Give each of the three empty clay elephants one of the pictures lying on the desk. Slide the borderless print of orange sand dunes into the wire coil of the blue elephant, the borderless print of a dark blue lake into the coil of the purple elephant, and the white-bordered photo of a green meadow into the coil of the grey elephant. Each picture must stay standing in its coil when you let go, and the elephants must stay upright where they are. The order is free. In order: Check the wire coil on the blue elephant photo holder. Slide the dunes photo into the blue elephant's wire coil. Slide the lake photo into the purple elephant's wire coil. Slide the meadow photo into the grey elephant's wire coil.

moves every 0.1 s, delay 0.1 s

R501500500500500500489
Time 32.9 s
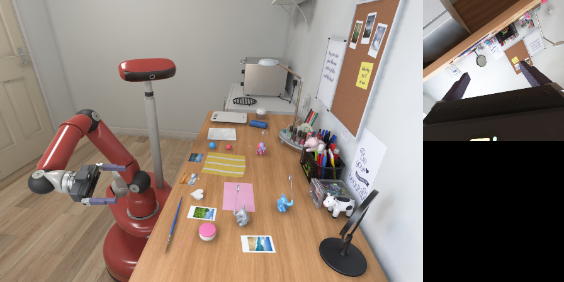C526 R430612396600507506497467594110e368592478

R502497501498500500500
R505492502495499501482
R515488503489497502500
R527484504482496502489
R539483506477495503500
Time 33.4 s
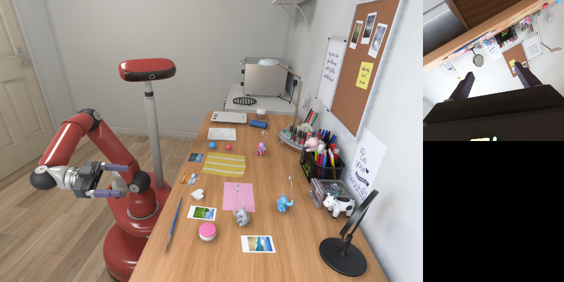C526 R434608397599509508495479598082e369591479

R548484507473494504490
R552486507471493504500
R553488507471493504489
R553489506471493505500
R552491505471493505490
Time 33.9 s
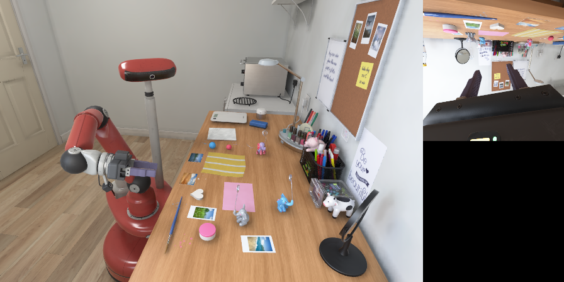C526 R461601401597522512482529594056e378587477

R551492505471492504500
R550492504471492504500
R550493503471493505500
R548494502471493505500
R548495502471492505500
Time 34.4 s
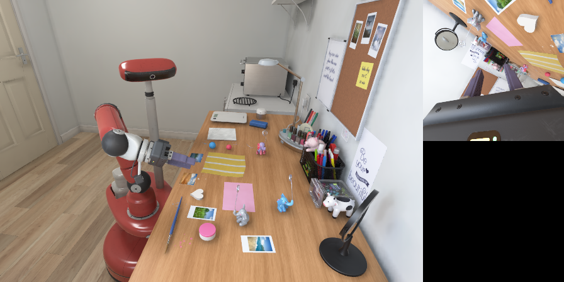C526 R486597402593536510467568565046e393583474

R547495501472491505500
R546495500472491504500
R545496499471492504500
R543497498471492504500
R543496498472491504500
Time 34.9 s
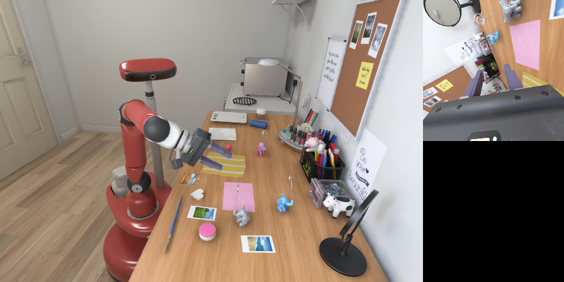C526 R515595403587549500451587509046e416582475

R542497496472491504500e546508504
R541498495472491504500e543510502
R541498494471491504500
R539499491471491504500
R536500490473491503500
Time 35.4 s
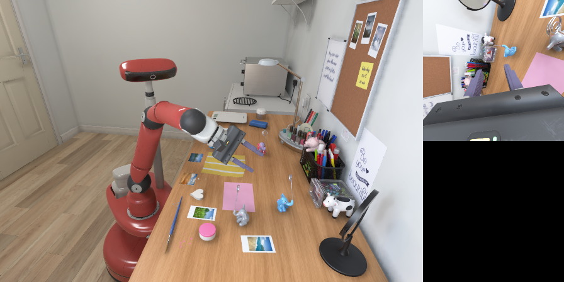C526 R539594400584553487447572455046e440586476

R531501488475492503500
R525502487478493502500
R519504487482494502500
R511504488487496501500
R506503492492498500500
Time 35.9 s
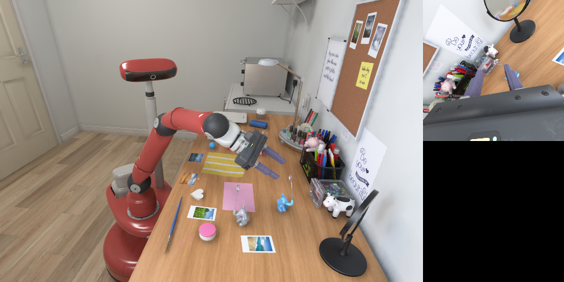C526 R554596393583551477453544424046e453593472

R502500495496499500500
hold
hold
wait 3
R498498501
hold
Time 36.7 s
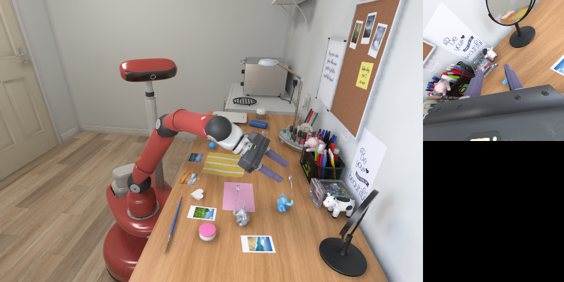C526 R555597391583550476454539421046e455594471

hold
hold
R501501499500499500500
R504503497500498499500
R508506495500497499500
R510507495499497499500
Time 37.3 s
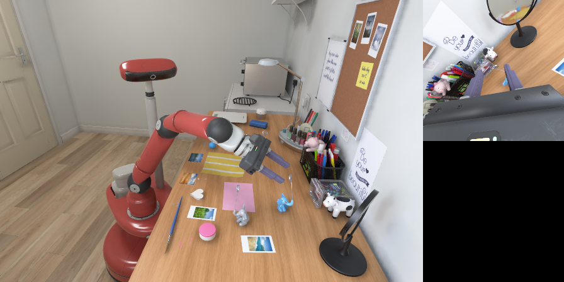C526 R557598391584549478455540420046e456594470

R511507496
R510505498500499499500
R506503499
R503501499
hold
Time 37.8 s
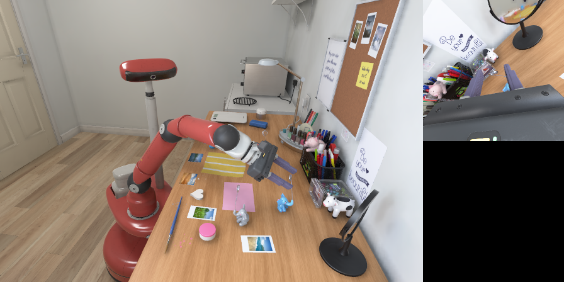C526 R562601389585548480458540419046e460597466

hold
hold
R499499500500500500497
hold
R499499500500500500497
R498499501
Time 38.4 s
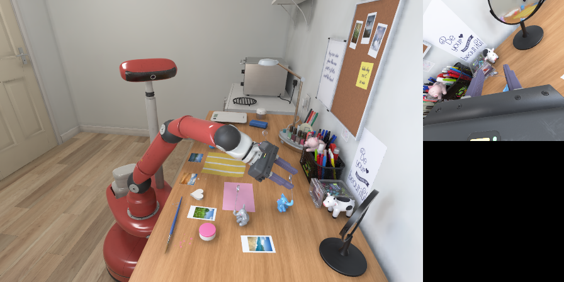C526 R563601389585548480458540419043e460598466

R498499501500500500497
hold
R499499500500500500497
hold
R499499500500500500497
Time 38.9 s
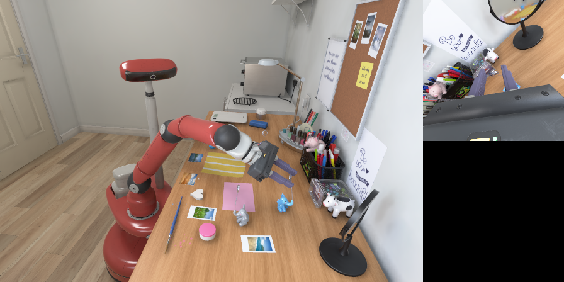C526 R562601389585549480458540419034e460598466

hold
R498499500500500500497
hold
R499498500500500499497
hold
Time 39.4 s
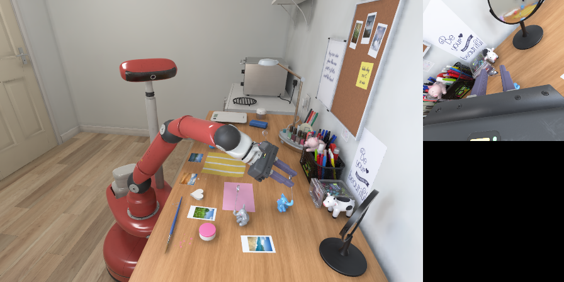C526 R562601389585549480458540419028e460598466

R499499500500500500497
hold
R498499500500500500497
hold
R499499501500500500497
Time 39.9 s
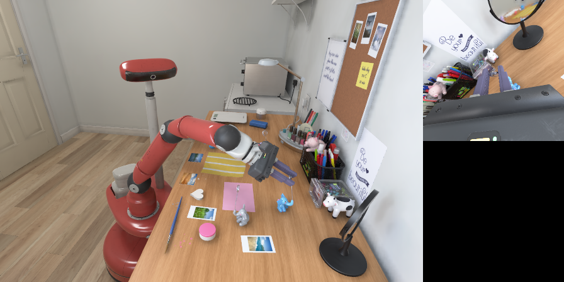C526 R562601389585549480458540419020e460598466

R499499501
R499499500499499500500
R499498500499497500500
R499498500500493500500e504506491
R499499501501490499500
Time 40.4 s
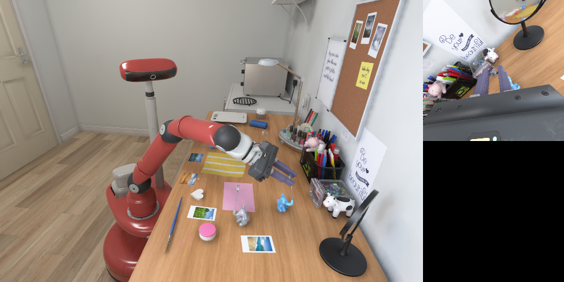C526 R563601389585549481459539417020e460598465

R500500501500487500500
R500499501500486500500
R499499501500486500500
R499499502500486499500
R499499501500488499500
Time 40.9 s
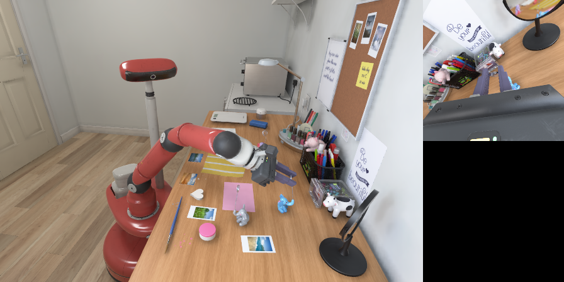C526 R563601389587549501479539410020e462603454

R499499500500492500500
R499499501500495500500
hold
hold
R498499500500500500526
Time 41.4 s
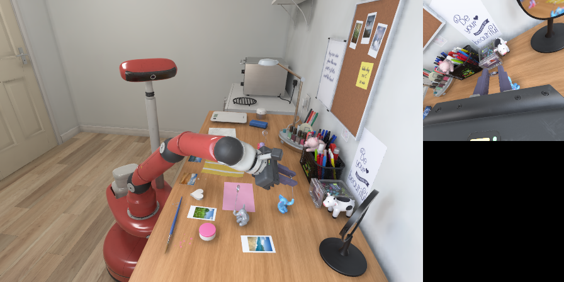C526 R563601389586548514492539408020e463608445

hold
R499499500
hold
R498498501
R495497500
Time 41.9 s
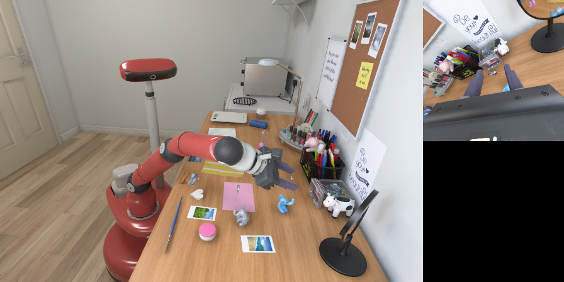C526 R563601389586549514492540408046e463608445

R492495499
R487493498
R484491498
R485492499
R490494499
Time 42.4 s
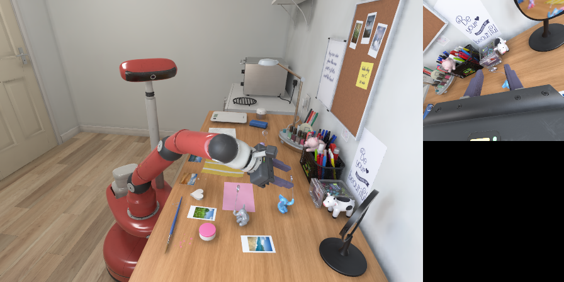C526 R558599389586549514492540408046e461606445

R495497500
R498499500
hold
hold
R494496503501502501485
R487493507503503503471
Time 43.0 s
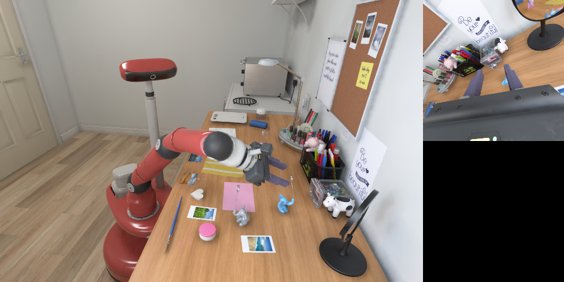C526 R556597389586549514492539408046e460605446

R475493514505504506500
R465499520508506509460e485478531
R455503526509508511500e477473540
R449509530510509513460e469473541
R447512530511510514466
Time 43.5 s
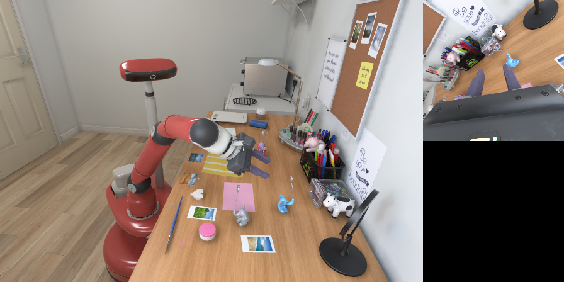C526 R544596395582556511480547414041e451594460

R448515529511510514500
R448517529511509514500
R448518530511509514500
R449520530511509514500
R448521530511509514500
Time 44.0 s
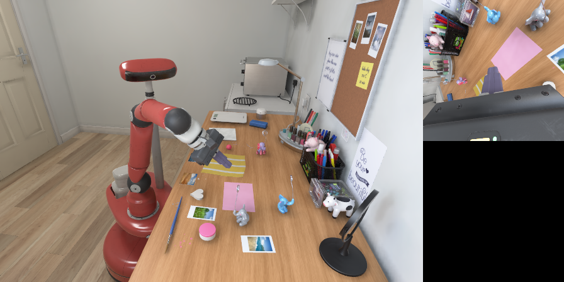C526 R516604412568573511453554430000e425583475

R450523529511509514500
R452523528511510514500
R459523525510509513500
R467521520508507511500
R479516513506505508500
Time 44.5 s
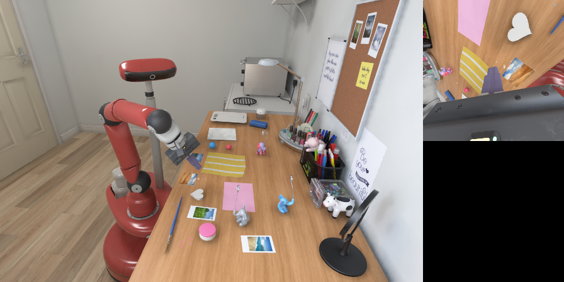C526 R488618429549585517427551454000e395583476

R489510507504503505500
R495505503
R498502501501500501500
hold
hold
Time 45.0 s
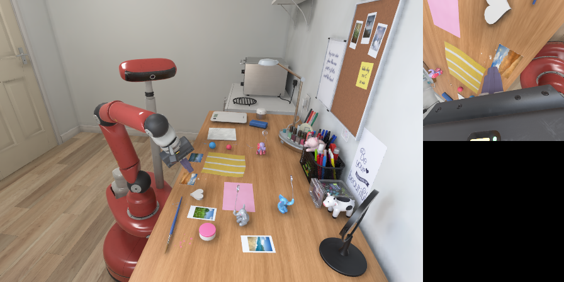C526 R482624433543588521421547462000e391584477

hold
hold
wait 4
R499504499500501500500
R498509498500503500500
R498513498500503500500e494501498
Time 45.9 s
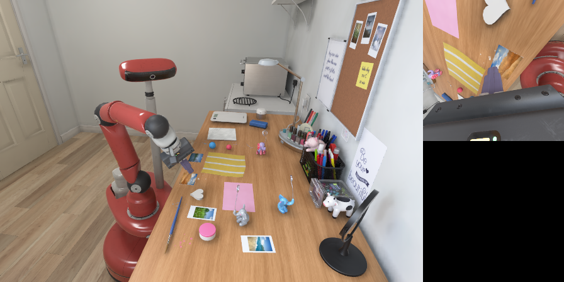C526 R482625432543588520420547462000e391584477

R498515498499502500500
R499513499
R499508500500501500500
R499503499500503500500
R499502499500507500500
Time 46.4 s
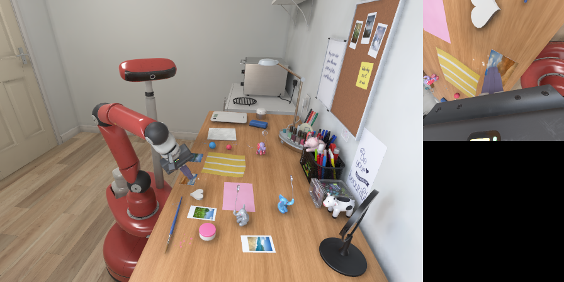C526 R481631432543588519419547465000e389584476

R499502498500514500500
R499502498500519500500
R498502497500525500500
R497502496500528501500
R495502496501530501500
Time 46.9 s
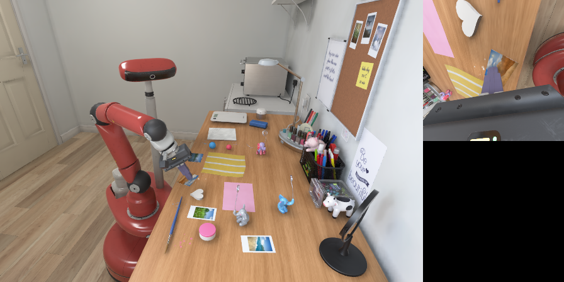C526 R481631430548588503412548494000e384585481

R493502496501530500500
R492502496500530500500
R491502497500530501500e497502518
R489502498500530501500
R488502498500530500500
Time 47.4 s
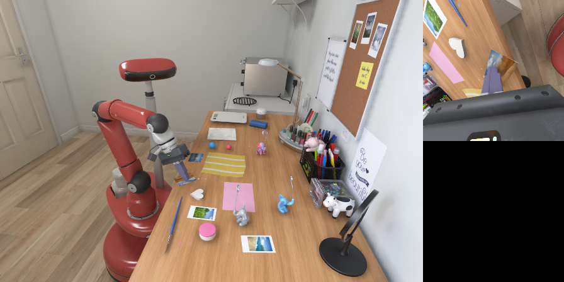C526 R477631429542588478422547541000e382586491

R488502498500527500500
R489502499501522500500
R491502499501516500500
R493502499500510501500
R496499500500505501500
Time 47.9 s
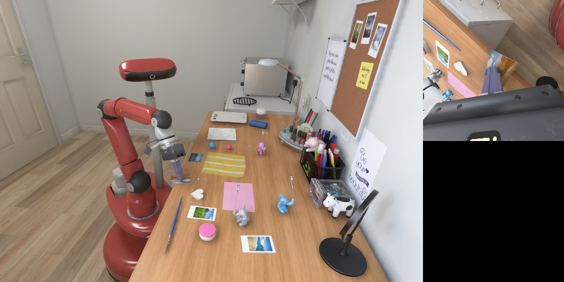C526 R472631428530588463445548568000e383587499

R498496500500501500500
R497489498499493496500
R493484496498484491530
R490487495496477488500e462513491
R488492495495474486500e454517484
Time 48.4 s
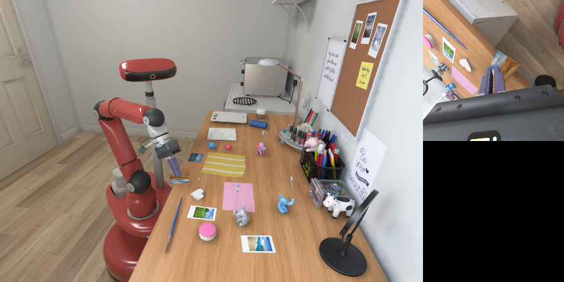C526 R470626428542584466440554559013e378589500

R487496496496473485500e453521477
R486497497496473485500e452525469
R486497497495473486500e453530461
R486498497495473486500e455534454
R486499498495473485500e459540448
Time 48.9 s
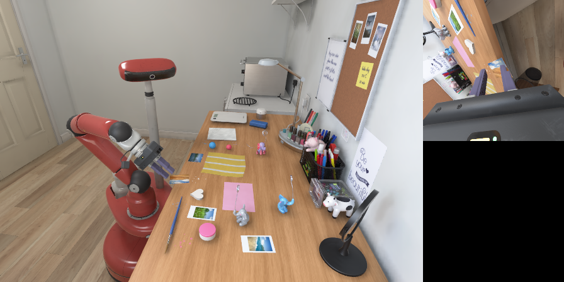C526 R462624426575565490438575521030e353601486

R486501498495474486500
R487502499496476488500
R489502500497480490500
R493501500498487493500
R497501500498493496500
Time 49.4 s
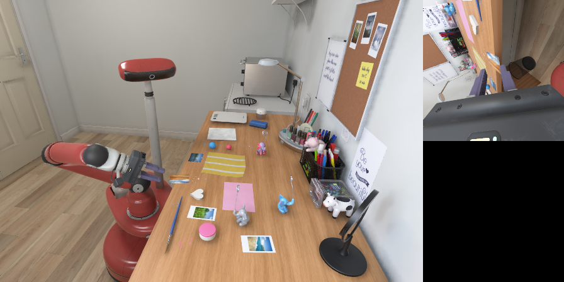C526 R456624425586547520453588492030e336623459

R499500501499496498500
R499500501
R499500501500499500500
hold
R501500500
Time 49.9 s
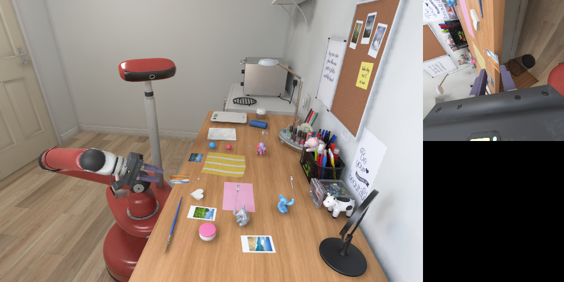C526 R454625425586544526458590487030e335627455

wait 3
R501500501
R502500501
hold
R501500501
hold
hold
R502504501501500496500
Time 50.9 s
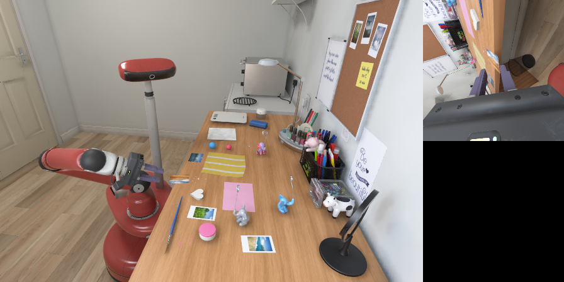C526 R455625425586544526458590488030e335627455

R503509502502500492500
R506513503504500485500e485539485
R511514504506500480500e485546482
R515510505505500483500e492531486
R518505506503500489500e500511489
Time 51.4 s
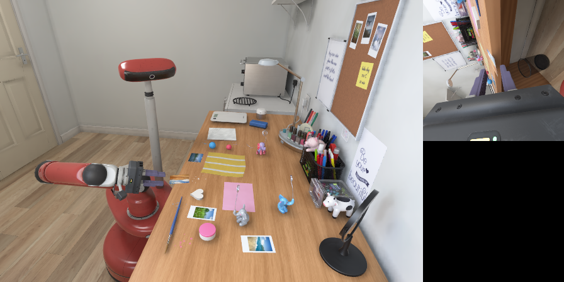C526 R457629426592527528474596492030e329641449

R517502506e504498492
R514500505e506492495
R510500503500500500500e505493496
R506500502500500499470e503496498
R503500501e501499499
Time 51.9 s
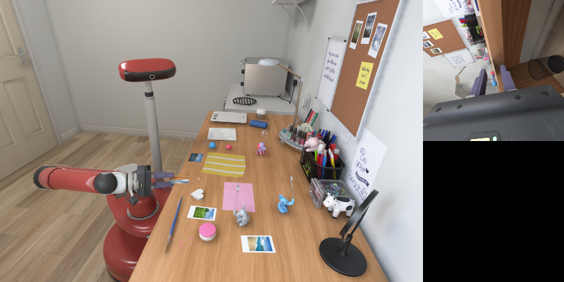C526 R465631429595513529488599496030e331642445

hold
hold
hold
hold
R501497501
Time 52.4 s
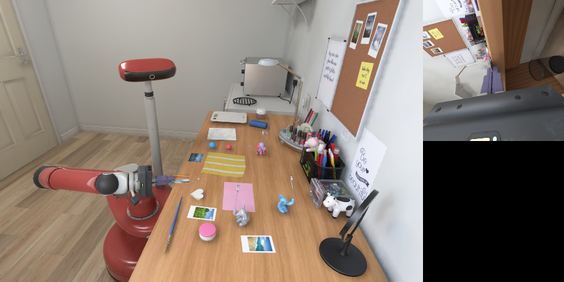C526 R466631429595512529489599496000e331641445

R501491501e500491500
R500483501e500483500
R500477500e500478500
R501476500e500477501
R501478501e500478500
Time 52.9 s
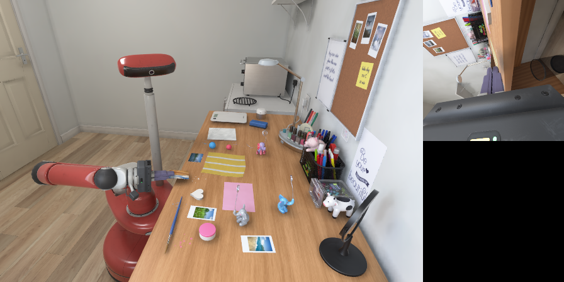C526 R466626429595512529489599496000e332635445

R501483501e499482499
R500491501e499490499
Re499497500
hold
hold
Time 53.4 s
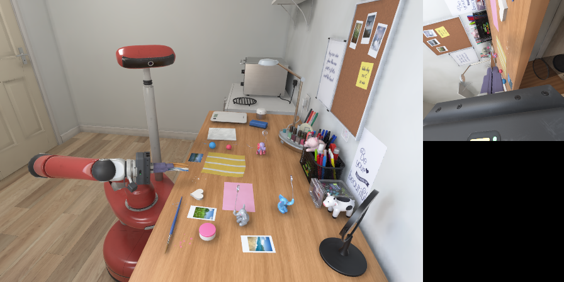C526 R466617429595512529489599496000e331627445

R504494498499503503500
R509487494497507506500
R520479489493512511500
R531474485491515515500
R540475484490517517500
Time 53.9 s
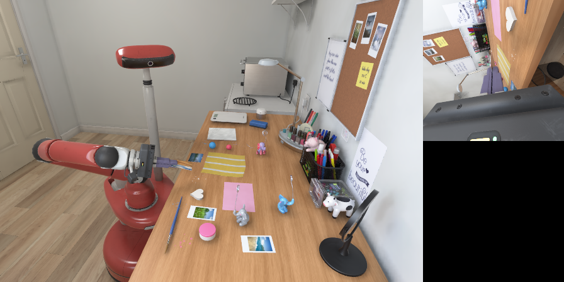C526 R472610425596526515475597491000e336613451

R544476483490518518500
R546478483489517519500e573437544
R547479483488516518500
R547480483487516517500
R547482483486516517500
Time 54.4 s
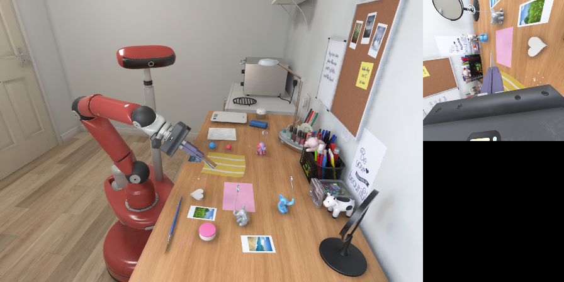C526 R496598416580556478441580486000e372576474

R547483483485516516500
R547483482483516515500
R546483482482515514500
R546483483481516514500
R545483483479516513500
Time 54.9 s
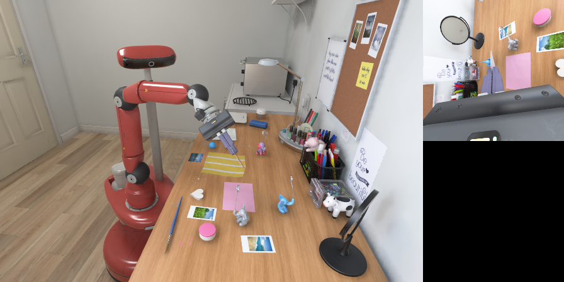C526 R522589406549563440416553487000e413568480

R546484484478516512500
R545487485478517511500e580525498
R543490486478518510500
R539493489478517509500
R534498489480516508500
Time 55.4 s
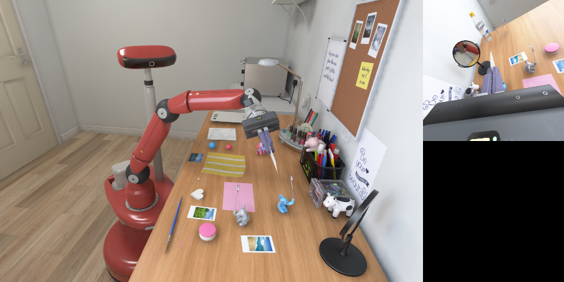C526 R548583398512539409405531500000e455579476

R526503493484513506500
R518509496487511506500
R508508498491507504500
R504507499495504502500
hold
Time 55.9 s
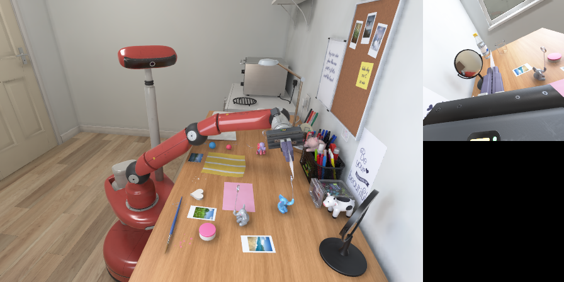C526 R559587394490517402403522514000e483603473

R499501500
hold
R498499501
hold
hold
R497499500
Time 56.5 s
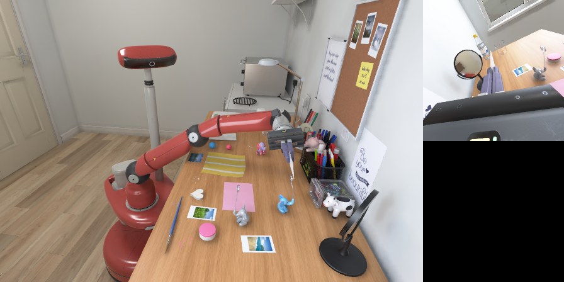C526 R559587394489516402404522514000e485605473

R496499500
R496498500
hold
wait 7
R498500500
R498501500
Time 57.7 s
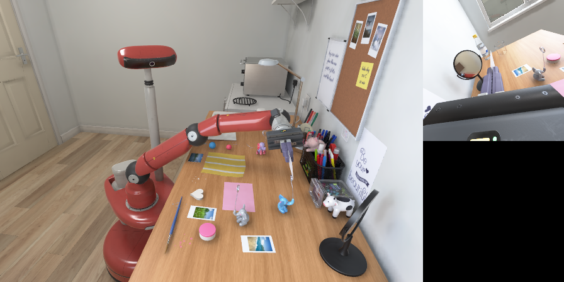C526 R559587394489516402404522514000e484604473

R498502501
R498503501
R499502500
R499503500
R499504500
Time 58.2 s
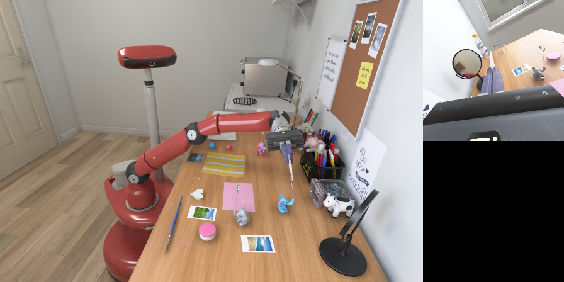C526 R559589394489516402404522514000e484603474

R499503500
R499502500
R499502500
hold
hold
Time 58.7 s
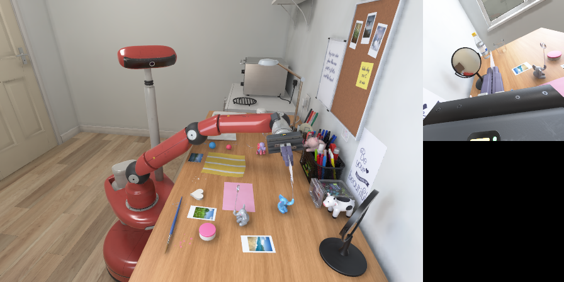C526 R559591394489516402404522514000e484603474

hold
R498501500
R498502500
R499503501
R500504501
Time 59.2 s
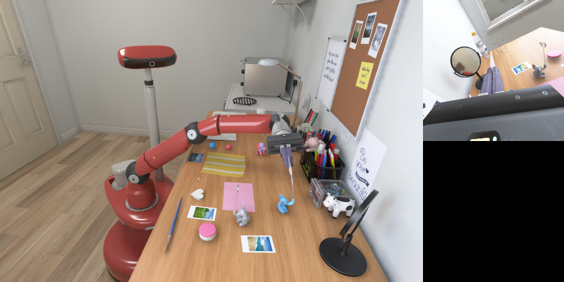C526 R559591394489516402403522514000e483603474

R500504500
R499504500
R499503500
hold
hold
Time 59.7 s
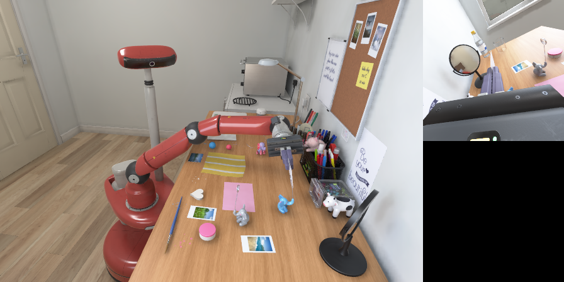C526 R560594394489516402404522514000e483603475

R498499500501500500524
hold
R498499500500500500500
hold
hold
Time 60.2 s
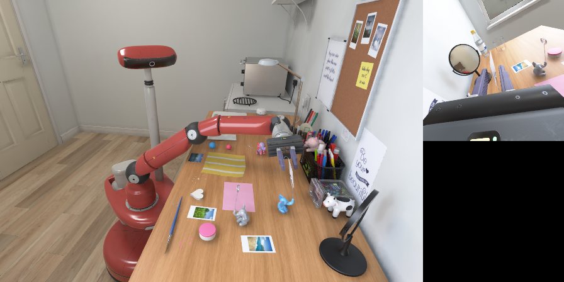C526 R560594394489517402403522514024e484603475

R499498503
R499498506
R500497511
R500496516
R500497516
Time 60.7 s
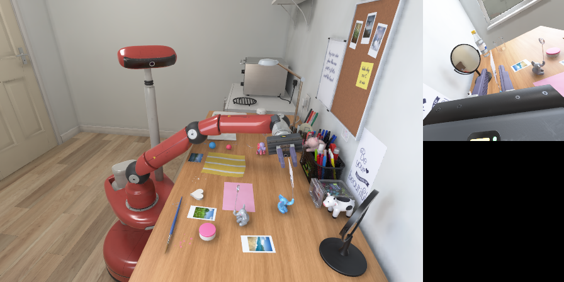C526 R560593397489517402403522514024e484603476

R499497512
R499498506
R499499503
hold
hold
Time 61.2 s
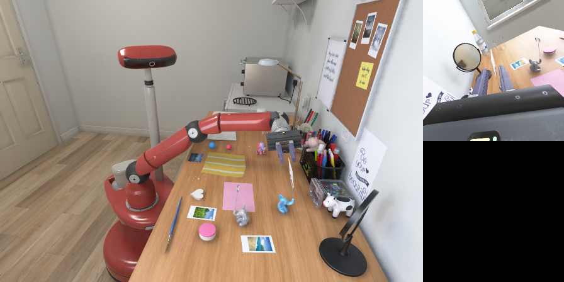C526 R561593402489517402403522514024e484603478

R498498501500500501494
R498496504501498502500
R498493509502496505490
R494489516504493509500
R489487521507489513496
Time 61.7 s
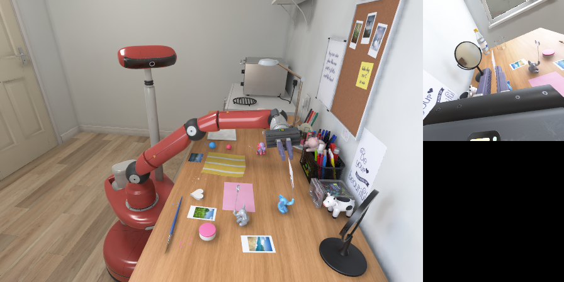C526 R560591404491518402402517512012e482601479

R482485525510486517500
R476486528512484520493
R472488529512483520500
R470489529512483520500
R468490529512483520500
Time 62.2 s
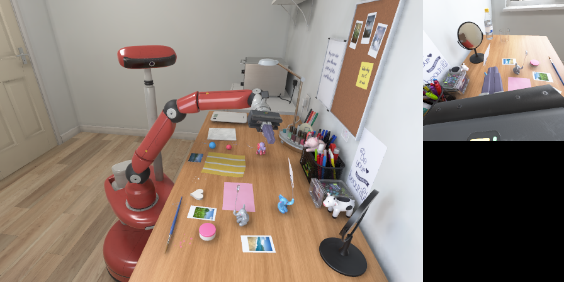C526 R549584419510537408403482482000e461582485

R466491529512482519500
R464491530511482519500
R462492530511481520500
R460493531510480520500
R458493530509480519500
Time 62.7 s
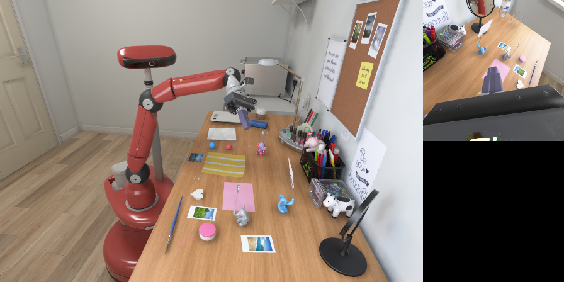C526 R530580435522561424429457445000e436571484

R457494531508480519500
R456495532507480519500
R455496532505480519500
R454497532504479520500
R453500532504479520500
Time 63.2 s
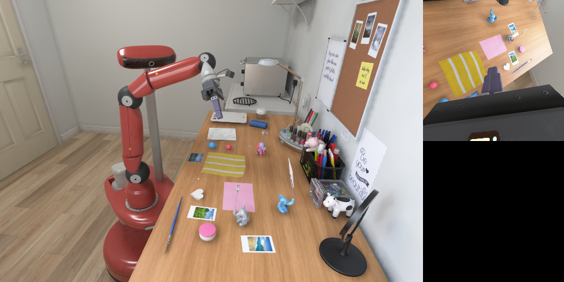C526 R506577453523578441473447419000e415568483

R455503532503480520500
R462506527503484518500
R471509522503487515500
R481509514502492510500
R489507508501496506500
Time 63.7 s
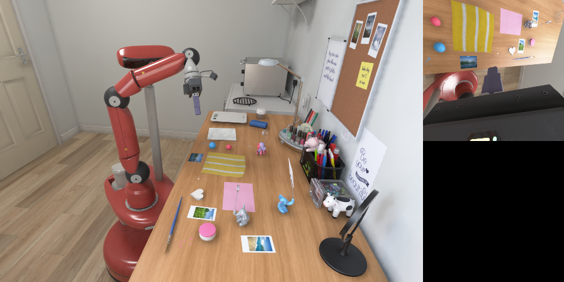C526 R487579467515586451515450415000e402568482

R495504504501498503500
hold
R499500499
R500500499500500501500
hold
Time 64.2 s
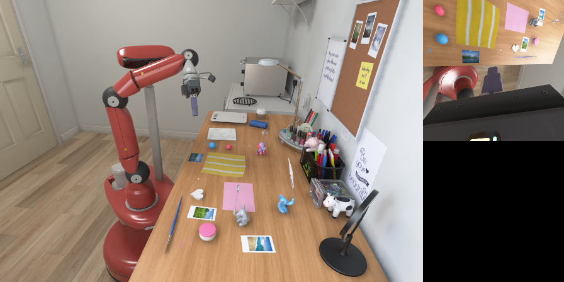C526 R484582469512587453521451415000e400568482

R499500499500500500500
hold
hold
R500503500e502503497
R500508500e502509497
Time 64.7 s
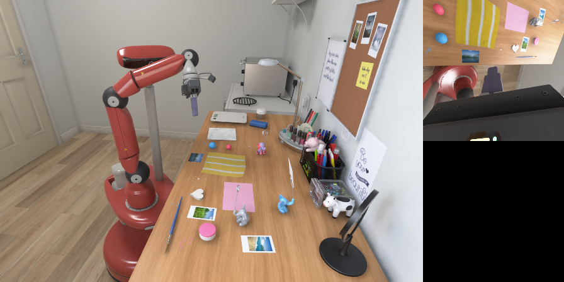C526 R484582469511587453522452415000e400568482

R499514500e501515500
R499519499e500519501
R499524499e499521500
R499526499e498521499
R499522500e499520500
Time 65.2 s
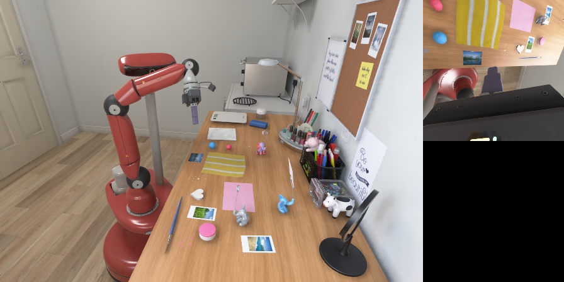C526 R484592469511587453522452415000e400576481

R500519500e500520500
R500519499e501520500
R499519499e501520500
R499519500e501520500
R499519500e500520500
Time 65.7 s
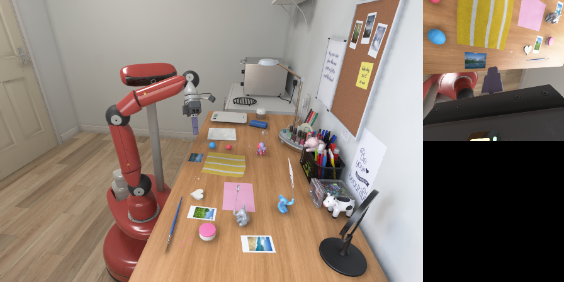C526 R484603469511587453522452415000e400587481

R500520499e500520500
R499519499e500520500
R499518500e501520501
R499519500e501520500
R500520499e501520500
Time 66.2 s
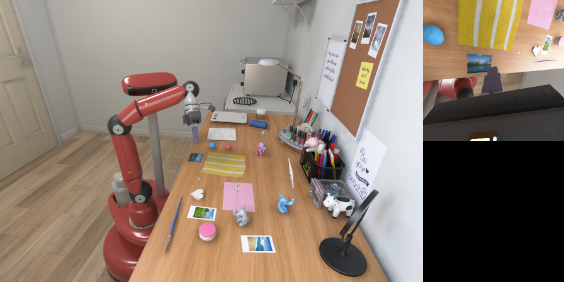C526 R484615469511587453522452415000e400598481

R500519499e501520500
R499517500e501520501
R499512500e503519501
R499506500e503512500
R500502499
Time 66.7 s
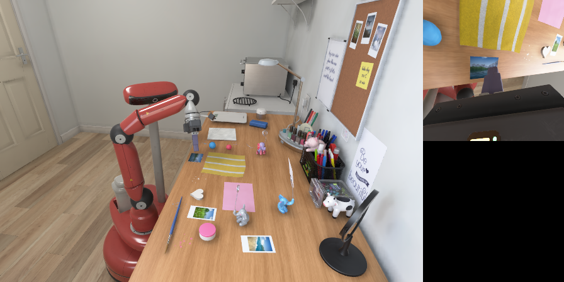C526 R484623469512587453522451415000e400609481

hold
hold
hold
R499501500
R499504499
R499508499500500499500
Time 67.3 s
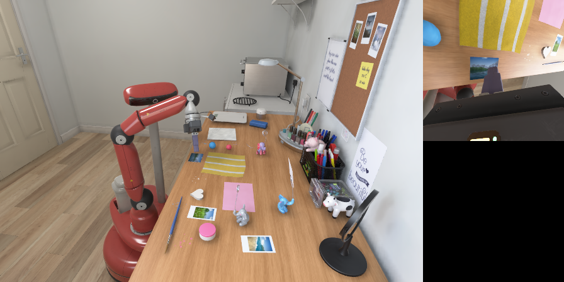C526 R485624469511587453522452415000e401610481

R498513498499500499500
R498516498
R499513499
R500509499500499500500
R500504499500496500500
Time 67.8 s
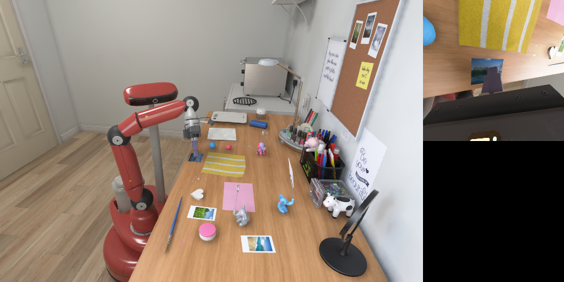C526 R484630469512587452521450416000e397610480

R500502500500493500500
R500503500500486500500
R499502500500479500500
R499502500501474500500
R499502500501471500500
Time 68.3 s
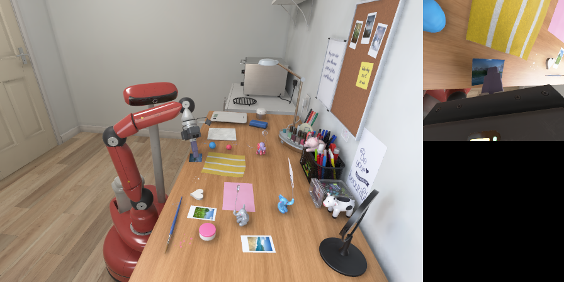C526 R484631469522586455538450422000e392611478

R499502501500469501500
R499502501500469501500e481508479
R499503502500469500500
R498502502500469500500
R497502502500468501500
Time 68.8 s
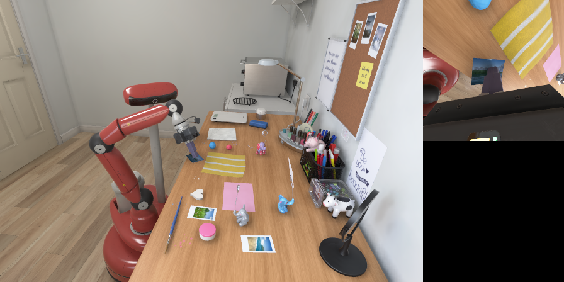C526 R484631470541587472571450450000e381615469

R497502502500469501500e492510471
R496502503500469500500
R495502504500469500500
R493502504500469500500
R492502504500469501500e505511467
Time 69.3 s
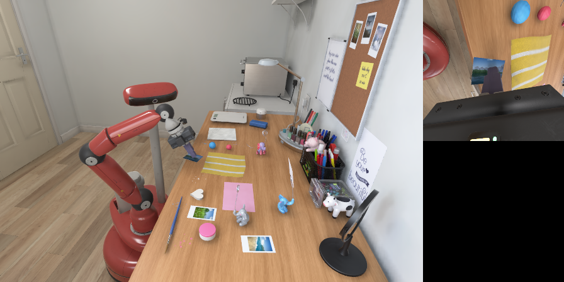C526 R482631472550586501586450502000e377620455

R492502504500472501500e508510469
R493502504500476500500e508509475
R494502503500483500500e507507482
R496502502500489501500
R498500501
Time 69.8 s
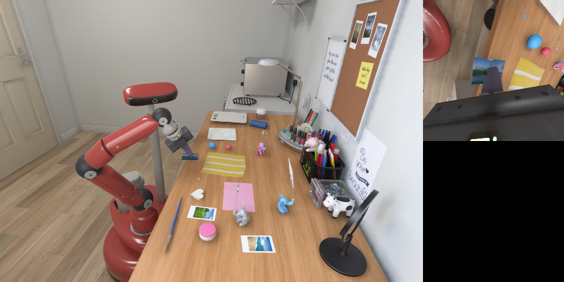C526 R478631474545586524576449541000e380625440

R498496501500499500500
R495489502500506496500
R491483504501513490530
R486486505501519486500
R482491505502523484500
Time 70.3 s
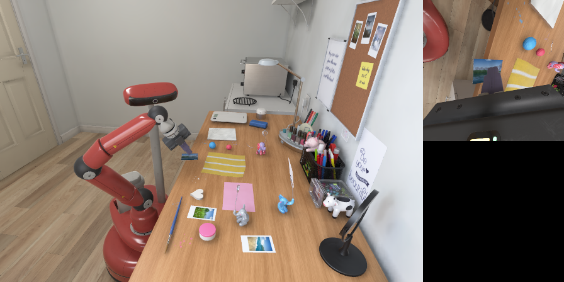C526 R477628474548584523575446539000e377626441

R481495506502524482500
R481497505502524482500
R481498504502523483500
R481499504502523483500e460520536
R483501503502521485500
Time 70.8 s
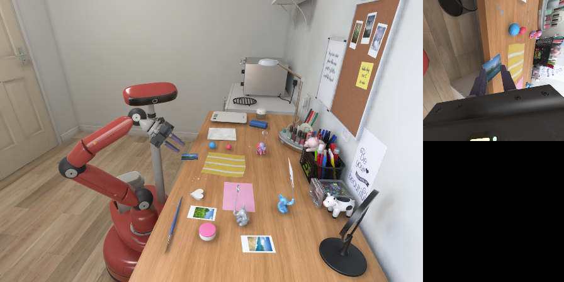C526 R466624477579561495561421503030e351635456

R486502502501517488500
R491502501501511492500
R495501500501506496500
R498501500501503498500
R499501499500501499500
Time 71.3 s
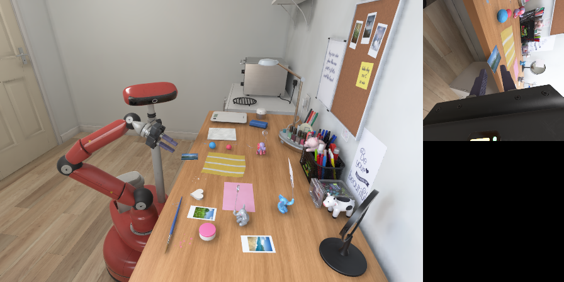C526 R460624479585545474543411487030e339643471

hold
R501500499500500500500
hold
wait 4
R502501499
hold
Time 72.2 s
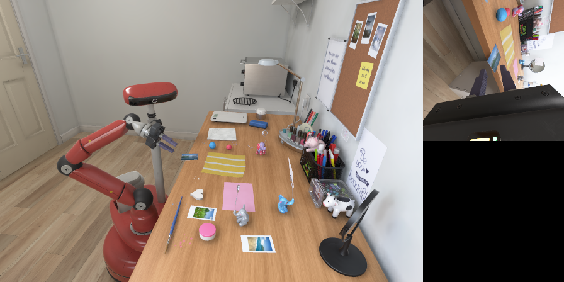C526 R459625479586544472541410486030e338644472

R502501499
R501500499
hold
R501501499500500499500
R502506499498502495500
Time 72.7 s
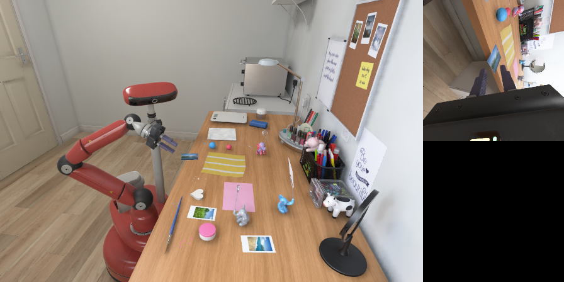C526 R460625478586544472541410486030e338644472

R505510498496503490500
R510513498494505483500
R514513497493506480500
R517509495494504485500
R519504493497502492500
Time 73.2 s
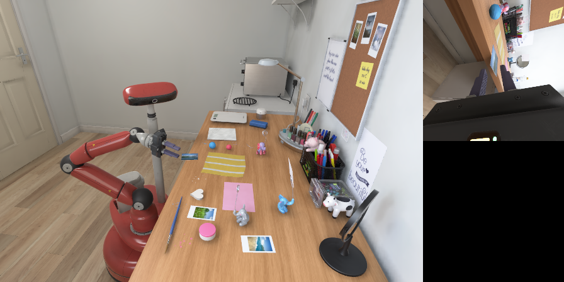C526 R465631477591517462516402493030e332651485

R518501492499501497500
R515500493
R510500494
R506500496500500500470
hold
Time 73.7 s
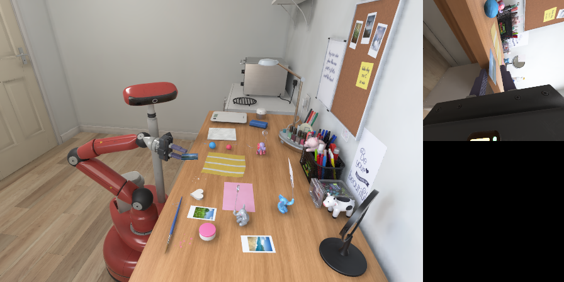C526 R472631474591513461511401495030e335648495

hold
hold
hold
hold
hold
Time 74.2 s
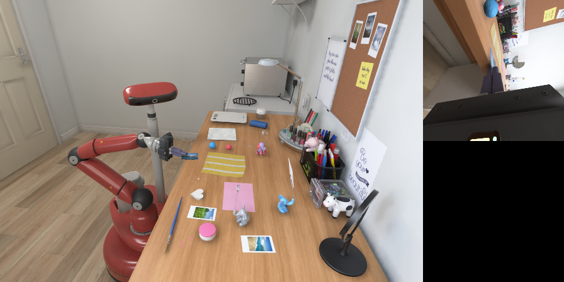C526 R473631474591512461511401495000e336647496

hold
R500497499
R501493500
R507485501502500500500
R514476503505499500500
R526470504509499501500
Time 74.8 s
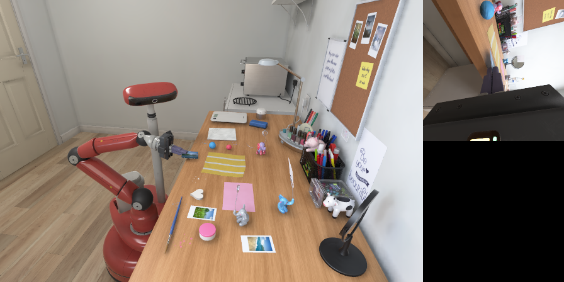C526 R474628474591513461511401494000e337645495

R536467506513499501500
R543467507516499501500
R544469507516499501500
R545471506517499500500
R546472505517498500500
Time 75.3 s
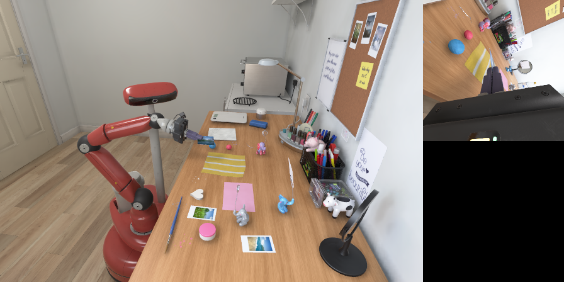C526 R493611478591524467514406470000e358625490

R547473505518498501500
R548475506518498501500
R548476505518498500500
R548477505519498500500
R549479504520499501500
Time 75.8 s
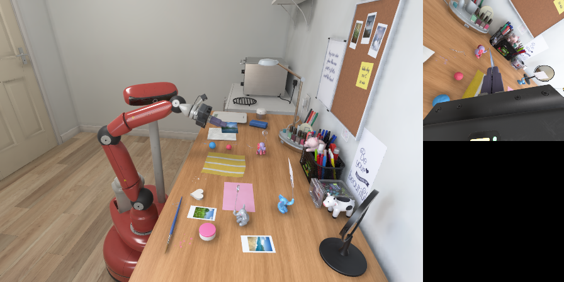C526 R519597482591535480517421441000e387612485

R550481504520498501500
R549485502521498500500
R545490500520498500500
R537497498518498500500
R527503496515499500500
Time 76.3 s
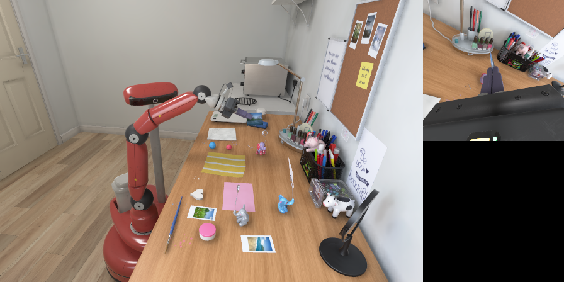C526 R546588483591542498521450416000e419610483

R515506495510500500500
R506506496505500500500
R501503498
R499501499500500499500
hold
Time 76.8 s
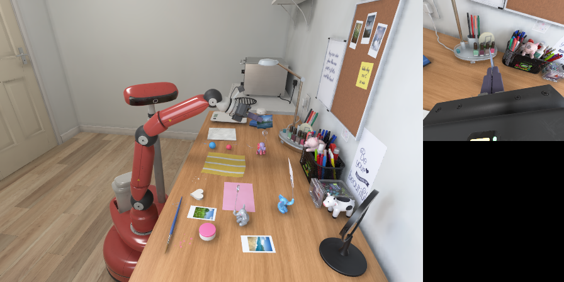C526 R555591481590542506522464409000e427611482

hold
hold
hold
R498498501
hold
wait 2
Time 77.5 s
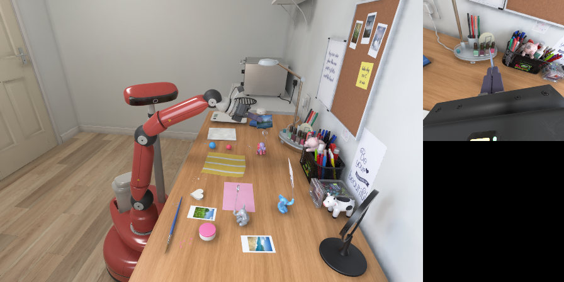C526 R555591482591542505522464409000e426611482

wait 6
R498501501
R498502500
R499502500
R499502499
R499503499
R499503498
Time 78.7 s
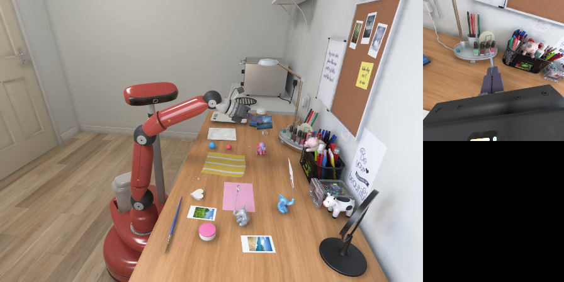C526 R555592482591542505522464409000e425611482

R499503498
R499503499
R499502499
R500501499
hold
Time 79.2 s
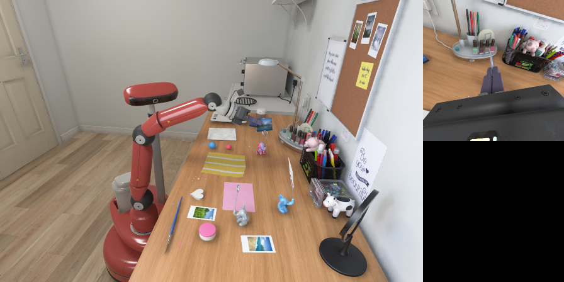C526 R555594481591542505522464409000e424610482

hold
hold
R499500500
R499502500
R499503499
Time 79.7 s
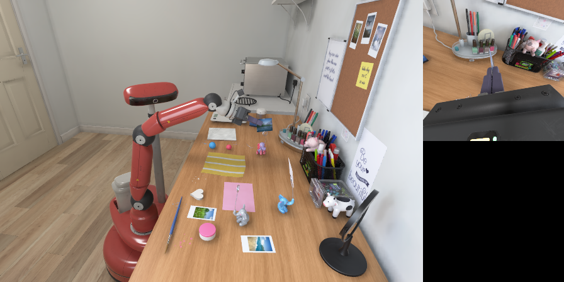C526 R555595481591542505522464409000e424610482

R499504498
R499504498
R499504498
R499504498
R499504498
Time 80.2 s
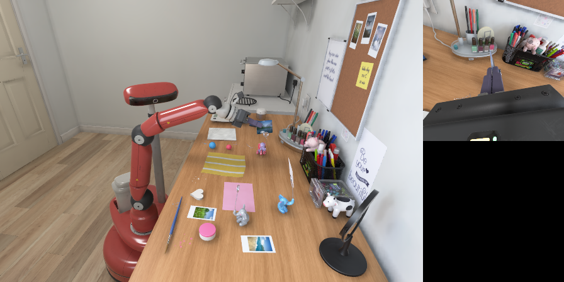C526 R555597480591542506522464409000e423610482

R499502499
R499500499
hold
hold
hold
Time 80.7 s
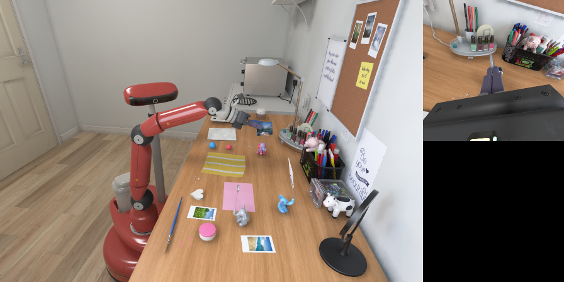C526 R555598479591542505522464409000e423610482

R499497500
R499496500
R499496501
R499496502
R499495502502499501500
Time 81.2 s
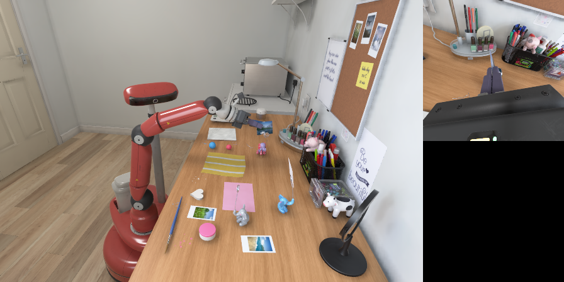C526 R555597479591542505522464409000e423610482

R499494501504499501500
R499495499504500501500
R499496499504500501500
R499496500505500501500
R499496500504500501500
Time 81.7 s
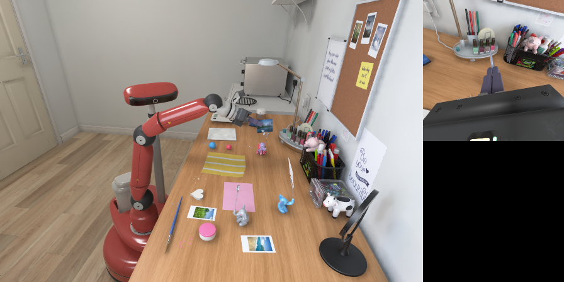C526 R555595480590543508523469408000e425611482

R499496501
R499498501501500500500
hold
hold
R499499499502501500500
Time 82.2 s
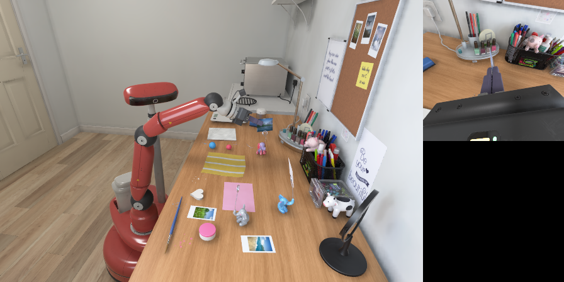C526 R555594480589544510524474406000e427611482

R499498499504502501500
R499498499506502501500
R499499499506502501500
R499499498505502501500
R499499499504501501500
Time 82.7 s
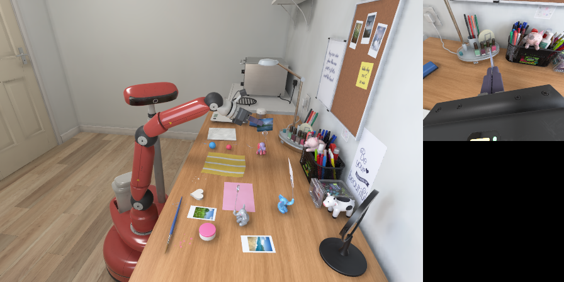C526 R555594480589544511521481404000e427611481

hold
R499500499501500500500
R499501499
R499501500499500500500
R499500500498500499500
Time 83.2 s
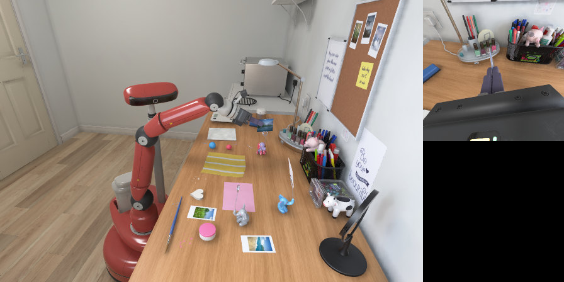C526 R555594479589545512520486403000e428611481

R499500500497500499500
R498500501497500499500
R498500501498500499500
hold
R499500500499500500500
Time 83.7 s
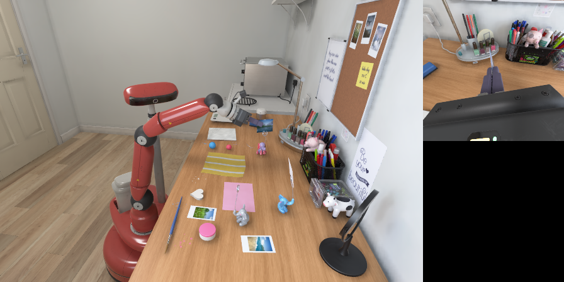C526 R555595479589544510520481404000e426611482

hold
hold
R499499501498500500500
R499500503496500500500
R499500503495500499500
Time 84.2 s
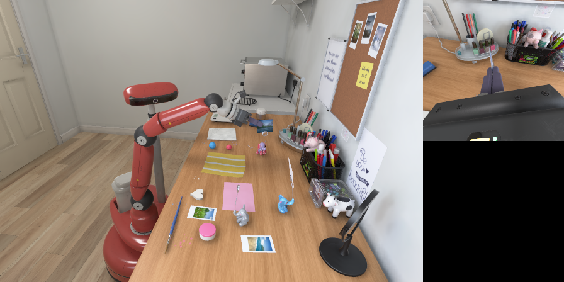C526 R555595479589544510520480404000e426611482

R499500502495500499500
R499501501496501499500
R499501500497500499500
R498501500498500499500
R499501500498500500500
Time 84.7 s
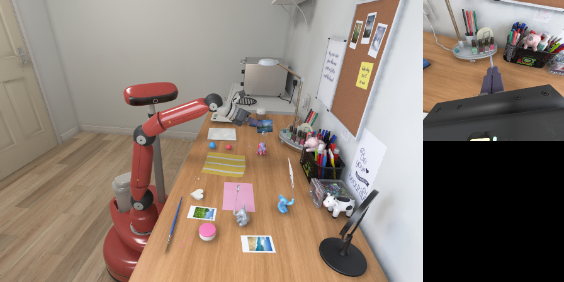C526 R555596481590543506520471406000e425610482

R499501500499500500500
hold
hold
hold
hold
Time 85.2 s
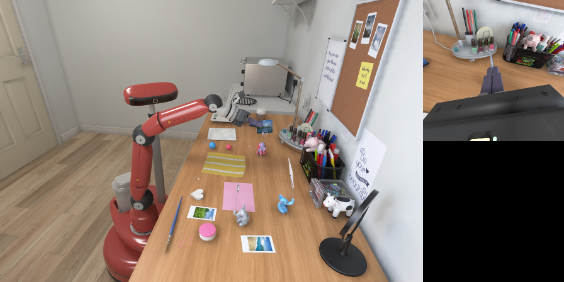C526 R555596480590543505519470407000e424610482

R499501499499500500500
hold
R499502499498500500500
R500503499497500500500
R500502499497500499500
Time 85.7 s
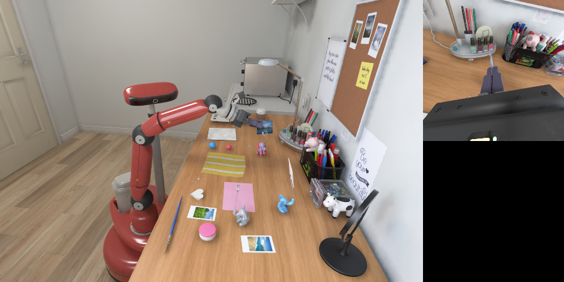C526 R555597480590543504519467407000e424610482

R499501499498500499500
R498501499498500499500
hold
hold
hold
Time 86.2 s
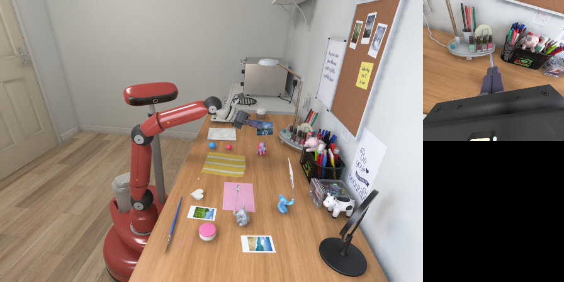C526 R555598480591542502519464409000e423610482

hold
R499500500500500500524
hold
hold
R499498499
R497497499
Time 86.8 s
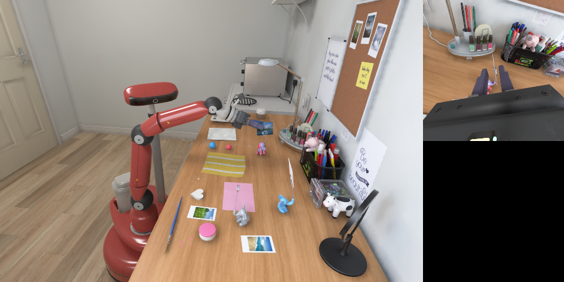C526 R555599480591542502519464409024e423610483

R494497500
R488494500
R482491500
R481491499
R486493499
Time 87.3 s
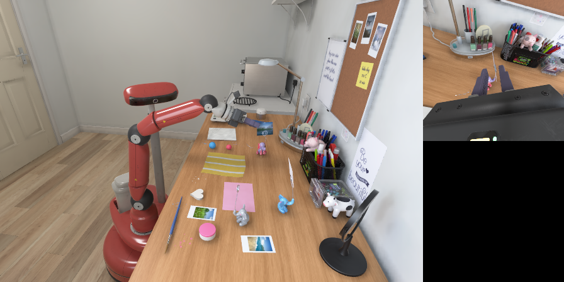C526 R550596479591542502519464409024e419610483

R492496499
R496498500
hold
hold
hold
R499497500
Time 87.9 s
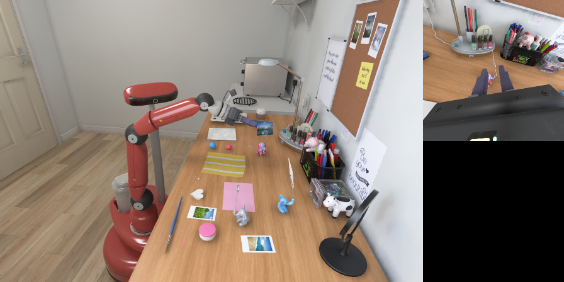C526 R547595479591542502519464409024e416609483

R499491500e502492499
R499483500e501483499
R499476500e502479500
R499474499e504479500
R499475500e504480500
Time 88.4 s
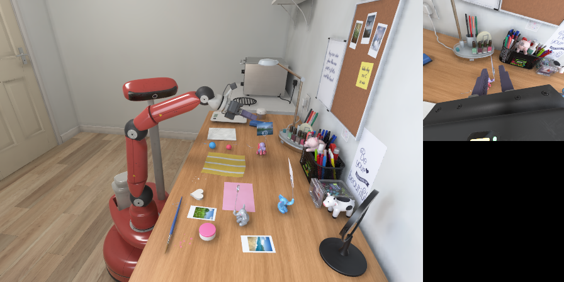C526 R547588479591542502519464409024e417604483

R499478500e502480500
R499481499e500480500
R499483500e499480500
R499486500e497481501
Re498489501
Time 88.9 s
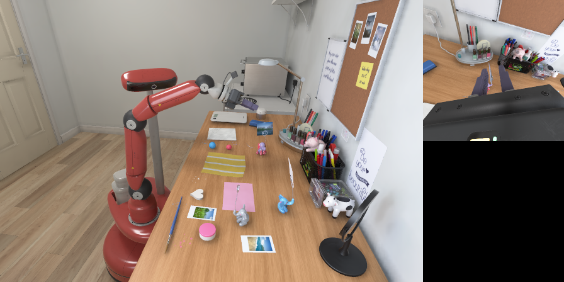C526 R547576479591542502519464409024e417593483

hold
hold
hold
hold
R492499500500500500495
R484498499501500500491
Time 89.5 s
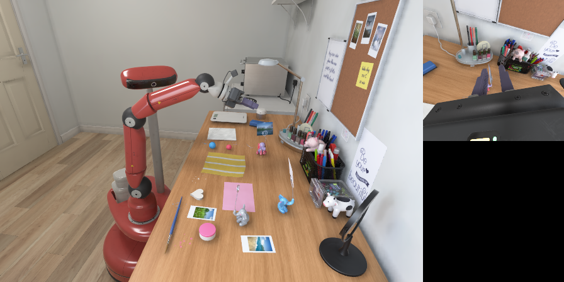C526 R547575479591542502519464409024e416590483

R472497495503501499500
R463498489507502498495
R457501479515502495500e455503496
R457505468522502493500e452506491
R463508460526501492500
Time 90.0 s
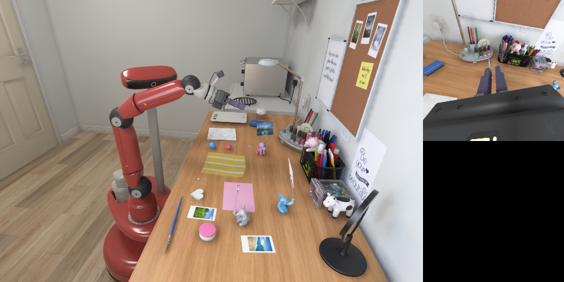C526 R532575474592538505515475404010e400590483

R470511456527500493490
R475515452526499496500
R479517450522498500500
R483520449517499505500
R485522448512500509500
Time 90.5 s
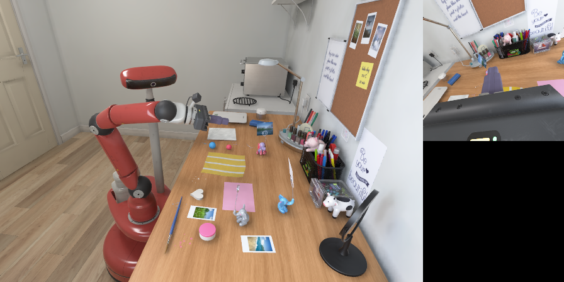C526 R516582450595523520515520403000e384594474

R487524447505501514500
R489527447499502519500
R490528449494503523500
R490527452489505526500
R491524458486507527500
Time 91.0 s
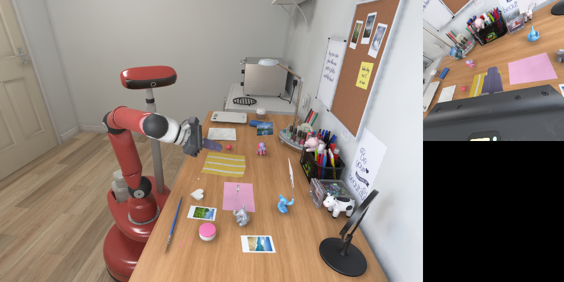C526 R509594424588544521507531405000e404591474

R491523462485507526500e563505506
R491521465485508525500
R492519468484508525500
R490517469483509524500
R490516472483510523500
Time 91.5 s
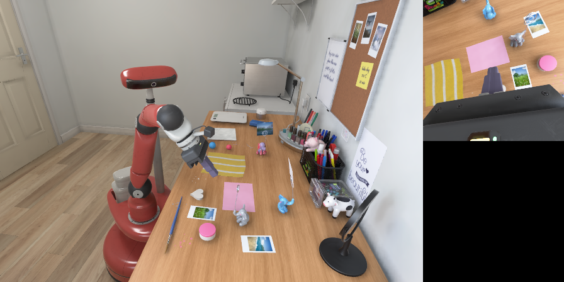C526 R504608401553584491484500401000e434593476

R490514475483510523500
R490514476482510523500e535514510
R490514478482511522500e536516514
R489514482483511521500
R489513487486510519500
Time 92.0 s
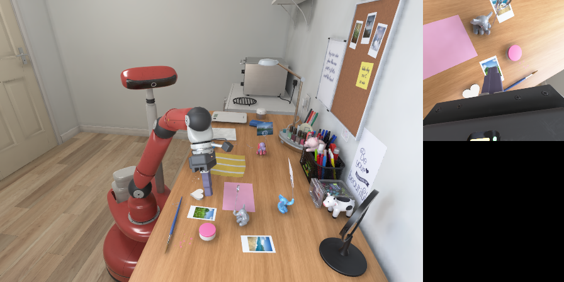C526 R500616388514590460475464410000e452600480

R489511492488509515500
R491508498492507510500
R493506502496504506500
R495503502
R497502501500501501500
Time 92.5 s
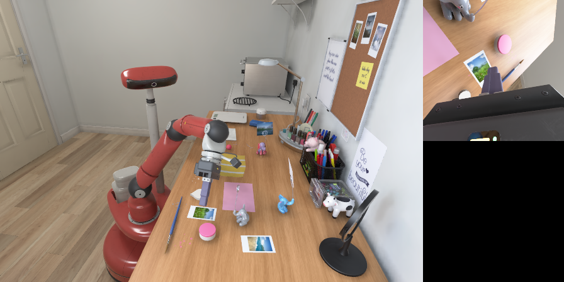C526 R494622384481579442475439425000e462606487

hold
hold
hold
R499503500500498499500
R499509501500497499500
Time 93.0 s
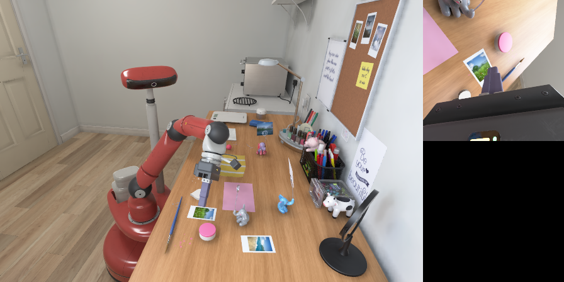C526 R494623384480579442475438425000e462606488

R498513501500497500500
R498515501500498500500
R498512500
R499508500500499500500
R499504499500496500500e499499504
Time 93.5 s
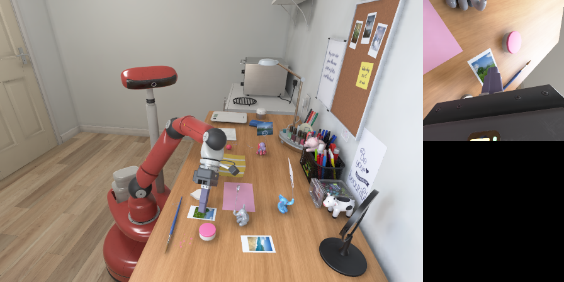C526 R494630384483579441478438424000e461605491

R499501499500492500500
R498501497500487500500
R497501495501480500500
R496501494501475500500
R496501493500471499500
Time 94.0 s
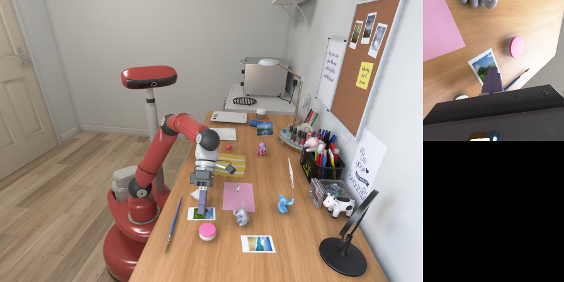C526 R494630383492578438490438422000e453600492

R496501494500470500500
R496501494500470500500e446485476
R496501494500470500500e448490471
R495501494500469500500e449494466
R495501494500469500500e449499459
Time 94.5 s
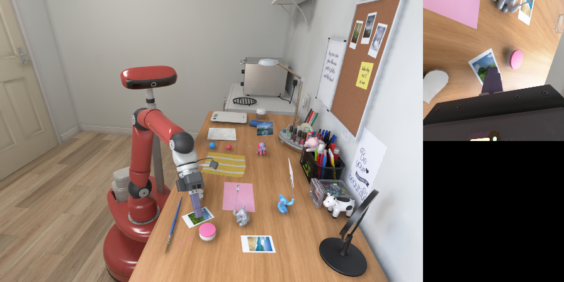C526 R492630380525579443532438428000e424591482

R497501494500469500500e449504452
R492501492500470500500e451510449
R493501493501470500500
R490501491500470500500
R489501488500472500500
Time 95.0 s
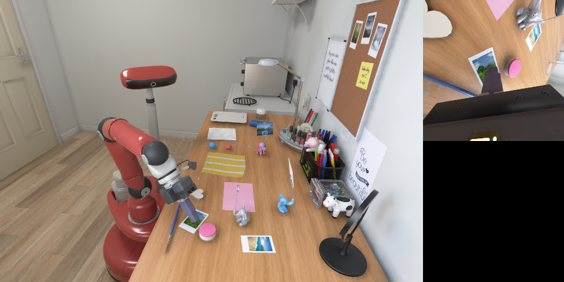C526 R490630376553579469568438461000e398594457

R491501482500481500500
R494501477500491500500
R496501476
R496501474
R496501474500501501500
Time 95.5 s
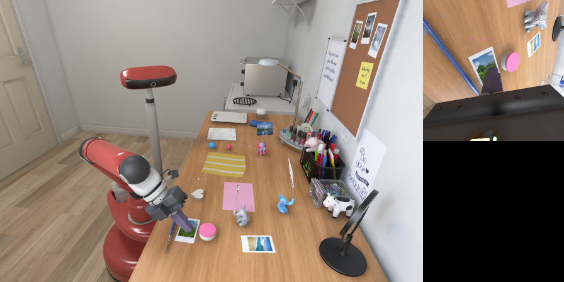C526 R486630366561578486576438483000e392605435

R496501474
R495501474
R495501474
R494501473
R494501472
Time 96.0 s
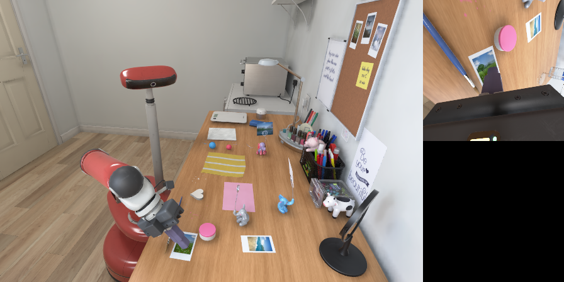C526 R485630353560579487577438483000e397612425

R494501471
R494501471
R492501472
R490500474
R483501482
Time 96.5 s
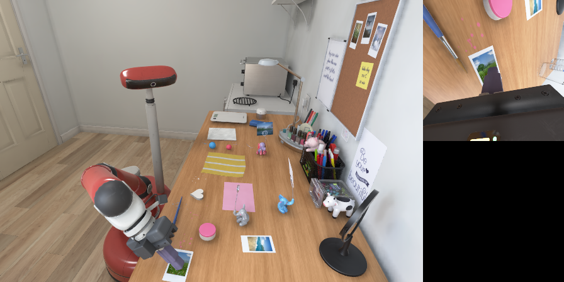C526 R483630338560579487577438483000e406620414

R476501491
R469501497
R468501501e476493509
R467501504
R468501505
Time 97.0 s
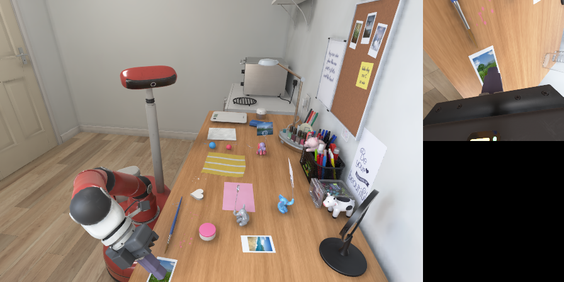C526 R472631334561578486577438483000e402621413

R471501505
R475501505
R481501504
R486500503
R492497501
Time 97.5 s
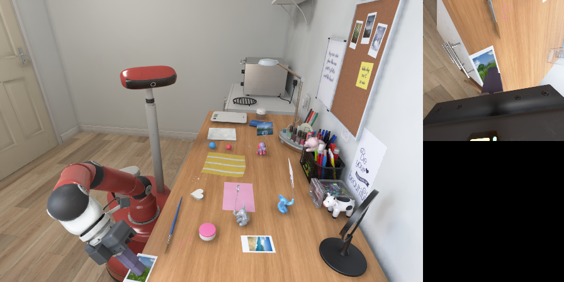C526 R460630336561578486576438483000e392619418

R493492501500501499500
R486484503497503490500
R475478505494504480530
R468484507493505475500
R469493507493505475500e438510530
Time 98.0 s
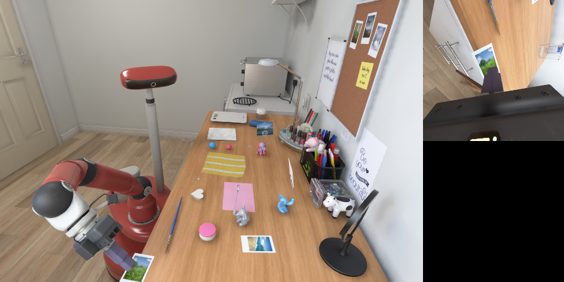C526 R453626337571568481566427483006e380618423

R477498506495504482500
R487499505497502490500
R494500503499501495500
R497500502
R499499502500500499500
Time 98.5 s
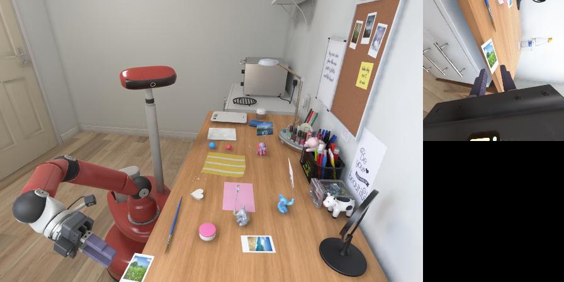C526 R443624339585545472543411487030e360623433

hold
hold
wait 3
R501499501
R502499502
hold
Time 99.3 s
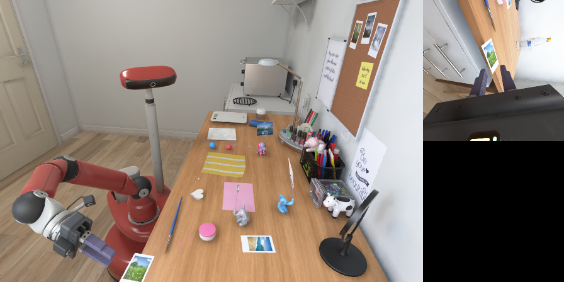C526 R442625339586543472541410486030e359623433

R500499501
hold
R500500501
R501504501499500497500
R503508500497500493500
R506512499495500487500
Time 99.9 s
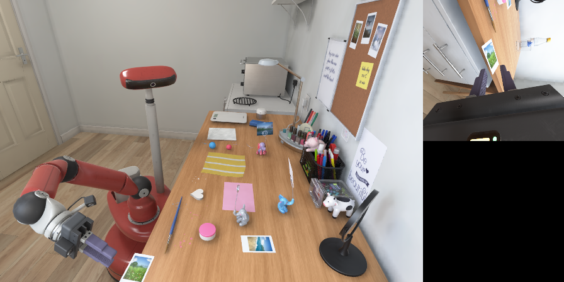C526 R443625340586542472540409487030e358624433

R510513499494500482500
R514509498494500482500
R517505497495500487500
R516502497497500493500
R513500498
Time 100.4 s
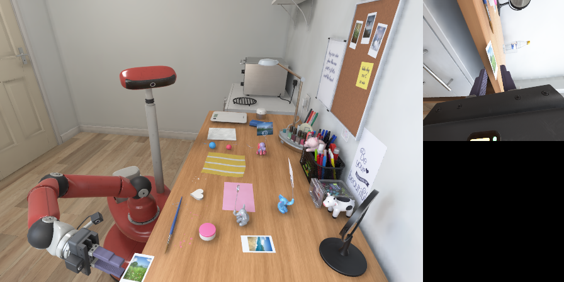C526 R448631338594516469515401495030e348641428

R508498499500500500500
R505499499500500500470
R503499500500500500500
hold
hold
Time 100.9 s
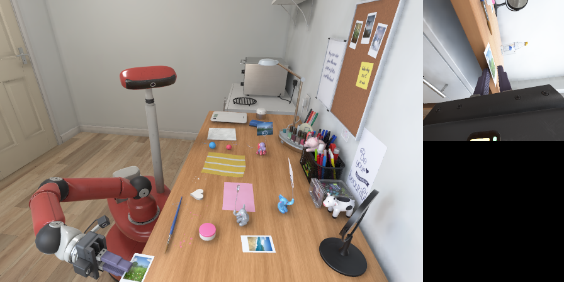C526 R453631337594512469512401497019e349642425

hold
hold
R500496501
R500492501500501500500
R503482503502503497500
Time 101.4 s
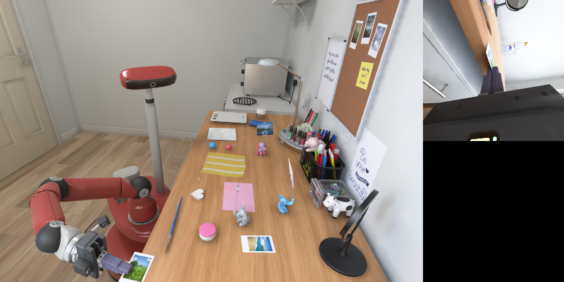C526 R453631337594512469512401497000e350642425

R508472505505507493500
R517465511510513489500
R525461517514517486500
R531463521515519485500
R533467522515520485500
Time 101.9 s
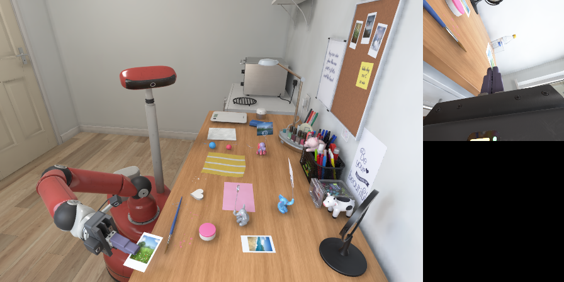C526 R459618340590505457498401485000e352630433

R534469524515521485500
R535471525514521485500e550445545
R536473525513521485500e560450548
R535475525512521484500e571456554
R537476527511521483500e577465555
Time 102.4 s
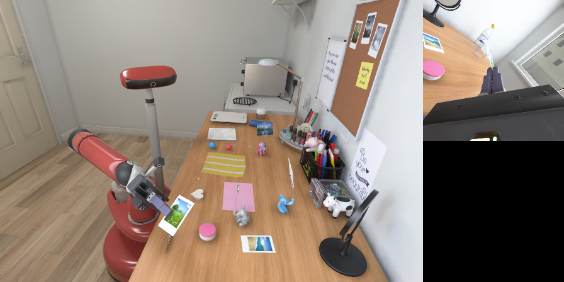C526 R479599353565498424457416466000e376601456

R538478527510521483500e572479543
R538481526510521483500e563490527
R538483526510521481500
R538485526509521481500
R537487527508520480500
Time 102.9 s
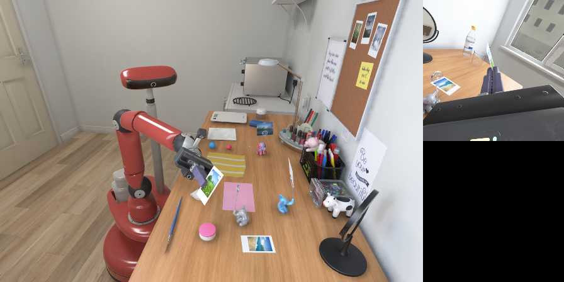C526 R500588367529500404421443476000e413590476

R535491525507519480500
R531496521507517482500
R527502516506514485500
R520505511505511488500
R513506506503507492500
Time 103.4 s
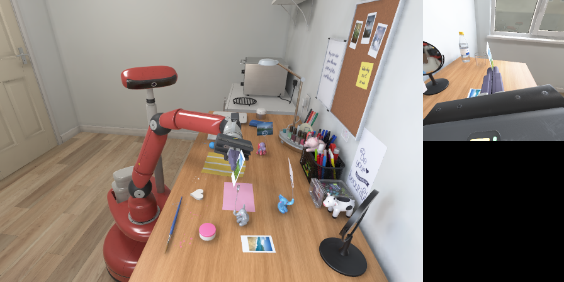C526 R518585379500508400404472498000e448598483

R507505502502504495500
R502503500
R499500500
hold
hold
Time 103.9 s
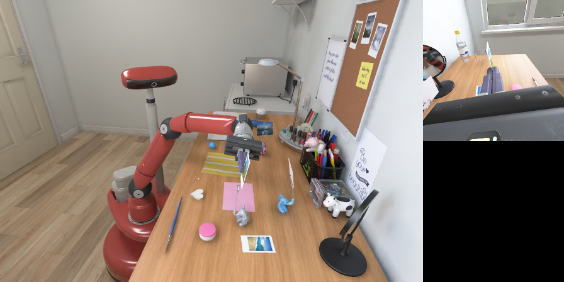C526 R523588381491513401402483506000e455602482

hold
hold
R498499500
R497499499
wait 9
R498501501
R497502501
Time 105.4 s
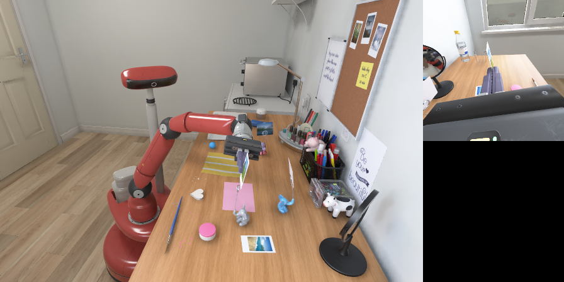C526 R523588381491513401402483506000e455601482

R497502500e502501504
R497503500
R498504500
R498503500
R498502500
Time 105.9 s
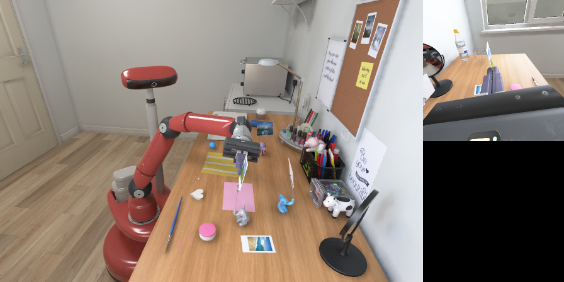C526 R522590381491513401402483506000e455601484

R498502501
hold
hold
hold
R498498500500501496500
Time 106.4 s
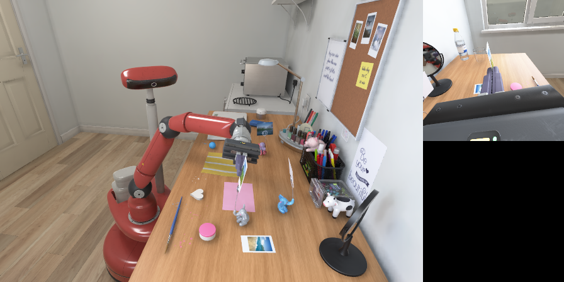C526 R522591381491513401402483506000e454601484

R497499500500501493500
R496499500499500493500
R496499500499500493500
hold
R499501500
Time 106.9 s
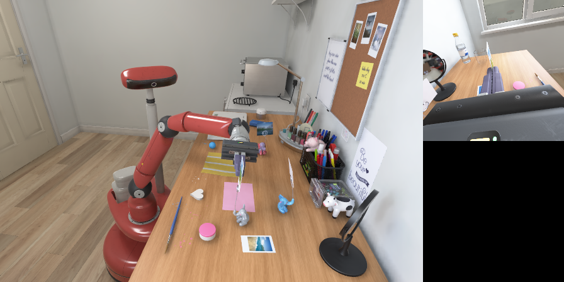C526 R521591381492513401400494507000e453600484

R500502500500499501500
R500502500500499503500
R500501501500500503500
R500501500501500503500
R500501500
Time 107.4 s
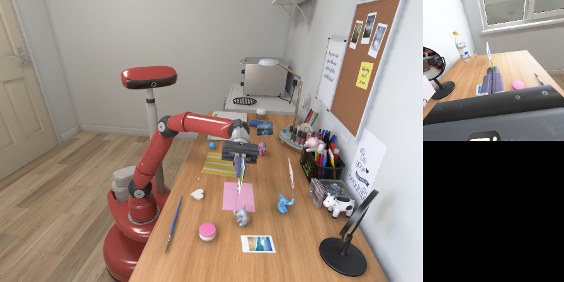C526 R522592381492513401401490507000e453600484

hold
hold
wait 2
R498500501500500501500
R498502501500500503500
R498503500500500503500
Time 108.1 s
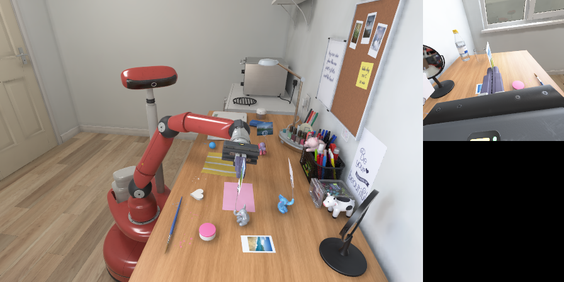C526 R522593381492514401401489506000e453600484

R498503500500500502500
R498503500500500502500
R498502500500500502500
hold
hold
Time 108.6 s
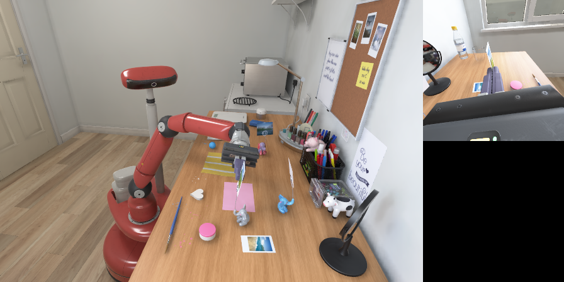C526 R521595381491513401402484506000e453600485

R499499501
hold
hold
hold
R499499500500500500524
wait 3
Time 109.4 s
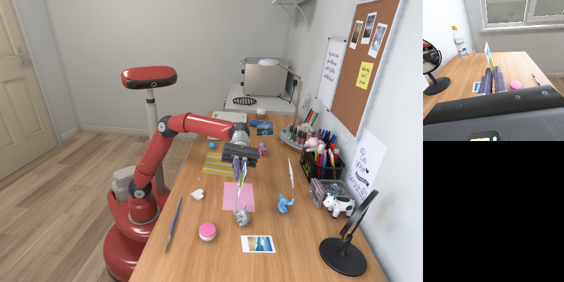C526 R521595381491513401402483506014e453600485

hold
hold
R498499502
R499498505
R499497510
R500497516
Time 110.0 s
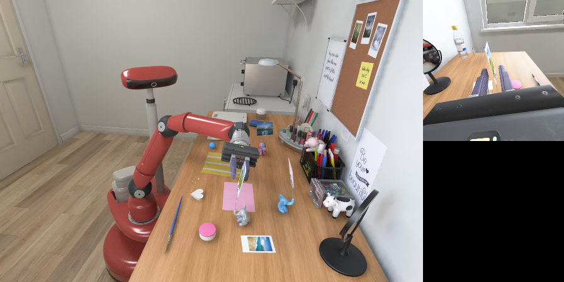C526 R521595382491513401402483506024e453600485

R501493523
R502486529
R501479528
R501475524
R501478518
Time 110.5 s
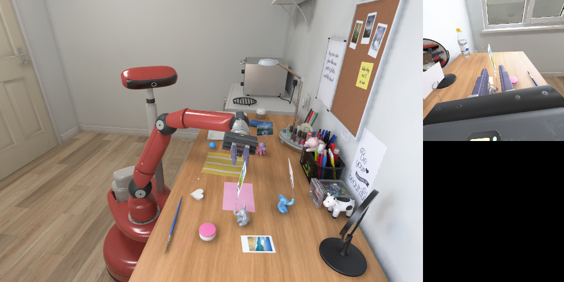C526 R522590393491513401402483506024e450599488

R500485512
R499492507
R499496503
hold
hold
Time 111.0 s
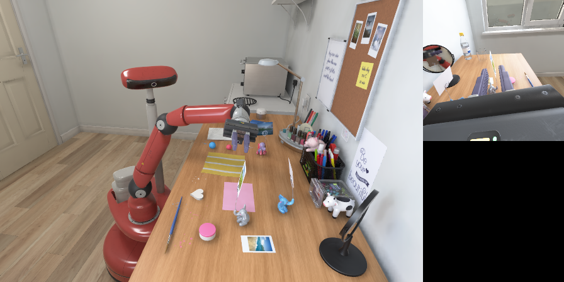C526 R523582401491513401402483506024e450599489

hold
hold
hold
hold
hold
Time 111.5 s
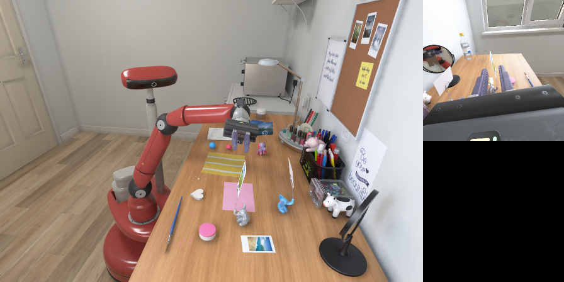C526 R523582401491513401402483506024e450599489

hold
hold
hold
hold
hold
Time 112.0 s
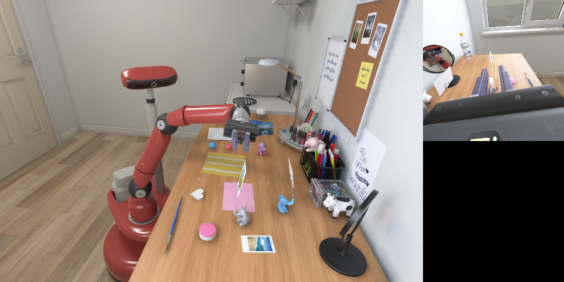C526 R523582401491513401402483506024e450599489

done
